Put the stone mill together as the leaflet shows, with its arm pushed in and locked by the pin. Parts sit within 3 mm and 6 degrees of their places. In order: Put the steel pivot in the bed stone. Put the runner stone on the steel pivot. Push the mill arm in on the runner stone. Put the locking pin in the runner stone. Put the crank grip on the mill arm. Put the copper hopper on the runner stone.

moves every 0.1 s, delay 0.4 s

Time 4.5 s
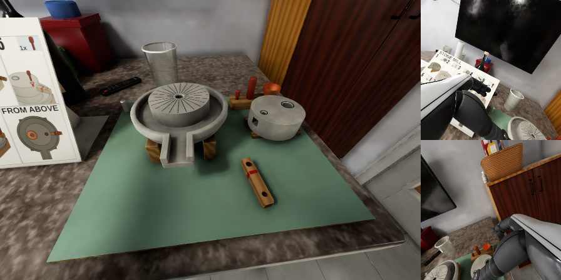C545 R585484293418548530536505593096t515488623i521606624m504606625e630526229 L428499271567540563568501427096t515512623i521394624m504394625e369539216

hold
R500498500 L500498499
R500494499e498496501 L500494499e501496490
R499488498e497491501 L499489498e502490483
R499483497501500500500e496486500 L499484498501500500500e501485481
R499479498e495481500 L499480498e500479482
R500475498e493477500 L500476499e499473483
R500473499e493474500 L500473499e499469484
R500474500e493475499 L500474499e499470486
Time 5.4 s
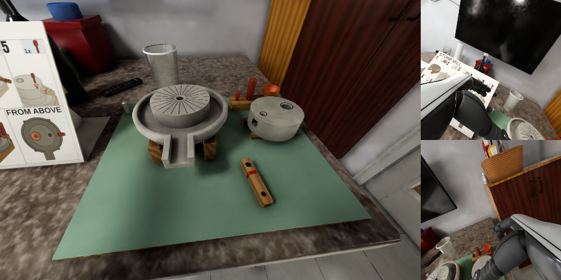C545 R585483294418548530536505593096t515488623i521606624m504606625e630526232 L428499272567540563568502427096t515512623i521394624m504394625e370538212

R500477500e494477498 L500477499e498474489
R500480500e496479496 L500480500e498477490
R500482500e496481496 L500482500e498478491
R500480500e495480497 L500480500e498476491
R500479500e495479497 L500480500e498475491
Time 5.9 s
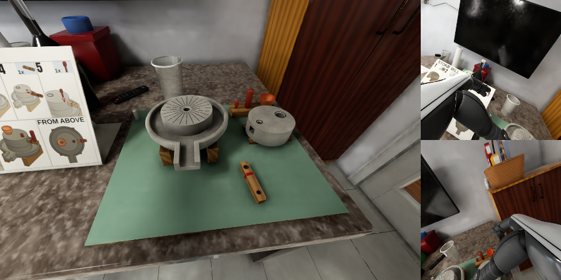C545 R586482300418548530536505593096t515488623i521606624m504606625e628526238 L430498278567540563568502427096t515512623i521394624m504394625e372536211

R500479500e495478497 L500479500e498474491
R500480500e495479496 L500479500e498475492
R500481501e496480497 L500480501e498476492
R500482501e496481497 L500481501e499476490
R500480501e495480498 L500479500e501473485
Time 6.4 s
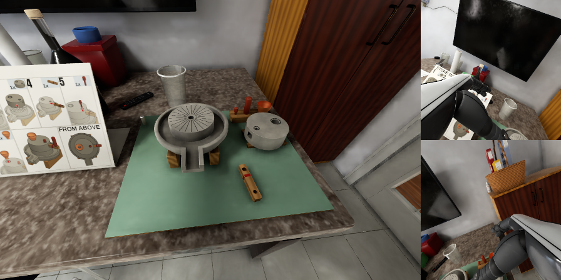C545 R588482306418548530536505593096t515488623i521606624m504606625e627526242 L431499284567540563568502427096t515512623i521394624m504394625e372534212

R500480500e495479498 L500479500e502472481
R500480500e495479497 L500479500e503471480
R500479501e495478497 L499478498e503472481
R500480501e495479498 L499477495501500499500e501476486
R500481501e495480498 L498477493502500499500e499480490
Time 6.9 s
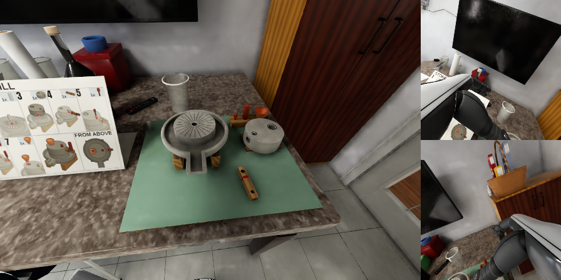C545 R589483312418548530536505593096t515488623i521606624m504606625e626526246 L432499290567540563568502427096t515512623i521394624m504394625e373531211

R500480501e495478498 L497475491502500499500e498481491
R501478501e494477499 L497473490502500499500e498481491
R501481501e494479499 L498475490502500500500e498482492
R500486502e496483499 L499481493502500500500e498485493
R500491502499500500500e497488499 L499488495e498490495
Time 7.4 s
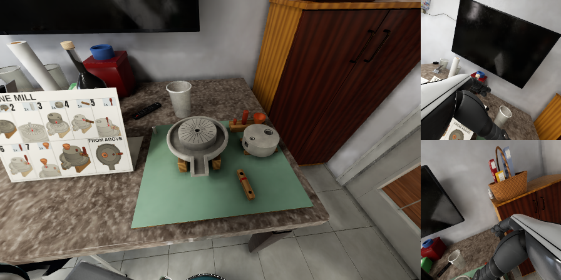C545 R590484317418548530536505593096t515488623i521606624m504606625e624527250 L433498292567538564568503427096t515512623i521394624m504394625e375530209

Re497494501 L499494498e499495497
R501499501
hold
hold
hold
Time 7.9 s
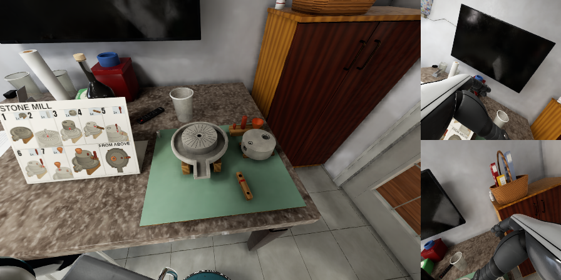C545 R592487322418548529536505593096t515488623i521606624m504606625e623529254 L433499293567536565568504427096t515512623i521394624m504394625e375532210

hold
hold
L499500502
L498502507499499499500e497499508
L496504513497499499500e494498517
L494507521496498499500e492497524
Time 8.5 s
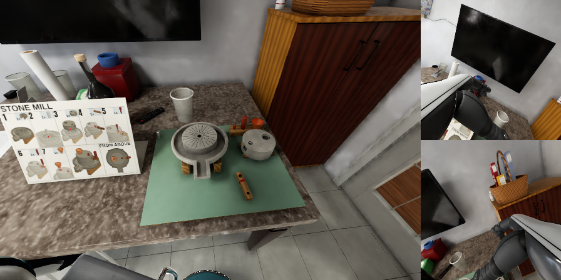C545 R592486322418548529536506593096t515488623i521606624m504606625e623529254 L433499293567536565568504427096t515512623i521394624m504394625e375532210

L493510528495497498500e491497531
L494513533494497498500e492496538
L495517539493496498500e492499546
L498521545492495499500e494498551
L502525549492494499500e498499556
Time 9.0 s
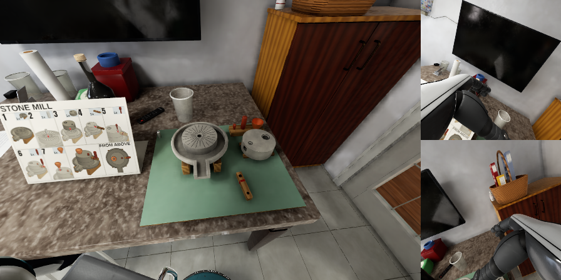C545 R592486322418548529536505593096t515488623i521606624m504606625e623529254 L431501299566538565570500428096t515512623i521394624m504394625e372531219

L506530551492493500500e502501559
L512534551492492501500e507503563
L518537549493492502500
L523539546494492503500
L528540542496492504500e524512562
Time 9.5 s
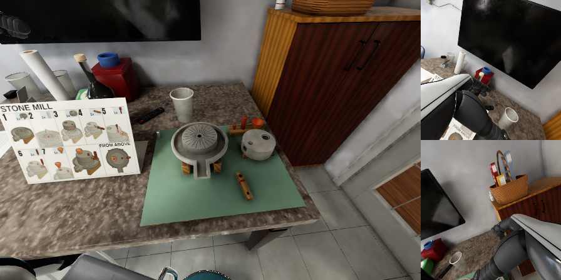C545 R592486322418548529536505593096t515488623i521606624m504606625e623529254 L430512322563545564575488435096t515512623i521394624m504394625e369531246

L533539536498492504500e528513557
L536536529500493504500e531513551
R500500500 L538534523501494504500e533514546
L538531517502495504500
L536527511504497503500
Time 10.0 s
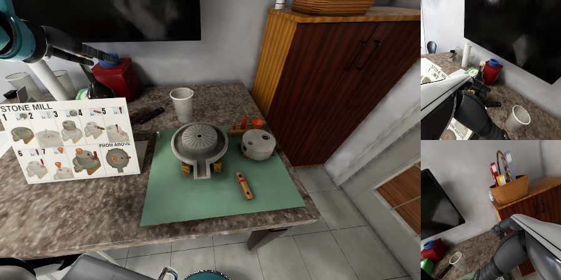C546 R592487322418548529536506593096t515488623i521606624m504606625e623529254 L440533346552555566583485447096t515512623i521394624m504394625e379537278

L533522506504498502500
L528518503504498502500
L524514501504498502500
L518510500503499501500
L511506499
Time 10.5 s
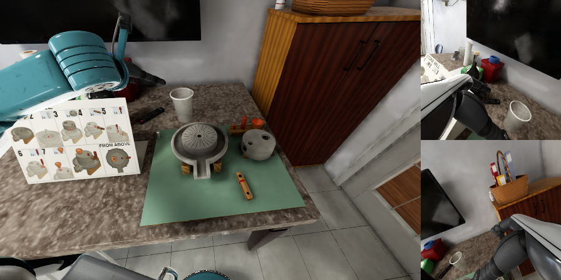C545 R592486322418548529536505593096t515488623i521606624m504606625e623529254 L459548356542555572588493454096t515512623i521394624m504394625e396544298

hold
L501500500
hold
hold
hold
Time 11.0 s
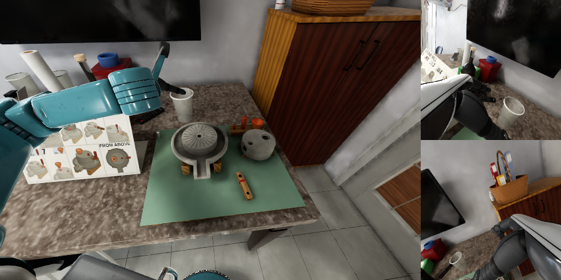C545 R592486322418548529536505593096t515488623i521606624m504606625e623529254 L468554357540553575589496455096t515512623i521394624m504394625e404548303

hold
Li499500500m500510500
Li497500500m500534493
Li495500500m501555471
Li495500500m502550457
Lm502528461
hold
Lm500503492
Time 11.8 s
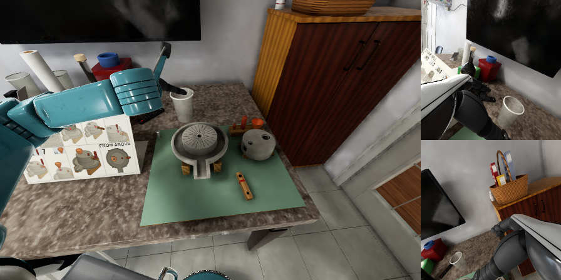C545 R592486322418548529536505593096t515488623i521606624m504606625e623529254 L468554357540553575589496455092t515512623i519394624m504416622e404548303

Lm500501494
L500502501501500499500t500498501i500508502
L499513511504498496500t500493502i500513502
L497527524508496493500t500488501i500516501e496515495
L496540535509493491500t500488501i500512500e502527495
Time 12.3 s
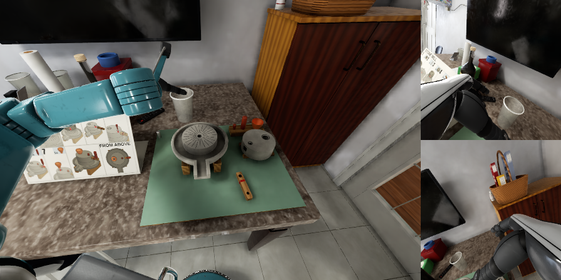C545 R592486322418548529536505593096t515488623i521606624m504606625e623529254 L468554357540553575589496455071t515512623i515395624m506457578e404548303

L496547541508490490500t500490500i500510500e512543495
L494551541504486492500i500512500e525553495
L491553538499483494500t500496498i500512500e535554495
L487554531492480498500t500492499i500510500e542548495
L483557524486479501500t500489500e546541494
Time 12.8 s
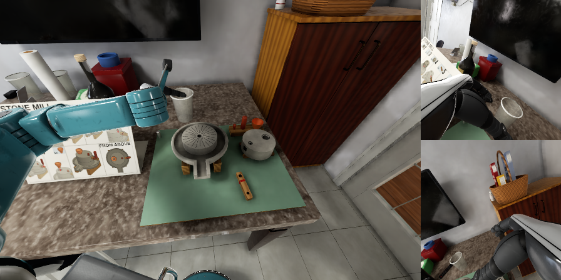C545 R592486322418548529536505593096t515488623i521606624m504606625e623529254 L467565368539540583592491461050t515500626i515412625m506457574e406559301

L478557511482480504500t500488500e543535491
L472556498479482506500t500499500e533528490
L468551484478485506500t501493499i501510498m500500499e515518490
L467545474479489506500t500499500i499500500m500499500e499511490
L471535473482492506500t500495500e492507491
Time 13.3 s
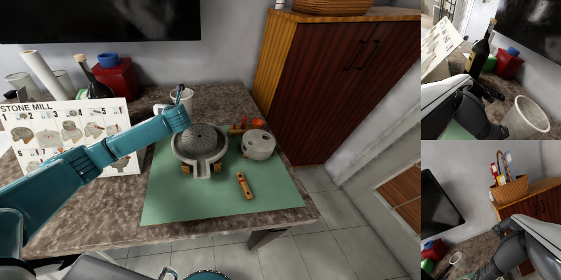C545 R592486322418548529536505593096t515488623i521606624m504606625e623529254 L460594385513549586599485494032t515488624i515426626m506457574e426582298

L477527478486494505500t500495500i500501500
L487515488492496503500t500497500i500498500
L495506496
Lm500501500
hold
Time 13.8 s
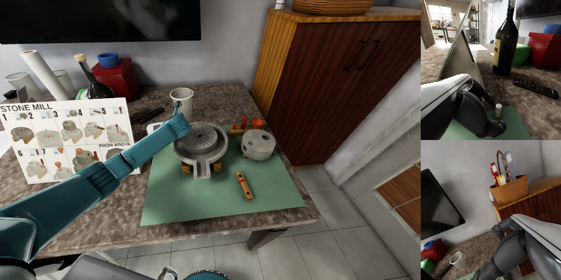C545 R592486322418548529536505593096t515488623i521606624m504606625e623529254 L443617374490576565598498518025t515482624i515428626m506456574e427589293

hold
L499502510t500496500i500505500
L497504520t500495500
L496505522i500505500
L496504518500501499500t500497499i500504499
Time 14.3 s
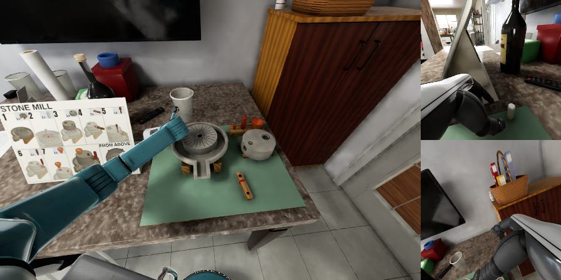C545 R592486322418548529536505593096t515488623i521606624m504606625e623528254 L441620372487578561598500521023t516480624i515427625m506457574e427589293

L498502511t500489497i501512497m500499498
Lt500499500i500502500m500499500
Lt500494499i501507499m500500499
Lt499505502i499494502m500500502
hold
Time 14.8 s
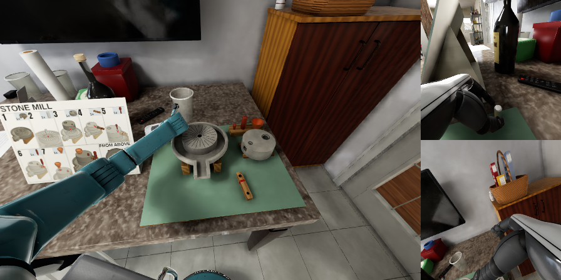C545 R592486322418548529536505593096t515488623i521606624m504606625e623528254 L439622381488579560598500520012t516473623i516435625m506457574e431586297

L499500500t499499501i499501501m500500501
L498501501500499501500t500495500i500505500
Lt500494500i500506500
Lt500495500i500506500
Lt500496500i501506500
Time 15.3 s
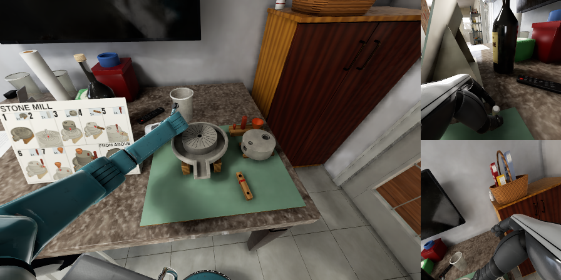C545 R592486322418548529536505593096t515488623i521606624m504606625e623528254 L439622381488579561598500520013t515473624i515434626m506456574e431586297

Lt500499499i500503499
Lt501493498i501507497m500500499
Lt501488496i502511495m500500497
Lt501486496i502512496
Li502512496m500500497
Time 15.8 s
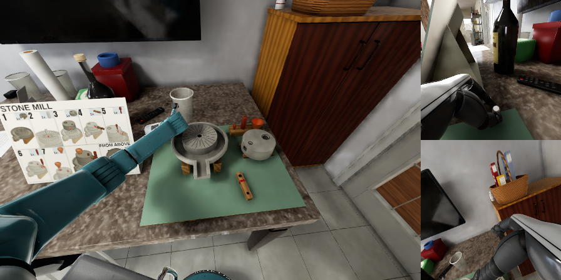C545 R592486322418548529536505593096t515488623i521606624m504606625e623528254 L439622381487579560598501521004t515468625i516441626m506457574e432586297

L503492500500502500500m500500497
L509478499500505500500t502487496m500500497
L518466498500511500500m500500497
L528459496500518500500e486491503
L536457493499523500500m500500497
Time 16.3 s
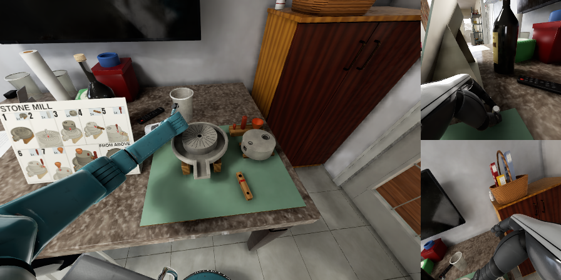C545 R592486322418548529536505593096t515488623i521606624m504606625e623528254 L439621381487579560598500520003t515467624i516442625m506456571e431586297

L540459490499526500500
L542464487500528500500
L543467484500529499500m500500497
L543471480500530499500e489493501
L542476477500530500500e489493501
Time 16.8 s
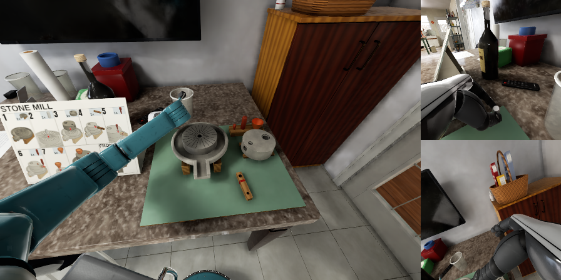C545 R592486322418548529536505593096t515488623i521606624m504606625e623529254 L455602379507579561599501487003t515467624i516442625m506456566e426582298

L540485473500531500500m500499498e489497498
L538495470499530500500e487502494
L532504469499527499500
L524510472500523499500
L515510480500515499500
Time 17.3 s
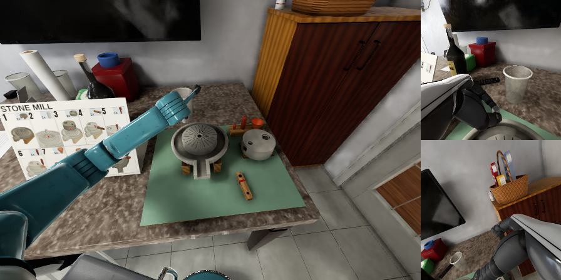C545 R592486322418548529536505593096t515488623i521606624m504606625e623529254 L478588367538579549578501438003t515467624i516442625m506456563e421580298

L507506491500507499500
hold
hold
L499500500499500500500
hold
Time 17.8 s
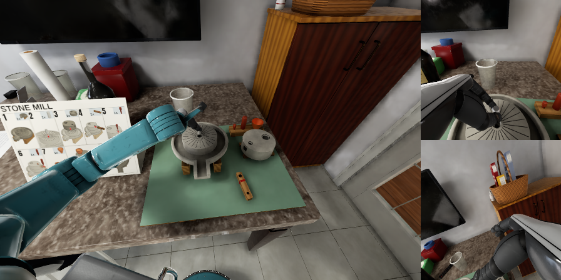C545 R592486322418548529536505593096t515488623i521606624m504606625e623529254 L490591355552579533553501415003t515467624i516442625m506455562e416582294

hold
L499503501501500499500
L499507501502500498500
L499512500
L500514500
L500516500501500500500
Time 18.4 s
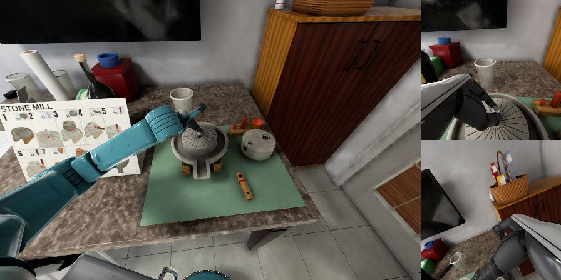C545 R592486322418548529536505593096t515488623i521606624m504606625e623529254 L490591355552579533553500415003t515467624i516442625m506455562e415582293

L500515500
L500510500
L500503500
hold
hold
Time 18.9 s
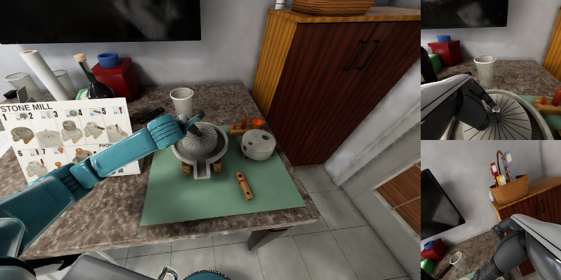C545 R592486322418548529536505593096t515488623i521606624m504606625e623529254 L490598355553577534553501415003t515467624i516442625m506455562e413585290

R497517506500499498500 Lt501494498i501506498
R493535513500497496500 L500500500t499500500i500501500
R491551519500495495500 Lt500501500i500499500
R490558521500494494500 Lt500502500i500499500
R489561522499494494500 Lt500502500i500498500
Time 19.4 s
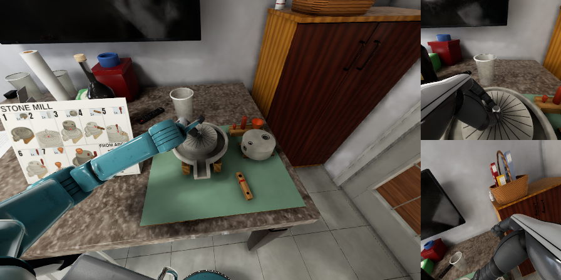C545 R592487322418549529536505593096t515488623i521606624m504606625e623530254 L490599355554577535553501415003t516467624i516442625m506455562e413586290

R488561522499494494500 L499498499t500503500i500497500e498496502
R488562522500494493500 L495491497t499510500i499490500m500501504
R488562522500494493500 L494484495500501500500t499514500i499486500
R488562522499494493500 L511482498499506501500t499510500m500501508
R488562522499494494500 L534484504499512501500t500505500
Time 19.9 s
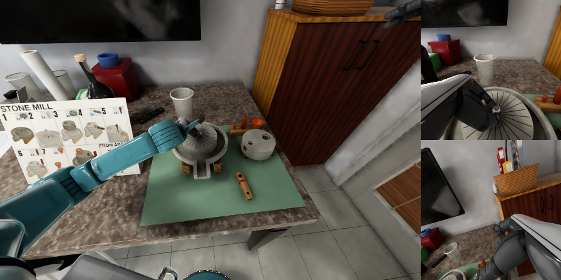C545 R586515332421557522528503596096t515488623i521606624m504606625e623548254 L490599355553577534553501415007t516469624i516439626m506455562e413585290

R489563523500494494500 L551494509499515502500m500500506
R489563523500494493500 L557505511499516502500m500500504e537497518
R488562522500494493500 L559514511499517502500m500500503e538497515
R488561522500494493500 L559518511500517501500e538497512
R488562522499494493500 L558523511500516501500
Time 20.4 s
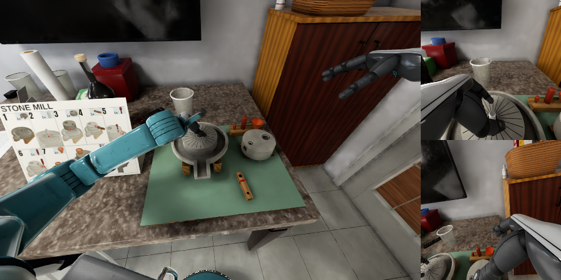C545 R580548343426566512517501599096t515488623i521606624m504606625e618562255 L498592355556578527543501410026t515481624i515425626m506456570e420583296

R488561522499495494500 L554527510499515501500
R488562522500495494500 L544527508499513501500
R488560521500495493500 L532522507500509500500
R490551518500495494500 L517514504501505500500
R492539514500496495500 L506506501
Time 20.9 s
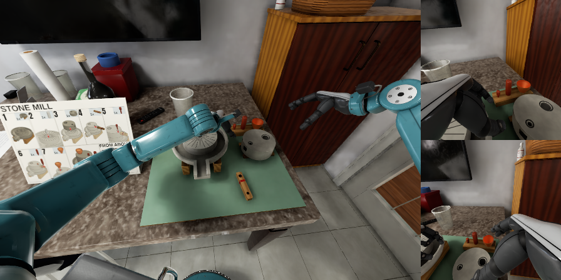C545 R574581354433575503505500600096t515488623i521606624m504606625e607571261 L528601361558581509515500401026t515482624i515424626m506456574e441581302

R496522508
hold
hold
R500499500
hold
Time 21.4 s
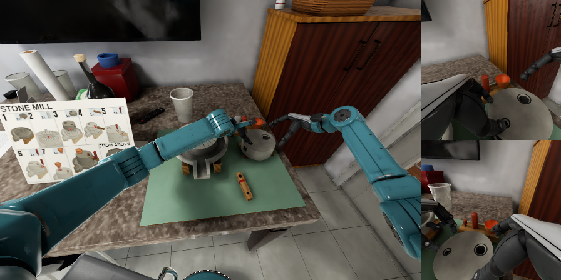C545 R569608363441580497496500600096t515488623i521606624m504606625e595572269 L540608362558581502503500400026t515482624i515424626m506456574e448581302

hold
hold
Lt500506501i500491499m499499505
Lt499524500i501475496m498489523
Lt499541493i503458489m497455540
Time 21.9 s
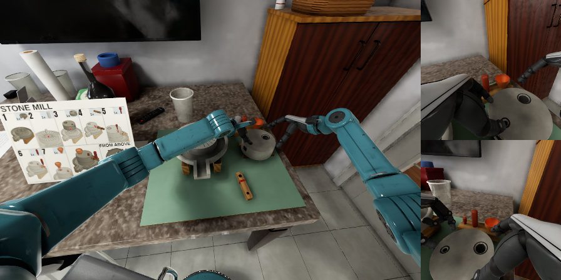C545 R569608364441581498497500600096t515488623i521606624m504606625e595572269 L540608362559581502503500400026t515482624i515424626m506456574e448581302

Lt498545485i506460486m498423531
Lt499533483i506469485m499424511
Li504484490m501451494
Lt501506493
Lt502502497
Lt502501498
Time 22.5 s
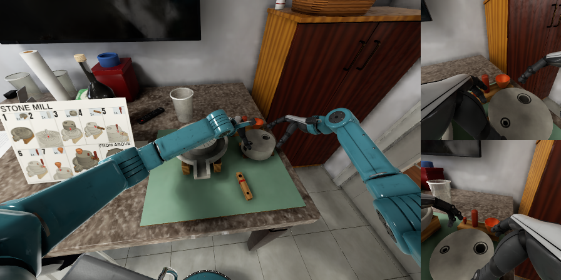C545 R569608364441581498497500600096t515488623i521606624m504606625e595572269 L540609362558581502503500400096t513530614i520377612m503388616e448581302

Rt500497499i500504498m500502499 Lm500500499
Rt499489495i500513494m500508496
Rt499482489i500518489m500517489
Rt501480486i500521484m500518487
Rt502485488i500515487m500512490
Ri500507491m500510492
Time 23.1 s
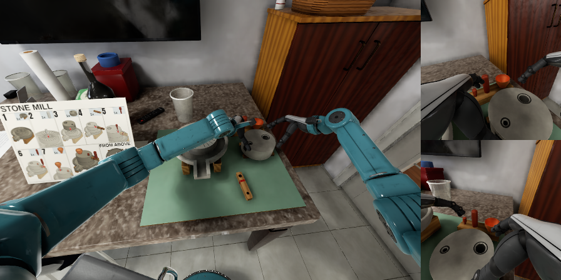C545 R569608364441581498497500600096t515485622i521608623m504609624e595572269 L539609363558581502503500400096t515536606i521370607m504370608e448581302

Rt498497496i500504495
Rm500504497
R499501500t499502502i500497503m500497503 Lt500497503i500504503m500503503
R497506500t501504505i500495505m500495505 L503505500t500495505i500506505m500505505
R494511500m500495504 L506510500
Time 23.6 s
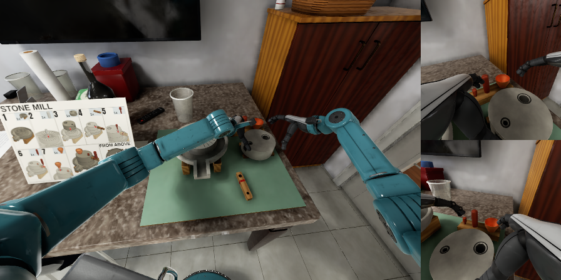C545 R569608364441581498497500600096t516464607i521629608m504629609e595572269 L540609363558581502503500400096t515536606i521370607m504370608e448581302

R493515500t501504504i500494505m500494505 L508515500t500497503i500505504m500505504
R492517500t500504502i500494504m500494504 L509516500t500497502i500505504m500505504
R492516500t500504502i500494504m500494504 L508516500t500497502i500505504m500505504
R493515500501500499500i500494504m500494504 L507514500t500497502i500505504m500505504
R495514499t500503501m500495503 L505513501t500497502i500505504m500505504
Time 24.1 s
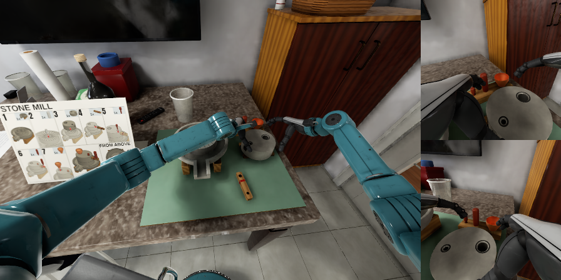C545 R567612364441581498497500600096t515468611i521624612m504625613e594574269 L542612363558581502503500400096t515532611i521376612m504375613e450582301

R496512499500500500500t500502501i500496503m500495503 L504511500t500498502i500506504m500505504
R498507500t500502501i500496503m500495503 L502507500t500498502i500506504m500505504
Rt500500501i500501500m500496503 Li500503501m500506503
Rt500501501i500501499m500496503 L500501499499500500500t500497501i500502500m500506503
Rt500503502m500496503 Lt500496502i500501500m500506503
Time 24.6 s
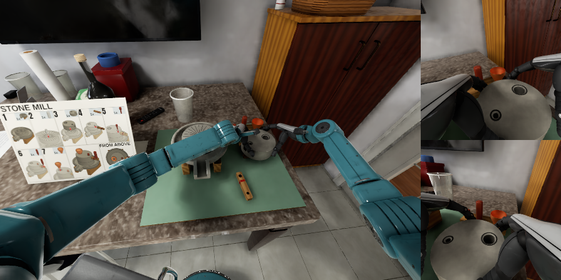C545 R564620363442581498497500600096t515473614i521617618m504616619e591577269 L545619363558581502503500400096t515528614i521384618m504383619e454584299

R498499500t500505503m500495503 L502500500t500495503m500505503e501497502
R496499500t500505503m500495502 L504499500t500496503i500499500m500502501e502497502
R495499500t500505503m500499500 L505499500t500496503i500500499m500500499e504498501
R494500499m501500499 L506499499t500496502i501500500e505498500
R493500499t500504502i500496502m501496501 L507499499t500495501i500506503m501504501
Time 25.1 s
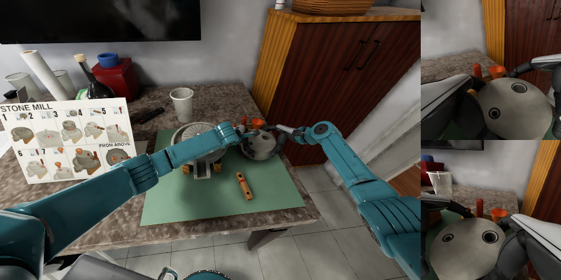C545 R563620363441581498497500600096t515477617i521617617m504610624e590577269 L545620363558581502504500400096t515523617i521384618m504390624e455583299

R493499499t502520505i500486505m502488502 L507498499t502480505i500516506m501512502
R491499500t504536506i500476507m502482503 L508498499t503464507i500527508m501518503
R490500499t505541506i500474507m502480502 L509498499t505459506i500530507m501520502
R488500499i500474506m503479502 L510498498t506458506
R486500499t507541505 L512499498t507457505m502518502
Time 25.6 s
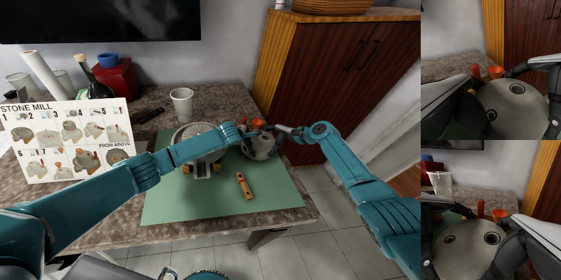C545 R562620364442581499498500600096t513480619i520616618m502610624e591577268 L547620363558581502504499400096t513520619i520384618m503390623e457583300

R485500499t505542505m503481502 L513498498t505457505i501528506
R484500499i501474507 L514498497t505457506
R484500499 L514499498
L514499497
hold
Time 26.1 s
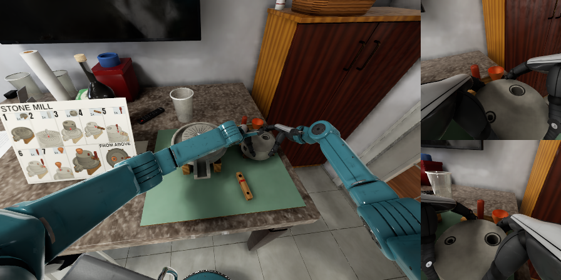C545 R562620364442582499499500600096t509482619i518614618m500609624e591578268 L547620364557582502505499400096t509520618i518387619m502392624e458582300

hold
R484490500 L514489498501503498500
R484478500501498501500e506497499 L514477498501504498500
R484462500502500501500 L514460499502506498500
R484449498502502502500 L513446496502508498500
R484445497501503502500 L512441496502509498500e501475515
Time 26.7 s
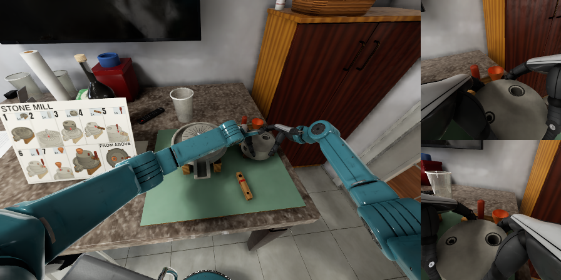C545 R562619363442582499499501600096t507484620i517616617m499611624e591578268 L547620364558582502506498400096t507519619i517386619m501391624e458582300

R482446497501503502500t509539504i503472508 L510443496501509498500e500474515
R475449497501503501500 L503446496501510498500e494476513
R466453495501504501500 L494449494502511498500
R455462494501504501500 L482459492502512498500
R447474493501504502500 L474471490501511498500
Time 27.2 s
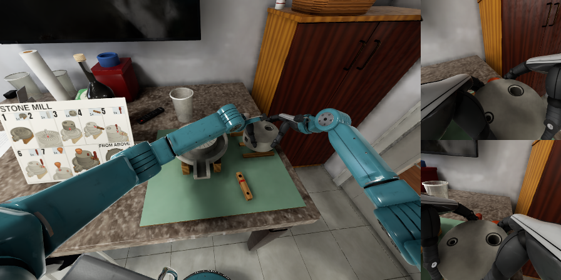C546 R561601363442582504507500600096t505486620i517617617m498612623e598574266 L547602364557582498499498400096t504517619i517385618m500389623e455573305

R442484493501503502500 L470481490501511498500
R441490492501503501500 L468487489501510498500
R441492492501502501500 L468490488501510498500
R441494492501502501500 L468491487501510498500t511460505
R441494492501503501500 L468492487501510498500e464496493
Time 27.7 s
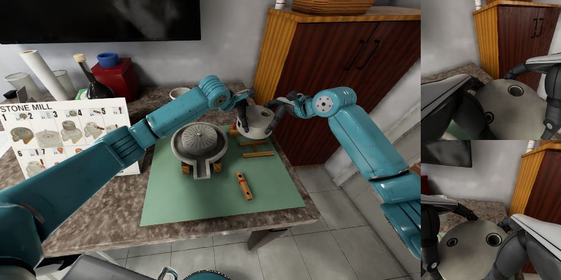C546 R548586361443582511520500598096t503486620i517616617m498612623e596573268 L534586363557582491487498401096t503516619i516385618m500388623e440570308

R441494493501503502500 L468492488501510498500
R441493493501502502500 L468492488501511498500
R442494493501502501500e465496512 L468492487501511497500
R443493493501503501500e464494512 L469492487501510497500
R445493493501503501500e466490512 L472492487501510498500
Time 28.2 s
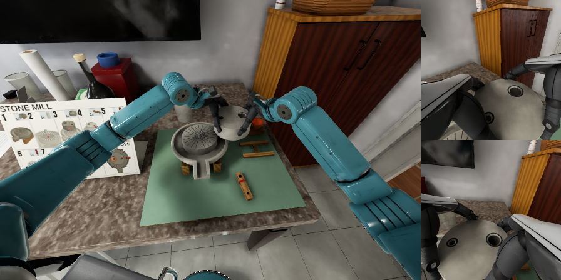C546 R524585357445582517531500595096t501486620i517616617m499612623e583576272 L511586361555582485476499403096t503515619i516384618m499388623e419569303

R454493495501501501500e475486511 L480492488501509498500
R465494497501500501500e483484510 L489493488501508498500
R477493498e489488507 L501493489
R485493500e493493504
hold
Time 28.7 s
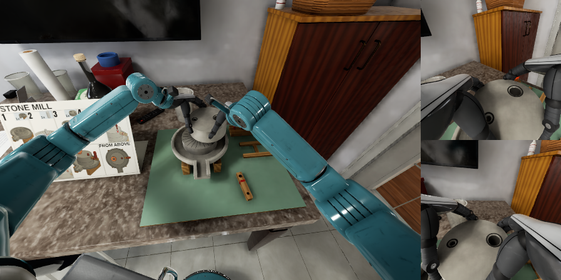C546 R502586354447582523540500592096t501486619i517616617m499612623e569574276 L489585358554582480467498406096t502515619i515384618m499388623e404567296

L513493491
hold
R489495500500497502500 L513494490500505498500
R490497500498497502500e497493504 L514497490497505498500
R490500500498497502500e498491505 L514500490
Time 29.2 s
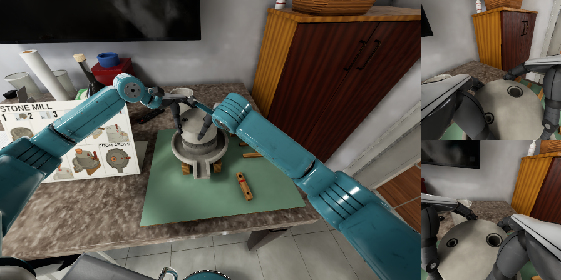C546 R497586353448582524541500591096t500486619i517616617m499612623e568572277 L484586358553582478465498406096t502515619i515384617m499388623e402566295

R490502500499497501500e499492504 L514502490
R489503500e498494503 L513504490
R489504500e498495502 L513504491
R489504501e498495502 L513504491500504497500
R489504501e498495503 L513504491
R489501501e498496502 L513501491
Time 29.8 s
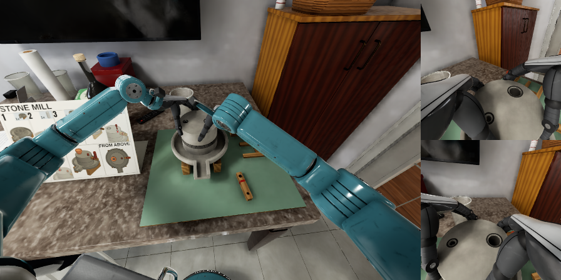C546 R497589352448583521541504591096t500487619i517616617m499612623e569571278 L485589357553581476465495407096t502515619i515384617m499388623e402568294

R489501501e496498502
hold
hold
hold
R496501499502498501500t509528505i502479506m504484502 L507500495502504498500t508471506i503522508m504516503
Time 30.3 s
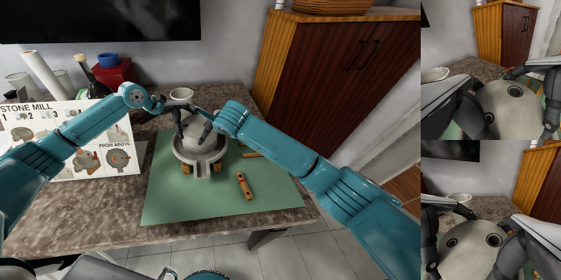C545 R497592353447582520541504591096t501486620i517616617m499612623e571569279 L485592358553581475465494407096t502515619i515384618m499388623e402569294

R503502496503498501500t503510503i501493503m501495501 L499501499t503490503i501507503m501505501
R510502495503498500500t498500500i499501500m499501500 L493502502503503498500t499500500i499500500m500499500
R515500494503499500500t496499498i498501499m499502499 L486500506504502499500t497501499i499499499m499498499
R518488494 L480489510i499499499
R518474494502500500500t503496498i501501499m501504497 L480475511502501499500t501503499i501499500m501497498
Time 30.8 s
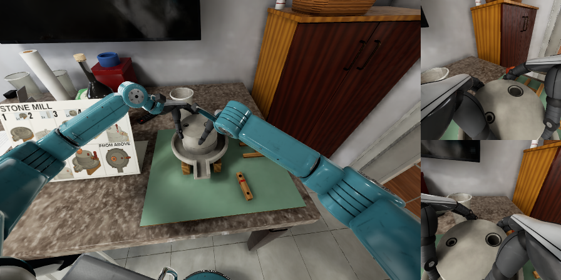C546 R498592352446582521540503592096t505486620i519616617m500611623e573570278 L484592358554580474463495407096t506516620i517384618m500388623e402569294

R515468495t509496500i502499501m503502498e516485502 L484469509t507502500i503501501m503499499
R511473495t510496500i503497502m504501499 L488470505t509502500i504503502m504500499
R506483498t509497500i502496503m503499500 L493481503t509501500i504504503
Rt506498500m502499500 L498493501t506501500m502501500
Ri501498502 Li502502501
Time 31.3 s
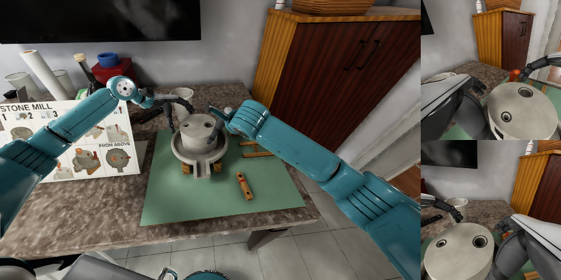C545 R506584349446581524539499592096t505484619i519617617m500614621e581569277 L476585362554581476461500408096t505518619i516383617m500385622e400565294

hold
Rm501500500 Lm501500500
R499497499e496503498 L500497500
R499490499e488507494 L500490500e503496499
R499481499e482505490 L500481499e507492498
R500476499e479500489 L500475499e508487498
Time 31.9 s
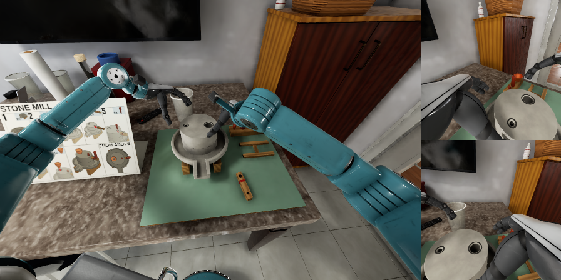C545 R508580349446581523539500592096t515481619i521613620m503614621e583567277 L474580363554581477461500408096t515519619i521388620m503387621e399564295

R500473500e479495490 L500473499e508484498
R500478500e482492491 L500477500e507484498
R500481501e485490491 L500481501e507484498
R500481500e485489491 L500482501e506484497
R500481500e482490490 L500481500e507485498
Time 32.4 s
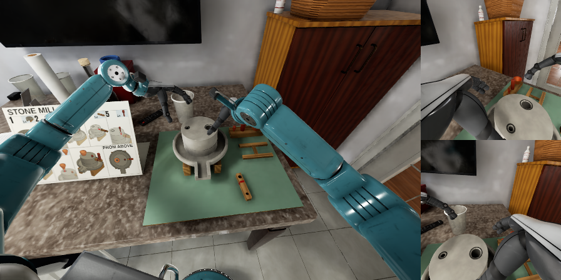C545 R508578351446581523539500592096t515481619i521613620m504614621e575574276 L475578365554581477461500408096t515519619i521388620m504387621e403565297

R500485501e481492489 L500485500e508487497
Re482498489 L501493500e507493497
L500499501e504499498
hold
hold
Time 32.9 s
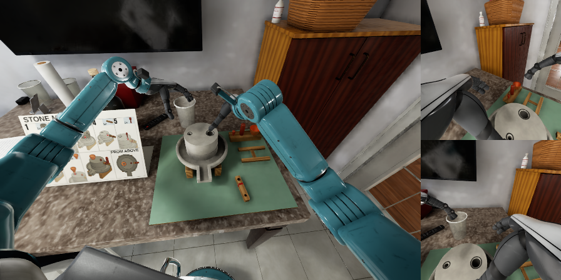C545 R509578354446581523539500592096t515481619i521613620m504614621e567580274 L475578369554581477461500408096t515519619i521388620m504387621e408568299

R500499500
hold
B501498499
B504490495
B510477488
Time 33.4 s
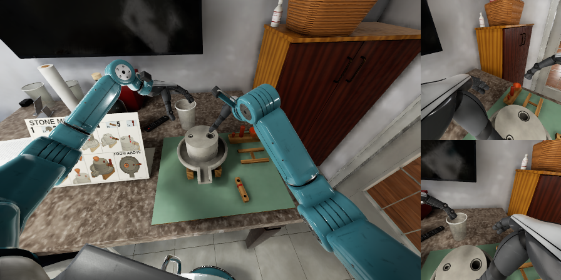C545 R509580355446581523539500592096t515481619i521613620m504614621e564583273 L476580370554581476461500408096t515519619i521388620m504387621e409570300

B516464482
B520454477
B522448474
B522446473
B521447474
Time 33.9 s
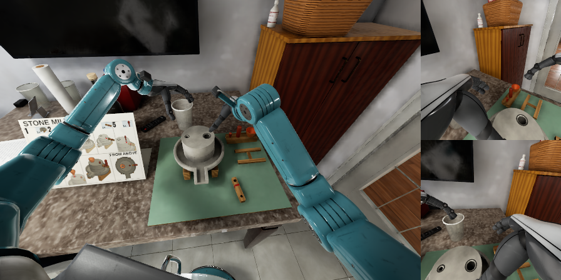C545 R510580355446581524539499592096t515481619i521613620m504614621e569583274 L476580370554581477461500408096t515519619i521388620m504387621e414570301

B519453476
B516462480
B512474486
B506487493
hold
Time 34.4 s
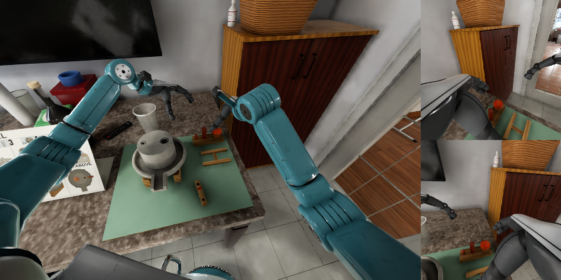C545 R509580355446581523539500592096t515481619i521613620m504614621e567583273 L476580370554581476461499408096t515519619i521388620m504387621e412570301

hold
hold
hold
hold
hold
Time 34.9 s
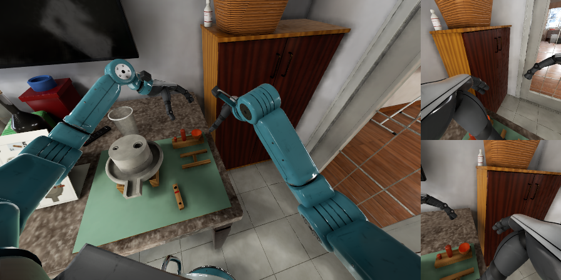C545 R509580355446581523539500592096t515481619i521613620m504614621e564583273 L476580370554581477461500408096t515519619i521388620m504387621e409570300

hold
hold
L499502498i500499499m500501500
L493510490503503503500t501494504i500504503m500506504
L485519480505506505500t500489505i500509505m500512504
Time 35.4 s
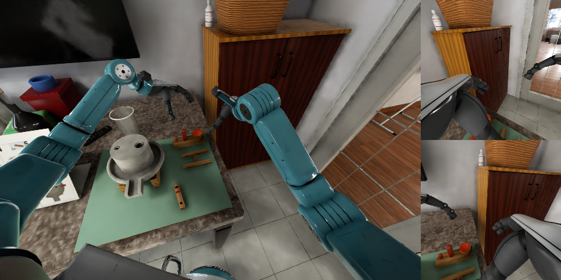C545 R509580355446581523539500592096t515481619i521613620m504614621e565583273 L476580370554581477461500408096t515519619i521388620m504387621e409570300

L480529470508509508500t500488504i500510505m500512503
L478536463510511510500t500488502i500513503m500512501
L482540459512513511500t500492501i500509501m500512500
L487543457512515512500t500498500i500510500m500512500
L493544457513516514500i500511500m500512500
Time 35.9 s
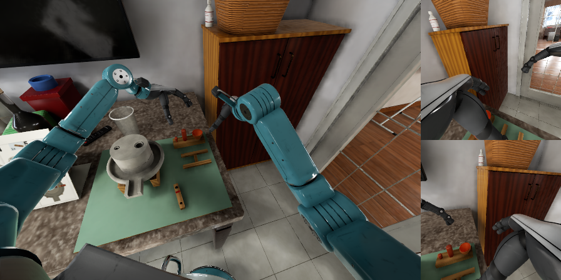C545 R509580355446581523539500592096t515481619i521613620m504614621e564583273 L471586364549585478456502410096t515512623i521392623m504395625e402573293

L497545457514516514500t500499500i500513500m500512500
L502546457514516515500t500493500i500513500m500512500
L506546456515517515500t500488500i500512500m500510500
L511546457515518516500t500488500i500505500m500505500
L514545459515518516500t500488500i500505500m500503500
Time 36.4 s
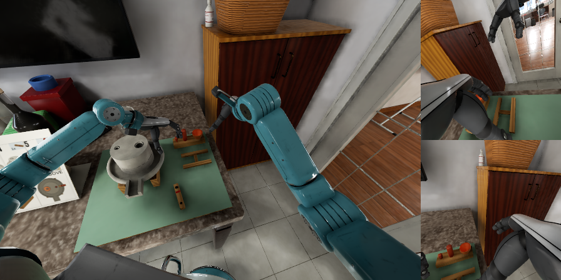C545 R509580355446581523539500592096t515481619i521613620m504614621e564583273 L464608343523597490433508426077t515504624i521410625m504413625e388575275

L515538465513515513500t500488500
L513528474511512510500i500507499m500504499
L508516486506507506500t500499500i500501500m500501500
L503506495t500498500
L500501499500500501500m500498501
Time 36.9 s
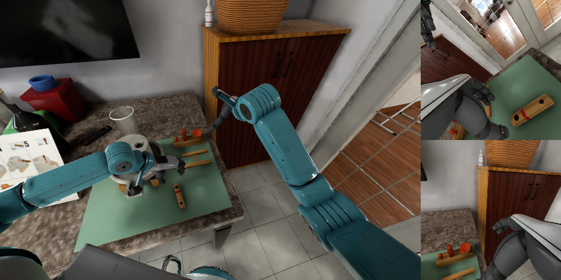C545 R509580355446581523539500592096t515481619i521613620m504614621e564583273 L468632321496599514412503452050t515489624i521423625m504424625e388581265

L500500500m500499500
hold
hold
L498511503t500495500i500504500m500505500
L497522506
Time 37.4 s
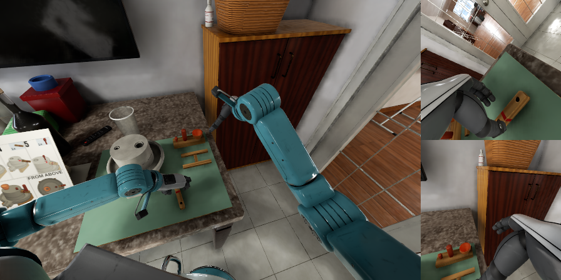C545 R509580355446581523539500592096t515481619i521613620m504614621e564583273 L470638316490597522409500460042t515483624i521425625m504425625e389585263

L497525506t500495500i500504500
L498520505t500496500i500502500m500501500
L498511502t501488498i500508499m500503499
L499504500t500498500i500501500m500501500
Lt500502500
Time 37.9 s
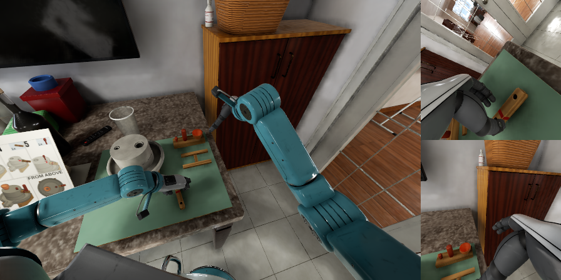C545 R509580355446581523539500592096t515481619i521613620m504614621e564583273 L470644318490597522409500459034t515478624i521428625m504429625e391586263

hold
Lm500499500
Le502505495
L501500500e507512487
L501500500e512518481
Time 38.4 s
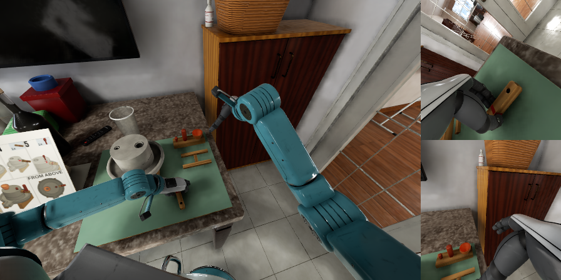C545 R509580355446581523539500592096t515481619i521613620m504614621e564583273 L469648319490597522409500459028t515474624i521431625m504431625e391587262

Le515520478
Le517522477
Le520521477
L500500500500500500500e516516482
Le508507491
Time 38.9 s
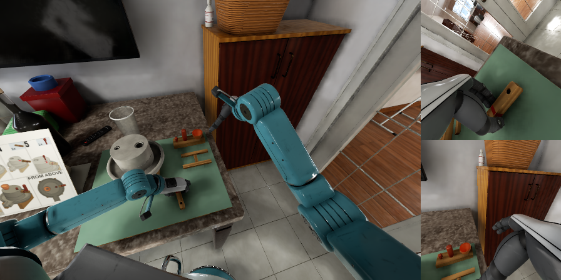C545 R509580355446581523539500592096t515481619i521613620m504614621e564583273 L469648319490597522409500460031t515476624i521431625m504430625e396594256

hold
hold
hold
hold
Lt500496500i500504500m500504500
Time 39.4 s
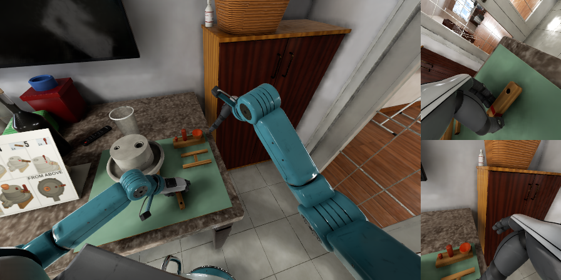C545 R509580355446581523539500592096t515481619i521613620m504614621e564583273 L469648319490597522409500460031t515476624i521431625m504430625e402600249

Lt500495500
L500500501501500500500i500504500m500504500
Lt500496500i500504500m500504500
L500500500t500496500i500504500m500504500
Li500504500m500504500
Lt500499500i500505500m500505500
Lt500497499i500502499m500501499
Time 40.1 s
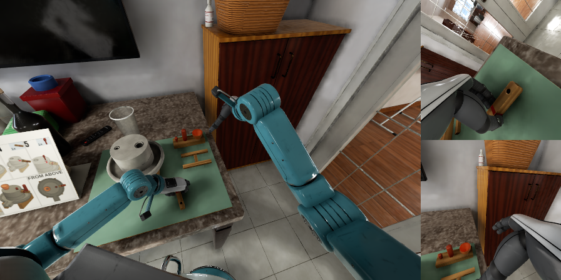C545 R509580355446581523539500592096t515481619i521613620m504614621e564583273 L469648319490597523409500459022t515472624i521435625m504434625e402600249

Lt501486496i500508497m500503498
L500498501t502476492i499513495m500505497
L499487505t502474490i499515494m500507497
L498474510i499516494m500508497
L497469515
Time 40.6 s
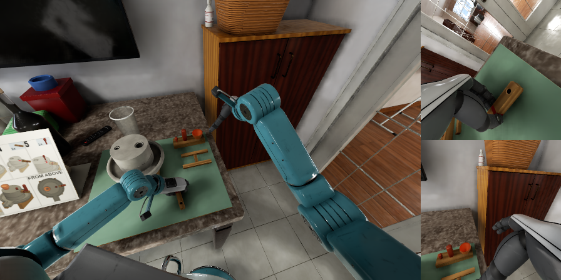C545 R509580355446581523539500592096t515481619i521613620m504614621e564583273 L469648319490597523409500459017t515470624i521438625m504438625e402600249

L497469519t503477491
L496469521m500509497
L497467521
L497460517500497500500
L498451512500493500500e504494523
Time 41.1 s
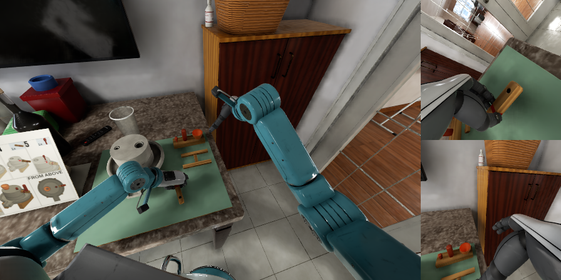C545 R509580355446581523539500592096t515481619i521613620m504614621e564583273 L468638324490597523409500459014t515467624i521438625m504438625e400597256

L499442504499488500500e507495524
L498436499500485500500e509492529
L490435496500481500500e506488530
L479439496500477500500e500481529
L463448496499474500500e478466519
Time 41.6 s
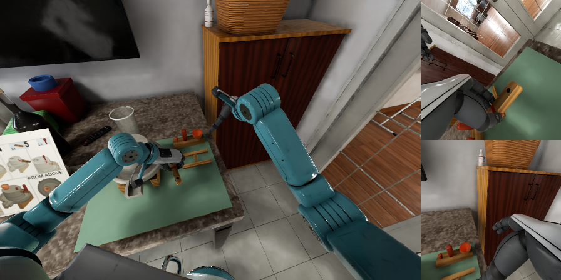C545 R509580355446581523539500592096t515481619i521613620m504614621e564583273 L466616332489597522412500453014t516467624i521438625m504438625e401594268

L450459496499473500500e456449503
L440471496500472500500e443440482
L436481496500473500500e452453467
L436491497500476500500e473484462
L436500497500478500500e491512462
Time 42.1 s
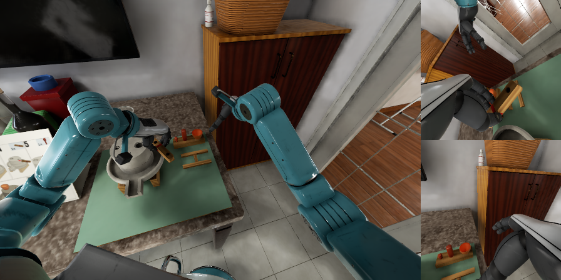C545 R509580355446581523539500592096t515481619i521613620m504614621e564583273 L455586330482597516436501423014t516467624i521438625m504438625e393579278

L434509497499479501500e501527463
L433514497499480501500e503524463
L433520497499481501500e502517461
L435525497500483501500e504516463
L436530498500484501500
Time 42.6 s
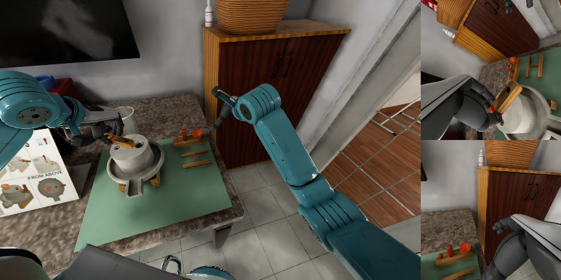C545 R509580355446581523539500592096t515481619i521613620m504614621e564583273 L422579327478597507475501403014t516467624i521438625m504438625e381574260

L438535498499486501500
L442538500499487501500
L450540504500488501500
L484539517500491502500
L521536530t501477491
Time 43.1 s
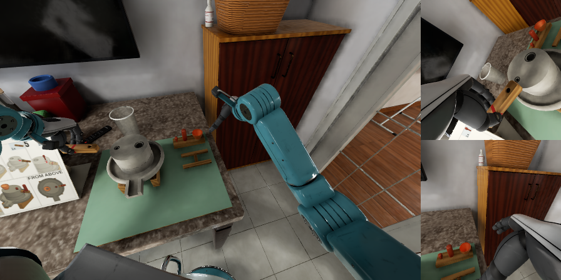C545 R509580355446581523539500592096t515481619i521613620m504614621e564583273 L388590326477597499507501400014t516467624i521438625m504438625e384582243

L536528532
L532521526
L519513515
hold
L502501501
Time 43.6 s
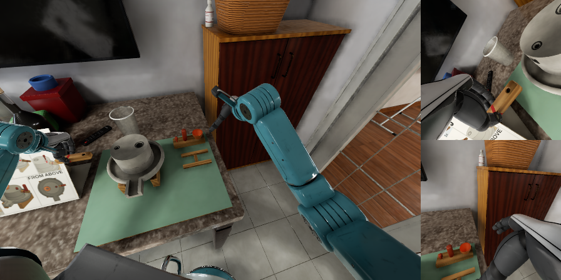C545 R509580355446581523539499592096t515481619i521613620m504614621e564583273 L379609334476597495521500402014t515467624i521438625m504438625e387586246

hold
hold
L501500500
L503500499501501499500
L505500500502501499500
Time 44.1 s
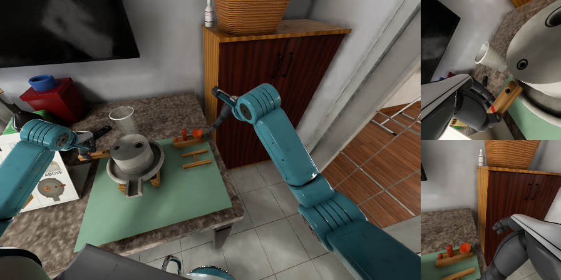C545 R509580355446581523539499592096t515481619i521613620m504614621e564583273 L386613339476597495521500402014t515467624i521439625m504438625e388588250

L506500500
L506500501
L506500501
L506500502
L506500501
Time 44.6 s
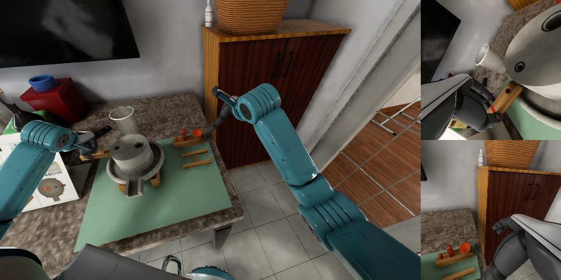C545 R509580355446581523539500592096t515481619i521613620m504614621e564583273 L388613340477597497520502402014t515467624i521439625m504438625e389588250

L505500501
L505500501
L506500501
L506500501
L506500501
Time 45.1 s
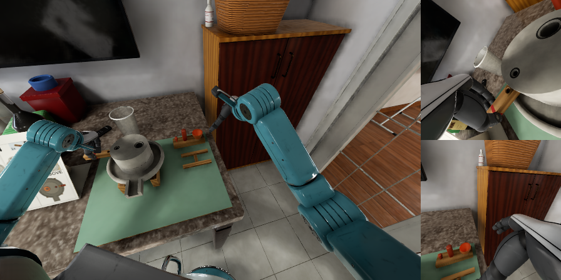C545 R509580355446581523539500592096t515481619i521613620m504614621e564583273 L391613340477597497520502402014t515467624i521439625m504438625e390589251

L506500502
L506500502
L506500501
L506500501
L506500501
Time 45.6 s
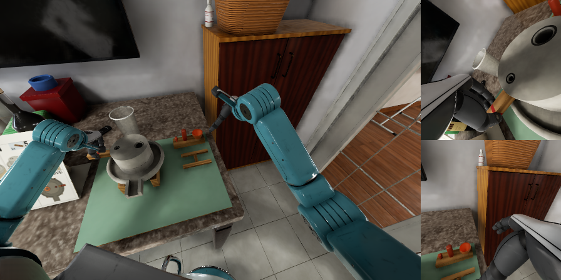C545 R509580355446581523539500592096t515481619i521613620m504614621e564583273 L394613341477597497520502402014t515467624i521439625m504438625e390589252

L506500501
L506500501
L506500501
L506500501
L505500501
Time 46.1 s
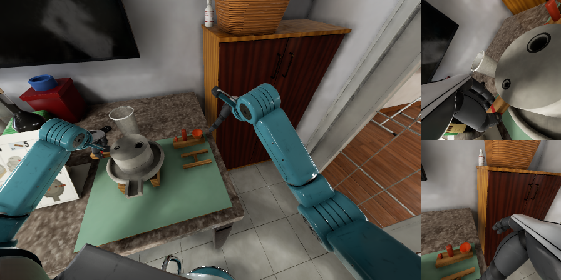C545 R509580355446581523539500592096t515481619i521613620m504614621e564583273 L397613341477597497520502402014t515467624i521439625m504438625e391590254

L504500501
hold
hold
L501500500m501509496
hold
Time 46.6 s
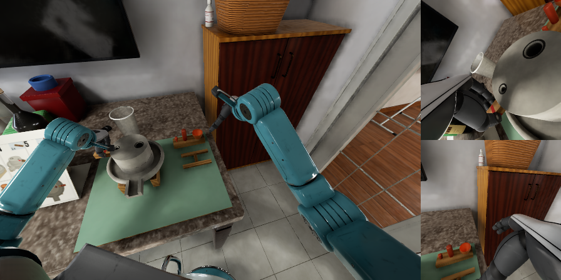C545 R509580355446581523539499592096t515481619i521613620m504614621e565583273 L399613342476597497521502402014t514467624i521439625m504438625e392590255

hold
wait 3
L501500506500508500500
L501500513500516500500
L501500519500522499500
L501500522500526499500
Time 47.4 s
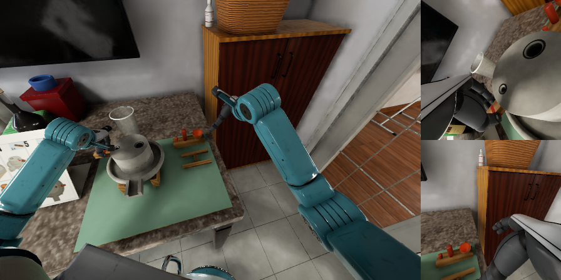C545 R509580355446581523539500592096t515481619i521613620m504614621e565583273 L399613342476597497521502402014t514467624i521439625m504438625e392590255

L503500523501528500500
L506500523501528500500
L508500523501528499500
L510500522501528499500
L512499521501528499500
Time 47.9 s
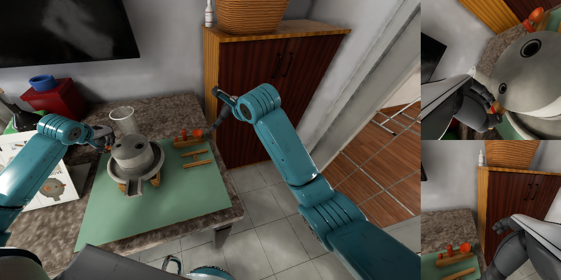C545 R509580355446581524539499592096t515481619i521613620m504614621e565583274 L399613351477597505483501402014t515469624i521440625m504440624e387584258

L514499520501528499500
L516500519501528499500i499514495m500505498
L518500517500528499500
L519500515500528499500
L520500513501528499500t502474491
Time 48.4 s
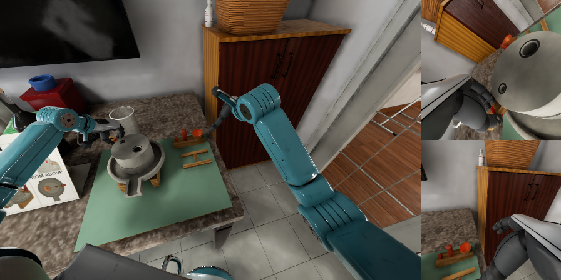C545 R509580355446581524539499592096t515481619i521613620m504614621e565583274 L404613361482597515438501421014t515470624i521440625m504441624e386577267

L522500511501528499500
L524500509501528500500
L525500507500528500500
L525500504500528499500
L525499502500528499500
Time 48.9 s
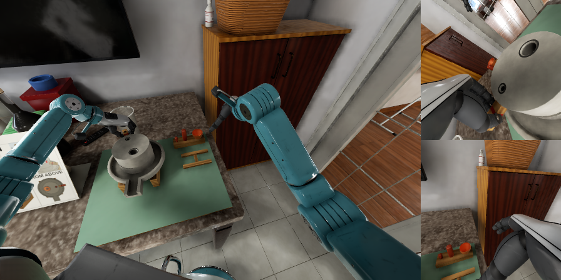C545 R509580355446581524539499592096t515481619i521613620m504614621e565583273 L412613369492597522408501460014t515470624i520440625m504441624e393575282

L525499499500528499500t502473490
L525499497500528499500
L525500495500528500500
L524500492500528500500
L523500490500528500500
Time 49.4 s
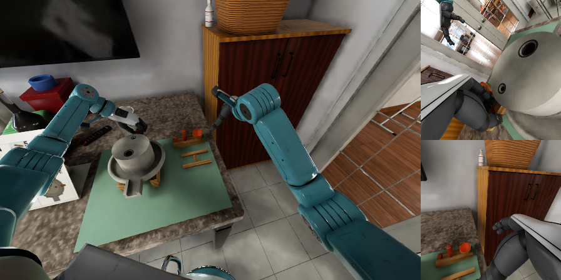C546 R509580355446581523539499592096t515481619i521613620m504614621e565583273 L424613371503597523400502508014t515470624i520440625m504441624e404571296

L521500488499528500500
L520500486499528500500
L518500484499528500500
L516500482499528499500
L515500480499528500500
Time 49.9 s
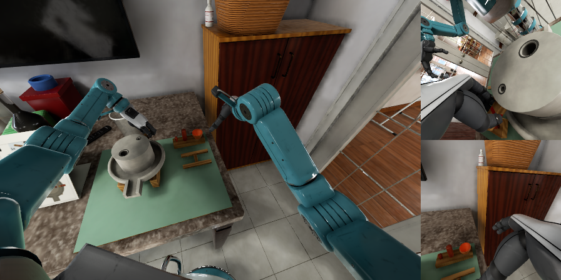C546 R509580355446581523539500592096t515481619i521613620m504614621e565583273 L435613367514597519416501554014t514470624i520440625m504441624e416565305

L513499480500528500500e501498501
L510499479500528500500e493493500
L507500478499528500500e491490500
L505500476499528500500e490490500
L503500476499527500500e490491499
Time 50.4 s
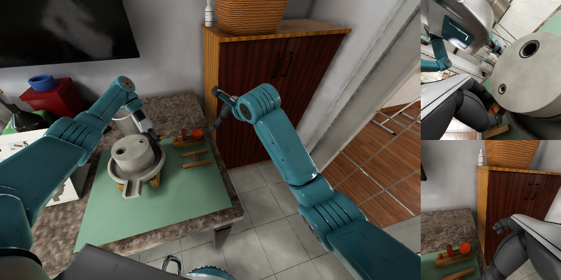C546 R509580355446581523539500592096t515481619i521613620m504614621e564583273 L444613359521597511451501587014t514470624i520440625m504441624e421563308

L501500479499523500500e491492499
L499500483498518500500e493494499
L498500491498508500500m501504498e496495500
L498500498499499499500e498496500
L498500501e499497500
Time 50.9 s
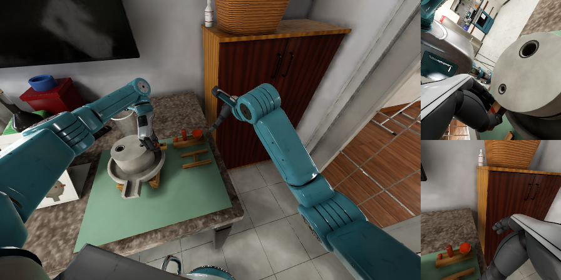C545 R509580355446581523539500592096t515481619i521613620m504614621e564583273 L447613349523597500496501600014t514470624i520440625m504441624e417558308

hold
hold
hold
hold
L500500504500494501500
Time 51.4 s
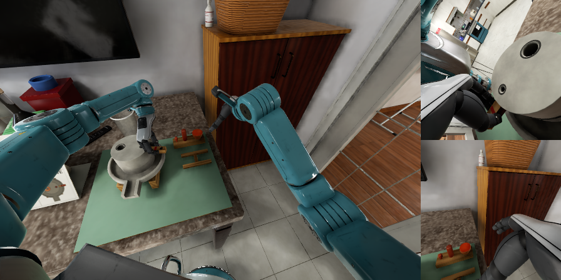C545 R509580355446581523539500592096t515481619i521613620m504614621e564583273 L447613347524597498501502600014t514469624i520440625m505439624e416557309

L501500509500489501500
L501500511500487500500
L500500510501488499500i500517493m500508497
L500500505501495500500
L500500500500502500500
L501499499500503500500t504476490
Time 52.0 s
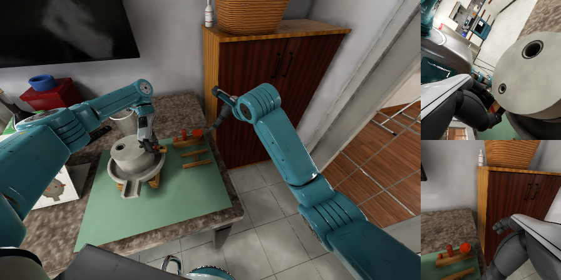C545 R509580355446581524539499592096t515481619i521613620m504614621e564583274 L447613349523597500491502600014t514467624i520438625m505438625e417557309

hold
L500500500
hold
hold
L500500503500496500500
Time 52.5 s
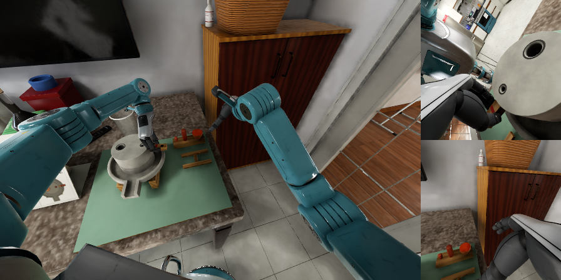C545 R509580355446581523539500592096t515481619i521613620m504614621e564582273 L447613350523597501487502599014t514468624i520439625m505438625e417557309

L500500507500491500500
L499500509500489500500
L499500509501491500500
L500500504501497500500
L500500500501502500500t505477491
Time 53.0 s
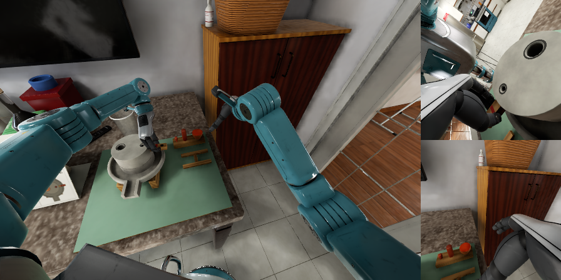C545 R509580355446581524539499592096t515481619i521613620m504614621e564583274 L447613351523597502481502598014t514467624i520438625m505438625e418557310

L501500498500503500500
hold
hold
hold
L501500497500504500500
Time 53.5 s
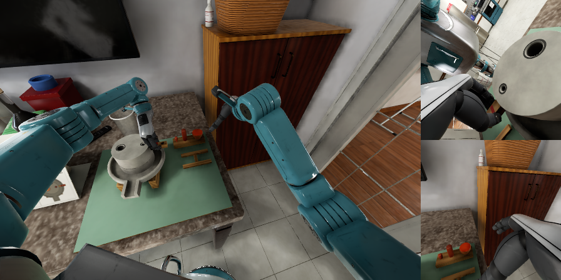C545 R509580355446581523539500592096t515481619i521613620m504614621e564582273 L447613353523597504477502597014t514468624i520439625m505438625e418557309

L502500494500508500500
L502500492500509500500
L501499492500508500500t505474490i501515494m500506498
L500499496500503500500
L500500501500497500500
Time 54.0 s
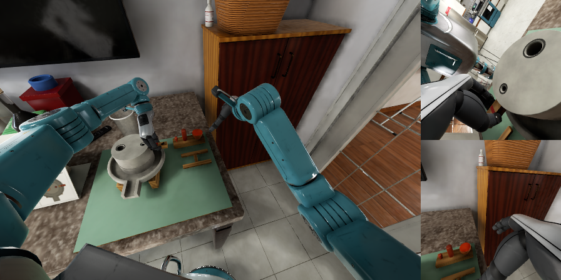C546 R509580355446581523539500592096t515481619i521613620m504614621e564582273 L447613352523597502482502598014t515469624i520440625m505439624e418557309

hold
hold
hold
L500499500t502481493i498511496m500505498
Lt501493498i499504499m500502499
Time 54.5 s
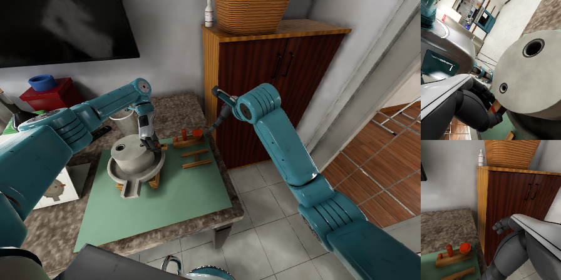C545 R509580355446581523539500592096t515481619i521613620m504614621e564583273 L448613351523597502486502599014t516468624i522439625m505439625e417557309

L500498501t500501500i500499500m500499500
Lt500501500i501499500m500499500
Lt500502500i501498500m500498500
L500499500t500502500i500498500m500498500
L499495499501499500500t500506500i500495500m500494500
L497490499502499499500t500510500i500489500m500489500
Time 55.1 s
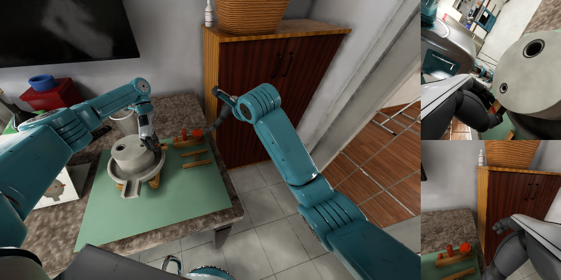C545 R509580355446581523539500592096t515481619i521613620m504614621e564583273 L448612351524597502486502599018t516470624i522437625m505438625e418557309

L495482499503498499500t500511500i500488500m500488500
L494477499504497499500i499491500
L496483499
hold
hold
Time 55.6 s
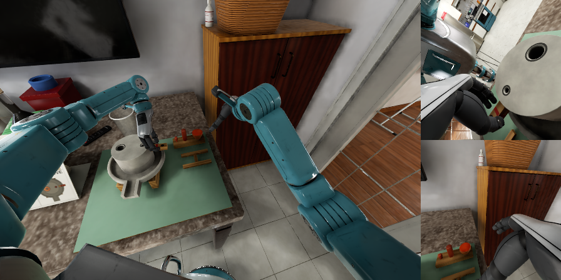C545 R509580355446581523539500592096t515481619i521613620m504614621e564582273 L447608351524597505484499599037t516479624i522427625m505427625e414555308

hold
L500500500
Lt500501500i500498500
Lt500507501i499491501m500509497
Lt499517501i496481501m500525480
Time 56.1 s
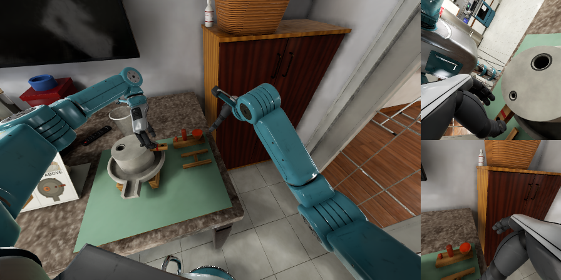C545 R509580355446581523539500592096t515481619i521613620m504614621e564583273 L446604350525597507482497598045t516483624i521423625m505423625e411554307

Lt500524499i495477499m501532460
Lt500522498i496481497m502521460
Lm501508471
Lt500507499i499495499
Lm500501493
hold
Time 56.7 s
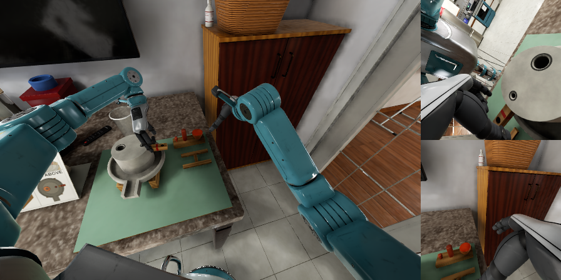C545 R509580355446581523539500592096t515481619i521613620m504614621e564583273 L446604350525597507482497598063t515505624i517399625m506455589e411554307

L503499500499497499500t500497501i499510502
L516496502496488497500t500492502i500515502e503499501
L530493503493476495500t500486501i500516501e503501501
L542491505490466493500t500487501i500512500e500506498
L546490507487459491500t500490500i500511500e496510496
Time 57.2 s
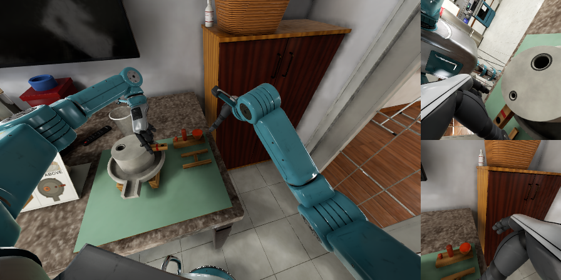C545 R509580355446581523539500592096t515481619i521613620m504614621e564583273 L446604350525597507481498598070t515512623i515396624m506456574e411554307

L544491513486457490500t500490500i500512500e494511494
L539493518486456490500t500490500i500512500
L533495523486455490500t500490500i500505500
L528496528487455490500t500491500i500504500
L522499531487456490500t500491500
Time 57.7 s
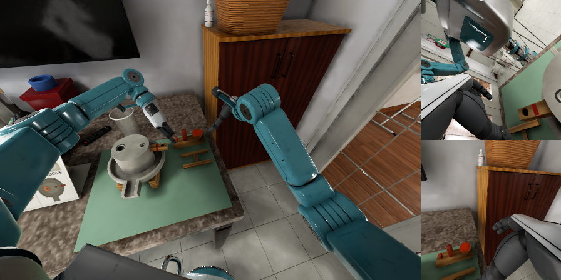C545 R509580355446581523539500592096t515481619i521613620m504614621e564583273 L467599354533594507430519569042t515495625i515418626m506456574e411557306

L518501532487456490500t500497499i500508499m500500499e490505492
L511504532486455491500i500501500m501500500
L505506530487457492500t500498500i500502500m500500501
L500508522490465493500i500498500m500500501
L496507516493473494500
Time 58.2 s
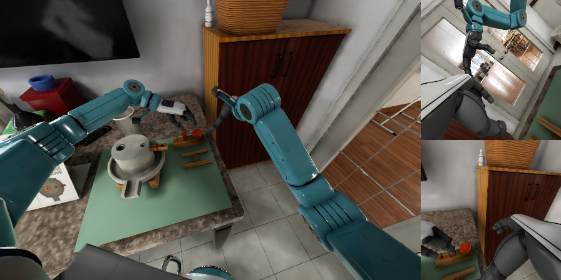C545 R509580355446581523539500592096t515481619i521613620m504614621e564583273 L481598369540591513409541492025t515481625i515427625m506456574e406562302

L494507513494477495500
L494507513495478496500
L494507510495481496500
L493507508495483496500
L491508508494483496500
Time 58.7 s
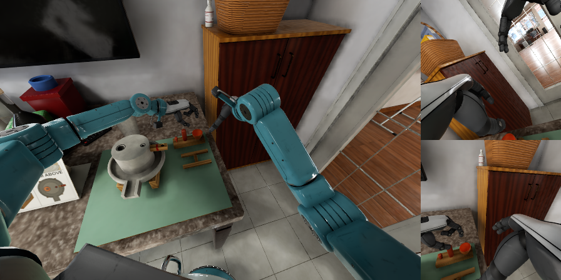C545 R509581355446581523539500592096t515481619i521613620m504614621e564583273 L481602380541589521436544437023t516480625i516427625m506456575e402559300

L491507509495483496500
L491508509495483497500
L486513510492476495500
L478520512489465493500
L471527509487457492500
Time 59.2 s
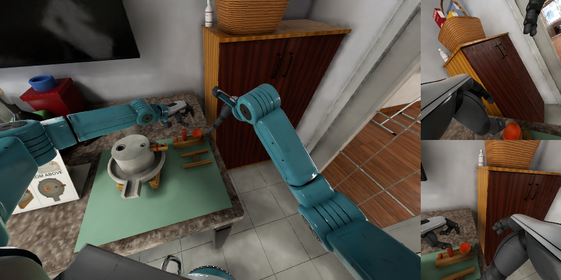C545 R509581355446581523539500592096t515481619i521613620m504614621e564583273 L477606385540588525463540416022t516479625i516427625m506456575e402560300

L469530503486455492500
L467534495486455492500
L466538487486455492500
L469536484488460493500
L475530485490468494500
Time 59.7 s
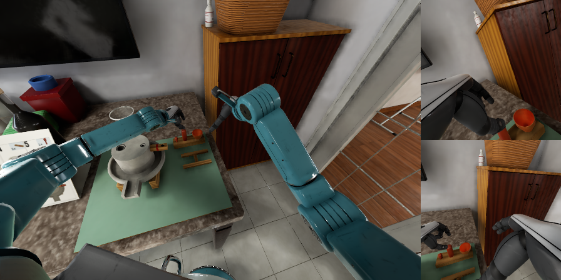C545 R509581355446581523539500592096t515481619i521613620m504614621e564583273 L465616389534589530524523406022t516479625i516427625m506456575e408576295

L485520489494480497500
L494509495497492499500
hold
L500500500
hold
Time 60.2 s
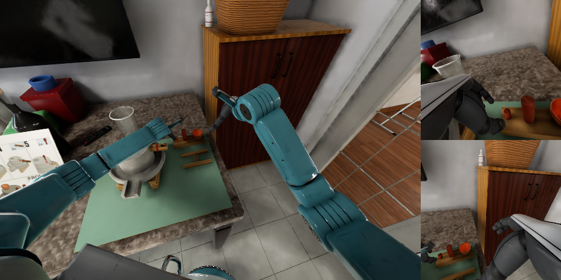C545 R509580355446581523539500592096t515481619i521613620m504614621e564583273 L451632383526591532577501436022t516479625i516427625m506456575e414585292

L502502502t500495499i500503500
L507508508i500504500
L511513513
L512514514500499500500t500499500i500501500
L510511511t500492499i500507499m500500498
L506506506t499499500i499502500m500500499
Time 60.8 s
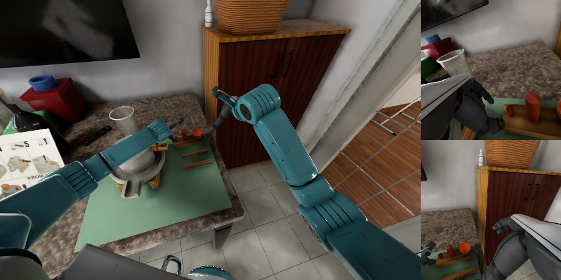C545 R509580355446581523539499592096t515481619i521613620m504614621e565583273 L452634384526591531577500437018t516476624i516429625m506456575e417586293

Lt500494499i500507499m500500499
Lt500503501i500498501m500500501
hold
hold
hold
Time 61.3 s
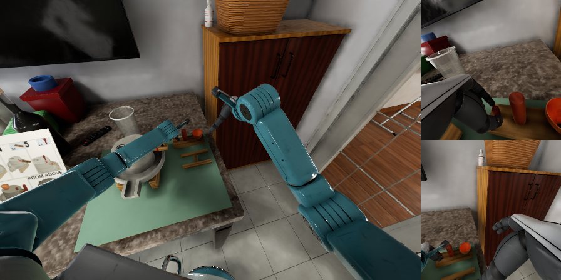C545 R509580355446581523539500592096t515481619i521613620m504614621e564583273 L456639389526591532578500437010t515471623i515435625m506456573e424586296

Lt500496500i500505500
Lt500494500i500506500
L500499501i500506500
Lt500495500i500506500
L500500500t499496500i500506500
Lt499498500
Lt500496499i501506498
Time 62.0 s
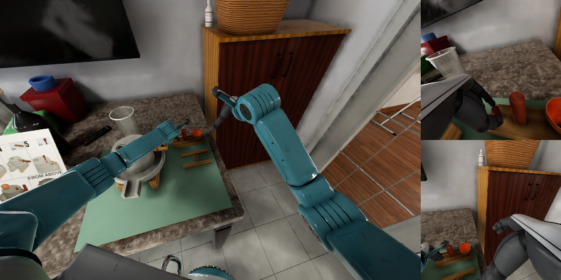C545 R509581355446581523539500592096t515481619i521613620m504614621e564583273 L456639389525591532578500437008t515470624i516437626m506456574e424586296

Lt501490497i502510496m500500497
Lt501486495i502513495
L500498500m500500497
L500489500t501485495i502513495m500500497
L500478500m500500497
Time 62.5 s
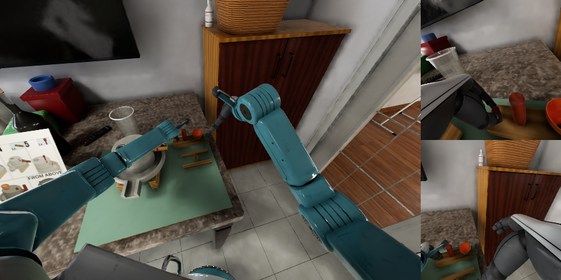C545 R509580355446581523539500592096t515481619i521613620m504614621e564583273 L456638389526591532578500437004t515468625i516441626m506456574e424586296

L500470499500501500500t502486496m500500497e489490505
L500464497
L499453493500502500500m500500497
L498444487500503500500
L498439485500503500500
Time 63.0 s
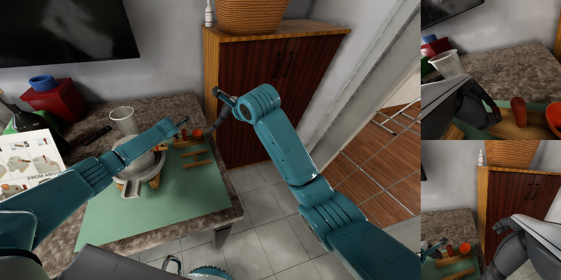C545 R509581355446581523539500592096t515481619i521613620m504614621e564583273 L456633389526591532578500437003t515467624i516441625m506456569e422584297

L498438484499503500500m500500497e483479506
L498438485499504500500e486477508
L498437485499504500500e489477508
L497437484499504500500m500499498e493477508
L495438483500505500500e493476508
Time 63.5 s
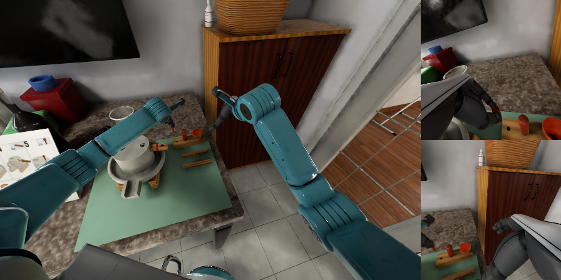C545 R509580355446581523539500592096t515481619i521613620m504614621e564583273 L455605383527591531575500434003t515467624i516441625m507456566e412576298

L491440481500507500500e489475505
L486443479499510500500e484475501
L476452477499514500500
L468468476500518500500
L463501482500520500500
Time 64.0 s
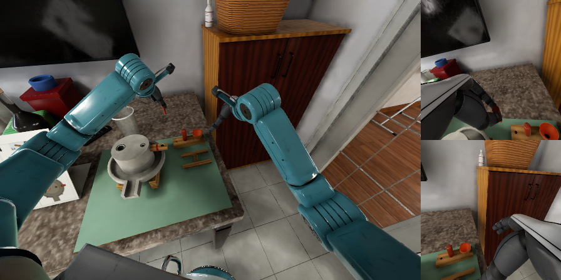C545 R509580355446581523539500592096t515481619i521613620m504614621e564583273 L453573374529591529570501428003t515467624i516441625m507455563e407564301

L463532489499518500500
L471551492499514500500
L481555489500509499500
L492553480501505500500
L500549472e477474465
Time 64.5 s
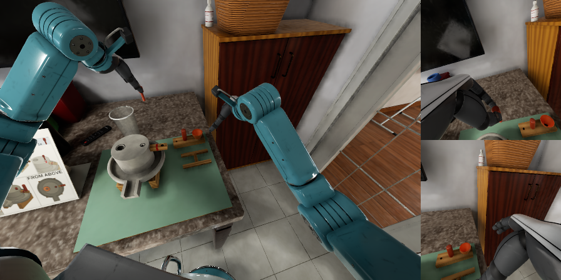C545 R509580355446581523539500592096t515481619i521613620m504614621e564582274 L439560363535592519547501412003t515467624i516441625m507455562e388558287

L504542472e483470475
L505534476499500499500e491480485
L504521486e496492493
L501509494e499497498
hold
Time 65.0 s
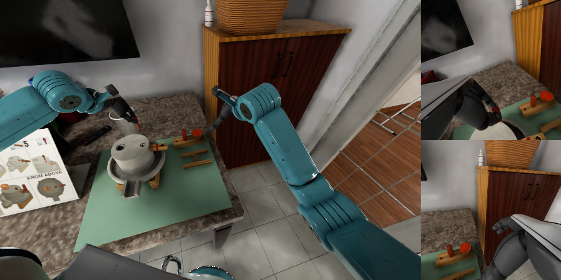C545 R509580355446581523539500592096t515481619i521613620m504614621e564582273 L433587353537592515536501407003t515467624i516441625m507455562e375550267

hold
hold
hold
hold
L499501500
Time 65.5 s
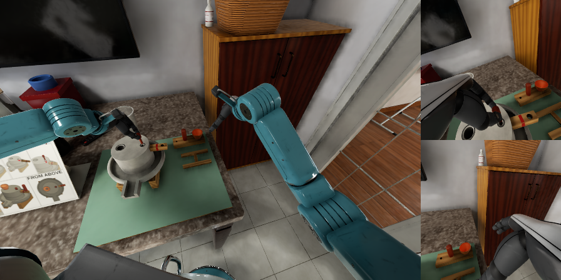C545 R509580355446581523539500592096t515481619i521613620m504614621e564582273 L434594348538591515536500407003t515467624i516441625m507455562e374548265

hold
L499500501
hold
L500500500
hold
L500501500
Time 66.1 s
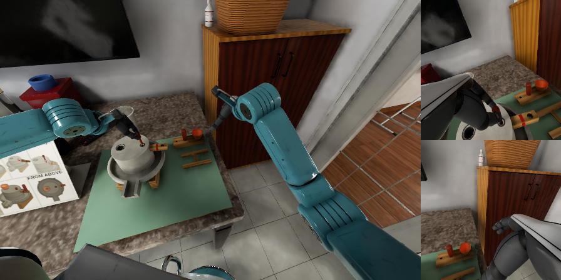C545 R509580355446581523539500592096t515481619i521613620m504614621e564582273 L434594348538591515536500407003t515467624i516441625m507455562e374548265

L500503500
L500507499
L500511499
L500513500
L500514501
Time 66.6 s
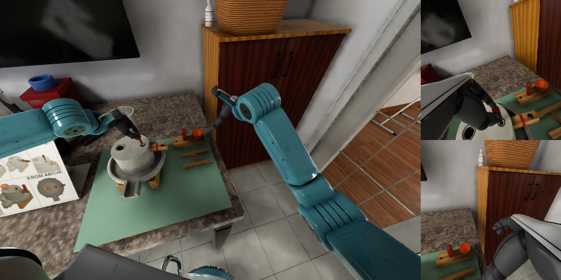C545 R509580355446581523539500592096t515481619i521613620m504614621e564582273 L434595348538591515536500407003t515467624i516441625m507455562e374548265

L500514500
L500514499
L500512499
L501507500
hold
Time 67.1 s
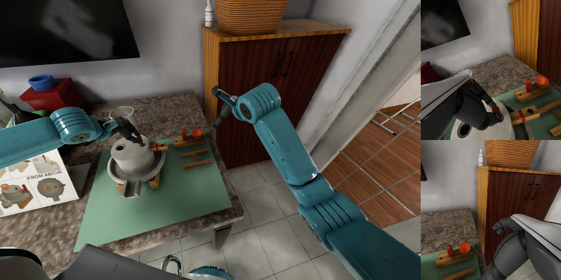C545 R509580355446581523539500592096t515481619i521613620m504614621e564582273 L434601348538591515536500407003t515467624i516441625m507455562e374553264

L500501500
hold
hold
Le502511497
Le506526493
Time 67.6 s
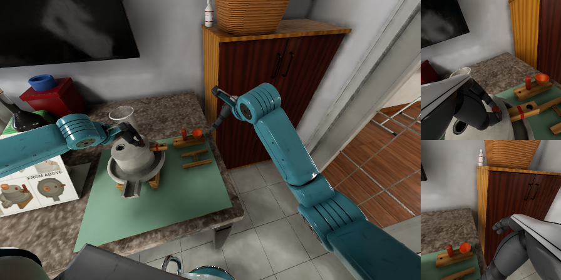C545 R509580355446581523539500592096t515481619i521613620m504614621e564582273 L434604348538591515536500407003t516467624i516441625m507455562e375556264

Le510536491
Le514538492
Le517539493
Le520539494
Le523538495
Le525535497
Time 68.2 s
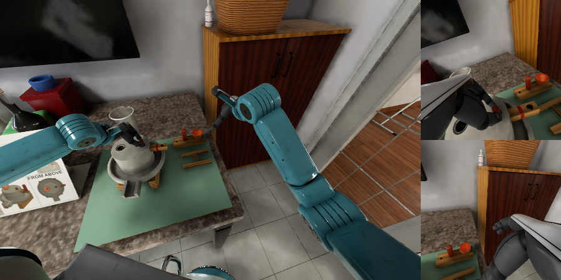C545 R509580355446581523539500592096t515481619i521613620m504614621e564583273 L434605348538591515536500407003t516467624i516441625m507455562e379569261

Le518523498
hold
hold
hold
L500500500t501492498i501507498
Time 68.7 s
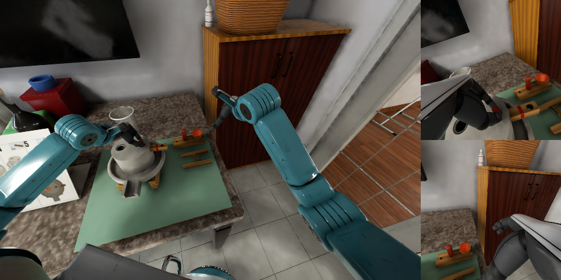C545 R509580355446581523539500592096t515481619i521613620m504614621e564583273 L434605348538591515536500407003t516466624i516441625m507455562e389586258

Lt500499500i500501500
L500499500t500501500i500499500
Lt500502500i500499500
Lt500502500i500498500
L500498500t500503500i500498500
L497492499t500507500i499491500m500500502
L496484501500499500500t500512500i500487500m500501507
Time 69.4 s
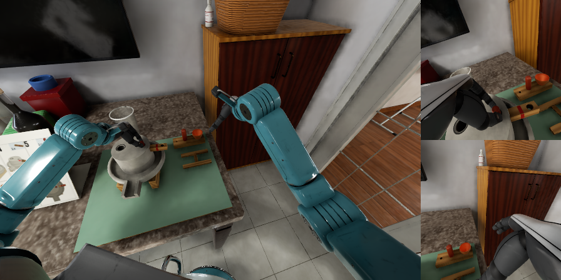C545 R509580355446581523539500592096t515481619i521613620m504614621e564583273 L434604348538591515536500407006t515468625i516439626m507455562e390587259

L503480514501494500500t500512500i500486500m500501505
L512479531502488499500m500501507
L523489543504482498500m500500506
L530499549506478497500t500502500
L535509548508474496500
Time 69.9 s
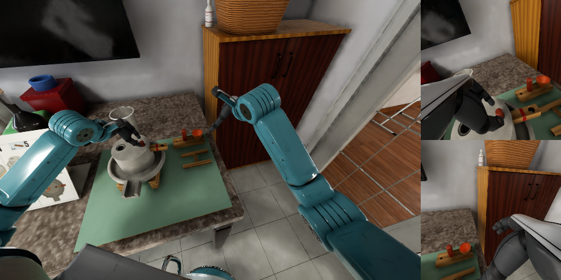C545 R509580355446581524539499592096t515481619i521613620m504614621e565583274 L434599350537591517539501408023t515479625i515427626m507456568e389585262

L536516543510472495500
L536524535512471495500m500500501
L534530528514471494500
L531536520515471494500
L528541512514471493500e554512498
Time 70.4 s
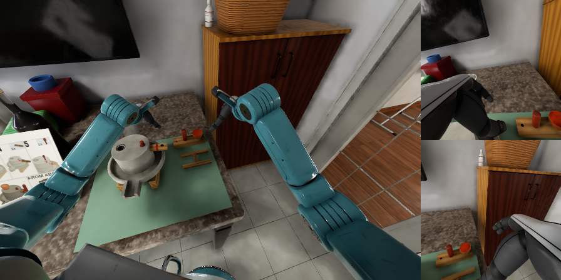C545 R509580355446581524539499592096t515481619i521613620m504614621e564583273 L448599375532586540573505431029t515483625i515423626m507456573e413592284

L525549500514473492500e543508496
L521554490515474492500e536506493
L516550485513479494500e531505492
L512538486510485495500
L506522491505491497500
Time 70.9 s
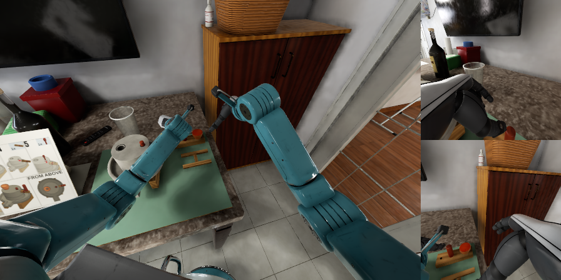C545 R509580355446581523539500592096t515481619i521613620m504614621e564583273 L463617385512570571597506478029t515484625i515423626m507456574e442599286

hold
hold
L500500500500500499500
hold
hold
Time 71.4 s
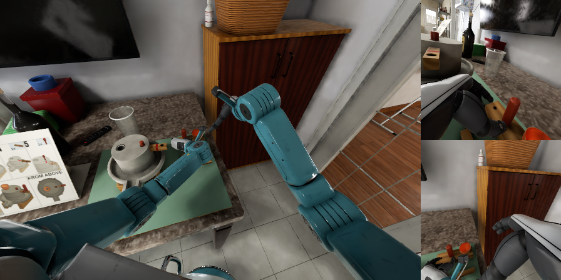C545 R509580355446581523539500592096t515481619i521613620m504614621e564583273 L467633380498558582600501502029t515484625i515423626m507456574e453600283

L499502509t500495500i500506500
L499503516t500495499i500505499
L499503518t500498500i500502500
L500503516500501500500t500498500i500503500
L500503515t500495499i500507499m500500499
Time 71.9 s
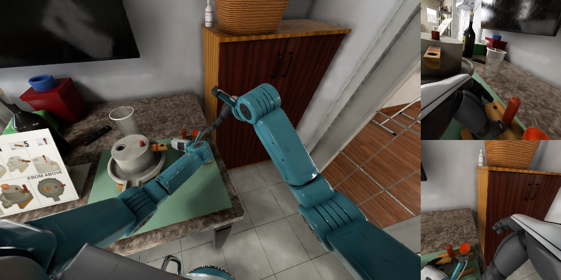C545 R509580355446581523539499592096t515481619i521613620m504614621e564583274 L467633382499558582600500502028t515483625i515424626m507456574e453600284

L500502513t500499500i500502500m499500500
L500501508t500499500
hold
L500500500
hold
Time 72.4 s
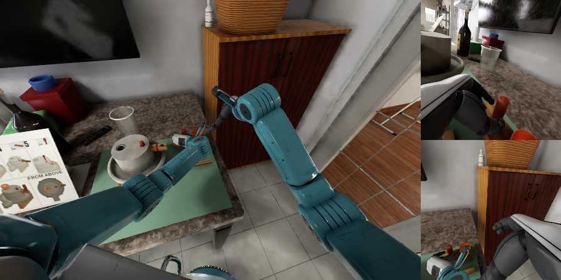C545 R509580355446581523539499592096t515481619i521613620m504614621e564583273 L467635390499557582600500501018t515477624i516431625m506456574e458594291

hold
Lt500495500i500505500
L501500501500499500500
Li500506500
Lt500496500i500506500
Lt500496500i500506500
Li500506500
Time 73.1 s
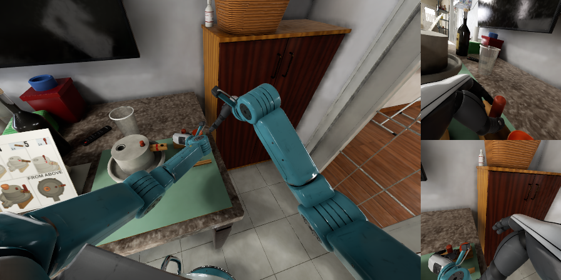C545 R509580355446581523539500592096t515481619i521613620m504614621e564583273 L467635391499558582600500502015t515475624i516432626m506456574e458593292

Lt500497499i500505498
Lt500490497i501511496m501500498
Lt501483495i502517494m501500497
L500498500t502481494i503517494
L500488500i503517494m500500497
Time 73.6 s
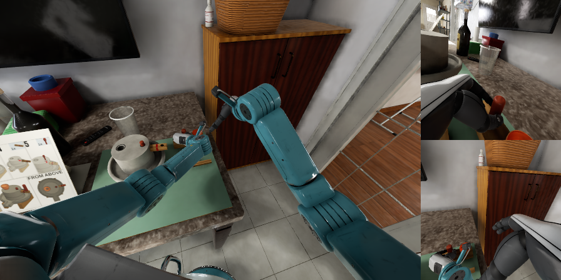C545 R509580355446581523539500592096t515481619i521613620m504614621e564583273 L467635391498558582600500502011t515472625i515437626m506456574e459593292

L499476499t502481494i503517494m500500497
L498468496m500500497
L496463491501501501500m500500497
L491458480501502501500e474514487
L486454470500503500500m500500497e468516483
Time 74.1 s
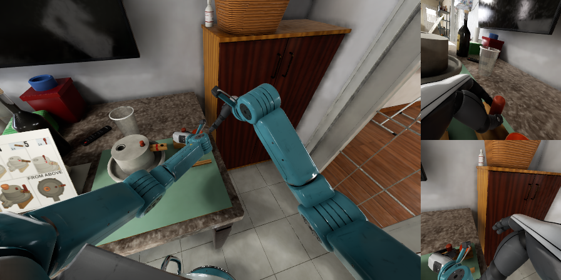C545 R509580355446581523539500592096t515481619i521613620m504614621e564583273 L467630391498558582600500502009t515471624i516438625m507456570e457594291

L483454461500505500500e466516480
L482456455500505500500m500500497e466514478
L481462450500506500500e466512476
L480468447500507500500m500499497e470512471
L482480450500507500500e482515463
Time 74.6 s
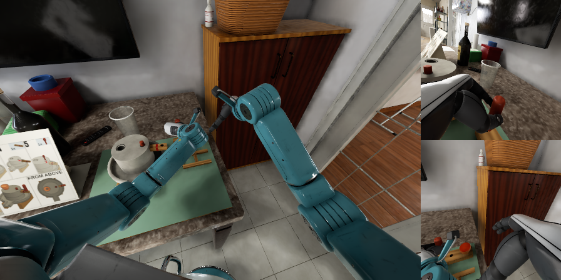C545 R509580355446581523539500592096t515481619i521613620m504614621e564583273 L462608379502557582600500497009t515471624i516438625m507456566e444601283

L486491458500505501500e494516460
L492498475500503501500e499510472
hold
hold
hold
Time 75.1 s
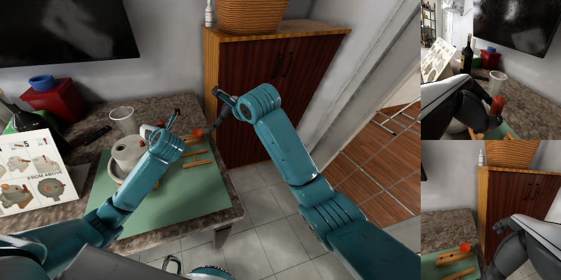C545 R509580355446581523539500592096t515481619i521613620m504614621e565583273 L454594353512557581599500485009t515471624i516438625m507455562e432608267

L500500500
L500501499
L499504500
L499508500
L499512500
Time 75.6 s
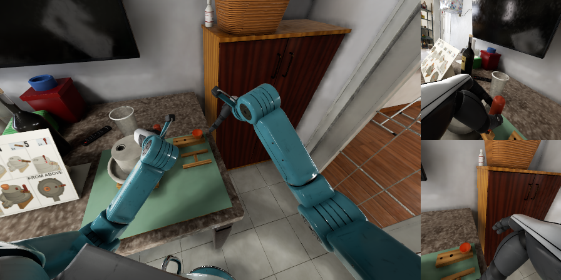C545 R509580355446581523539500592096t515481619i521613620m504614621e564583273 L453594351513558581599500484009t515471624i516438625m507455562e432609264

L499514499
L499515499
L499512500
L500507500
hold
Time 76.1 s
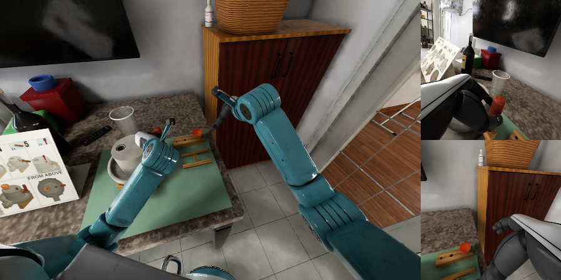C545 R509580355446581523539500592096t515481619i521613620m504614621e564583273 L452599351513558581599500484009t515471624i516438625m507455562e431610261

hold
L500500500t500490497i501510497
L500499500t500499500i500501500
Lt500501500i500499500
Lt500501500i500498500
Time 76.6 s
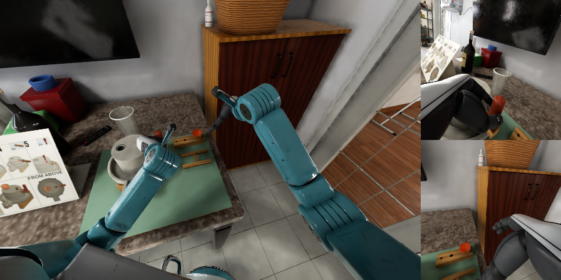C545 R509580355446581523539500592096t515481619i521613620m504614621e564583273 L452602350513557581599500484009t516471624i516438625m507455562e430610259

Lt500502500i500498500
L499499498t500502500i500498500
L498493492t500508500i500492500m500500502
L498487488t500513500i500486500m500502507
L499478495t500517500i500482500m500502508e501498510
L500472507t500518500i500482500m499502508e512498519
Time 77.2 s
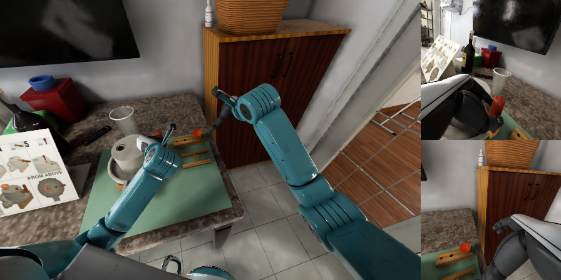C545 R509580355446581523539500592096t515481619i521613620m504614621e564583273 L452602350513558581599500484014t515474624i515435626m507455562e430610259

L501471518t500516500i500484500m499500505e523497523
L502474524t500509500m500500504
L503475526
L505479528500501500500e506486533
L516493532498507500500e502487528
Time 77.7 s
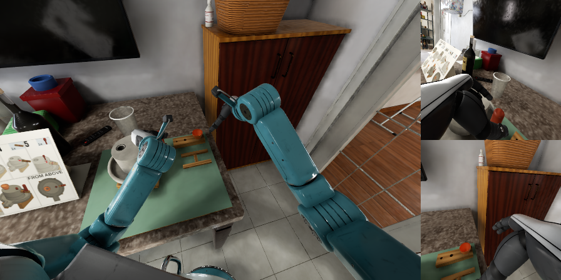C545 R509580355446581523539500592096t515481619i521613620m504614621e564583273 L452590351513558581599500484046t515496624i515412626m506457572e435609264

L529508535497513501500e504490520
L539521535497516501500e507494512
L542529533499515500500e505495508
L540538531501513498500e503498503
L535545527503512497500e499499501
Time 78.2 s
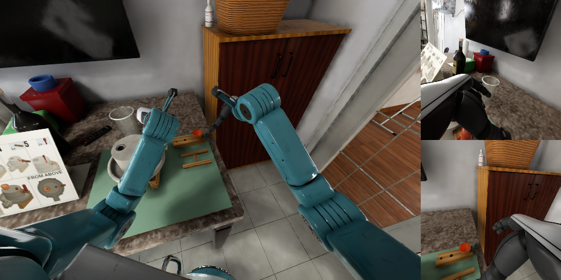C545 R509580355446581523539500592096t515481619i521613620m504614621e564583273 L459584367519560578597500476053t515500624i515407626m507457574e440603279

L525554520504509497500e496503494
L514561513505506497500e495507489
L503565505505504497500
L494564499505502497500
L491555496504501498500
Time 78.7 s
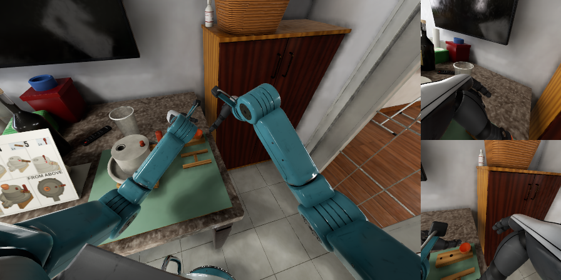C545 R509580355446581524539499592096t515481619i521613620m504614621e564583273 L478604382537558573590499455053t515500624i515407626m507457574e441602281

L492542496503501498500
L496523498
L498509499501500500500
hold
L500500499
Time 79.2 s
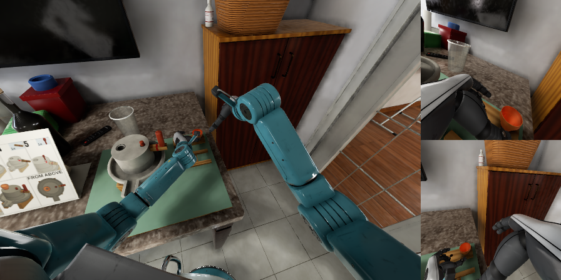C545 R509580355446581523539499592096t515481619i521613620m504614621e564582273 L476633383542551575588500452053t515500624i515407626m507457574e440606274

hold
L503500505t500495500i500503500e501496507
L509502515
L512502521t500495500i500503500
L512503520t500496500i500503500
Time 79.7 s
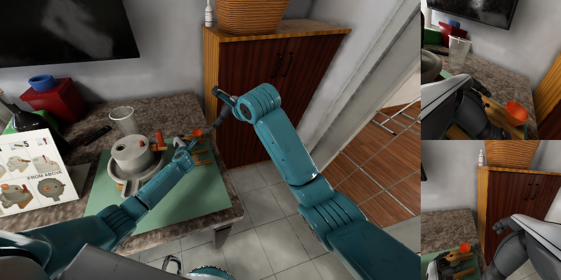C545 R509580355446581523539500592096t515481619i521613620m504614621e564582273 L476635383542550576588500452053t515500624i515407626m507457574e440607273

L510502517i500503500
L509502516i500503500
L507502513t500498500i500501500
Lt500492500i500506500m500500498
L501500501t500499500i500499500m500499500
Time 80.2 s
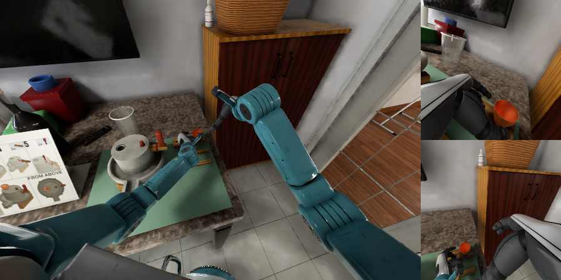C545 R509580355446581523539500592096t515481619i521613620m504614621e564583273 L481636392542550576588500452044t515493624i515411626m507457574e447602282

Lt500493500i500507500m500500499
Lt500504500i500499500m500500501
hold
hold
L500501501t500496500i500503500
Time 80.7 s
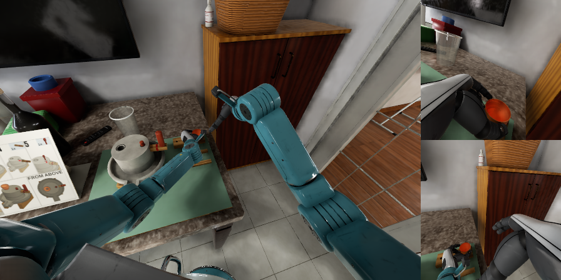C545 R509580355446581523539499592096t515481619i521613620m504614621e564583273 L483637395542550576588500452038t515489624i515415626m507456574e451600285

L500501502500501500500t500496500i500503500
Lt500496500
L500500501t500496500i500503500
Li500504500
Lt500497500
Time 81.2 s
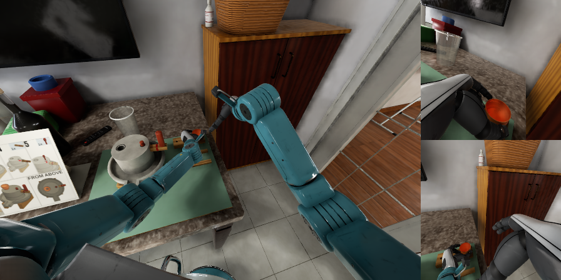C545 R509580355446581523539500592096t515481619i521613620m504614621e564583273 L483637395542550576587500451036t515489625i515417626m507457574e451599285

Lt500501500i500500499
L500498500t500496499i500505499m500500499
L500489500t501491499i501509499m500500497
L500478500t501488499i501511499
L500469498t501489499m500500497
L501464495t501487499i501512499m500500497e488503498
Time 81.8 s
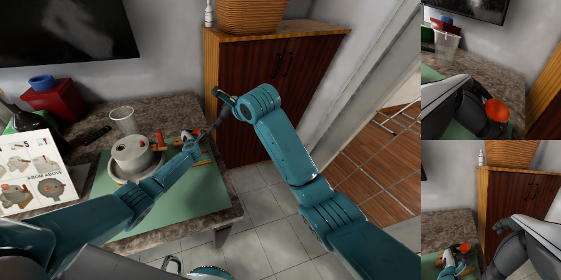C545 R509580355446581523539500592096t515481619i521613620m504614621e564583273 L483637396542550575587500451033t515487624i515420625m507457574e451599285

L504454488500502500500m500500497e480501500
L507446482500503500500m500500497e477499501
L507442477500504500500t501488498m500500497e486500498
L505441476500504500500e492501497
L498443473500505500500i501513498m500500497e489500498
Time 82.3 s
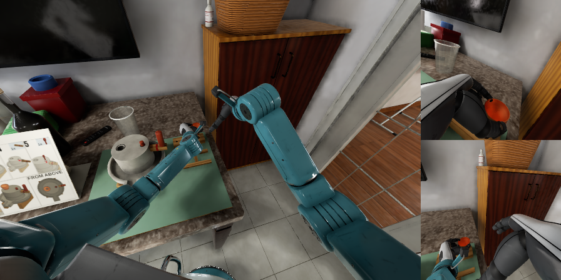C545 R509580355446581523539500592096t515481619i521613620m504614621e564583273 L483620393543550575587500451031t515485625i516421625m507457569e445600284

L489446471500505500500e481499499
L477451468500506500500e472499497
L468457466500506499500m500499498e465498494
L459467465500507500500e456497487
L453475466500507500500e449495480
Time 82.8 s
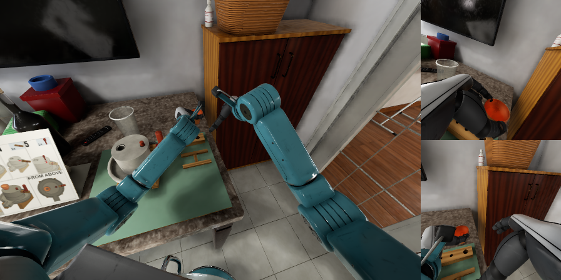C545 R509580355446581523539500592096t515481619i521613620m504614621e564583273 L484590379549550572583500444031t515485624i516421625m507457565e437600283

L446486468500506500500e443493470
L443495471500506500500
L441503474500506500500
L441510476500506500500
L443517479500505500500
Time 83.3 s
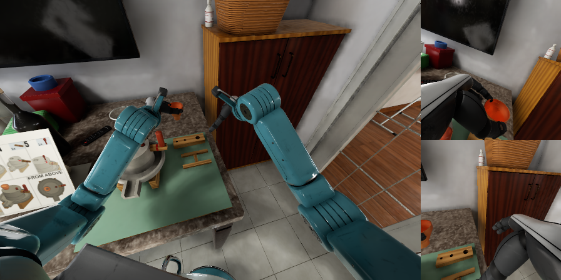C545 R509580355446581523539500592096t515481619i521613620m504614621e564583273 L463575361557550565576500435031t515485624i516422625m507456563e414598275

L444524483500504500500
L444529487500503500500
L446531488500503500500
L455527490e488481465
L466520493501501500500
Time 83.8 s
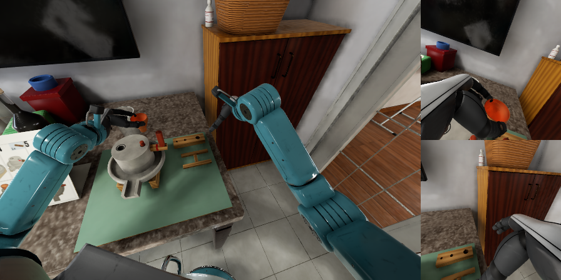C545 R509580355446581523539500592096t515481619i521613620m504614621e564583273 L433581349563550559568500427031t515485624i516422625m507456563e391592244

L482511497
L494504499
hold
hold
hold
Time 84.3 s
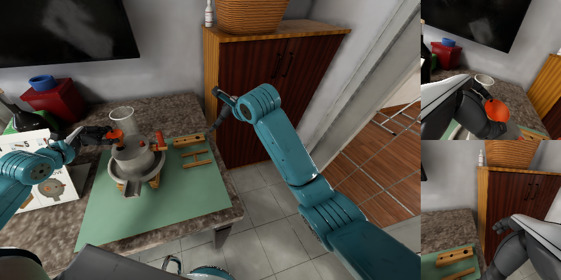C545 R509580355446581523539500592096t515481619i521613620m504614621e564583273 L413593344566550557565500424031t515485624i516422625m507456563e386583227

hold
hold
L501500500
hold
L501500500
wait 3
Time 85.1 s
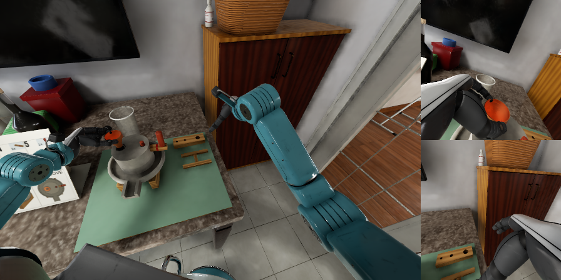C545 R509580355446581523539500592096t515481619i521613620m504614621e564583273 L413593344565550557566500424031t515485624i516422625m507456563e386584227

L499503499
L499506499
L499510500
L500513500
L500514500
L500512500
L500508500
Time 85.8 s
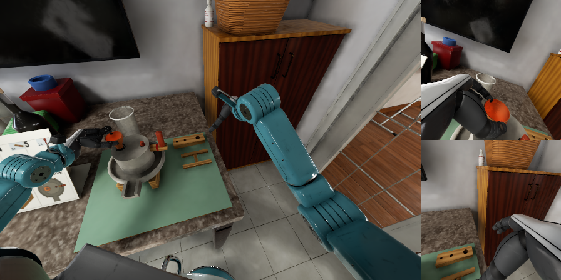C545 R509580355446581523539500592096t515481619i521613620m504614621e564583273 L413596344566550557566500424031t515485624i516422625m507456563e387584227

hold
hold
hold
hold
L500500500t500493500i500506500
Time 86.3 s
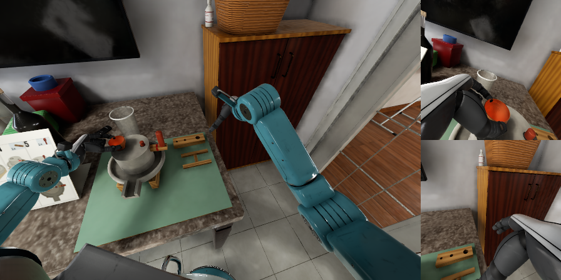C545 R509580355446581523539500592096t515481619i521613620m504614621e564583273 L413600344566550557566500424031t516485624i516422625m507456563e388586226

L500499500t499500500i500501500
Lt500501500i500499500
Lt500502500i500499500
Lt500502500i500498500
L499500500t500503500i500497500
L498499499t500508500i500492500m500501504
L496497497t500512500i500487500m500500506
L489487491t500512500i500488500m500500507
L483475485m500500506
L483458485m500500505
L485446487
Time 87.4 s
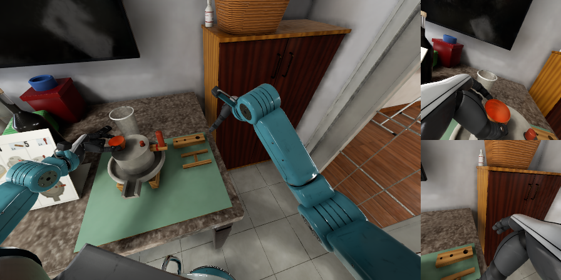C545 R509580355446581523539500592096t515481619i521613620m504614621e564583273 L412600344565550557566500424041t515492625i515414626m507456565e388585225

L483443486m499500502
L479451482e497489490
L473482477m500500501e508502482
L471515476
L477532482
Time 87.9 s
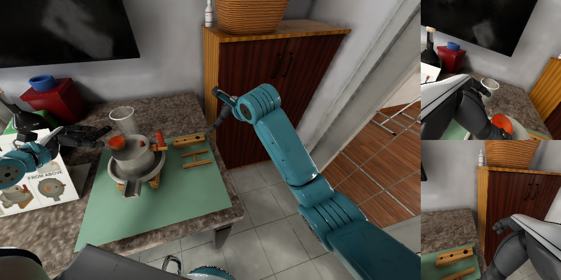C545 R509580355446581523539500592096t515481619i521613620m504614621e564583273 L404581337565550557566500425056t515502625i515405625m507456573e381572219

L487533489
L495521496
L498508499
hold
L500501500
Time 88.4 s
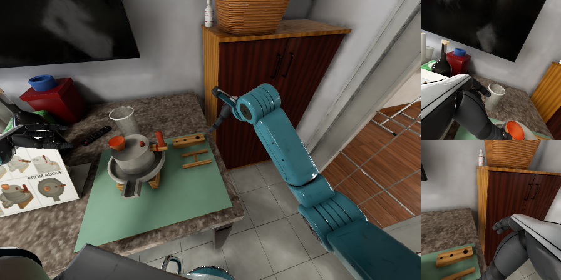C545 R509580355446581523539500592096t515481619i521613620m504614621e564583274 L392580326566550557566500424056t515502625i515405625m506456574e387575210

hold
hold
hold
hold
hold
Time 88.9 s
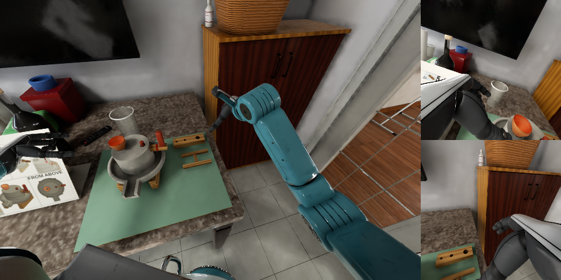C545 R509580355446581523539500592096t515481619i521613620m504614621e564583273 L391584326566550557566500424056t515502625i515405625m506456574e388576209

hold
hold
hold
hold
hold
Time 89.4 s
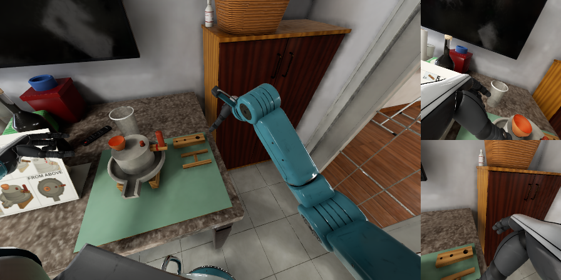C545 R509580355446581523539500592096t515481619i521613620m504614621e564583273 L392584326566550557566500424056t515502625i515405625m506456574e388576209

hold
hold
hold
hold
hold
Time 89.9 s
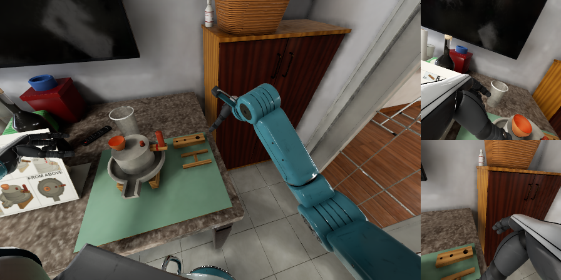C545 R509580355446581523539500592096t515481619i521613620m504614621e564583273 L392584326566550557566500424056t515502625i515405625m506456574e388576209

done
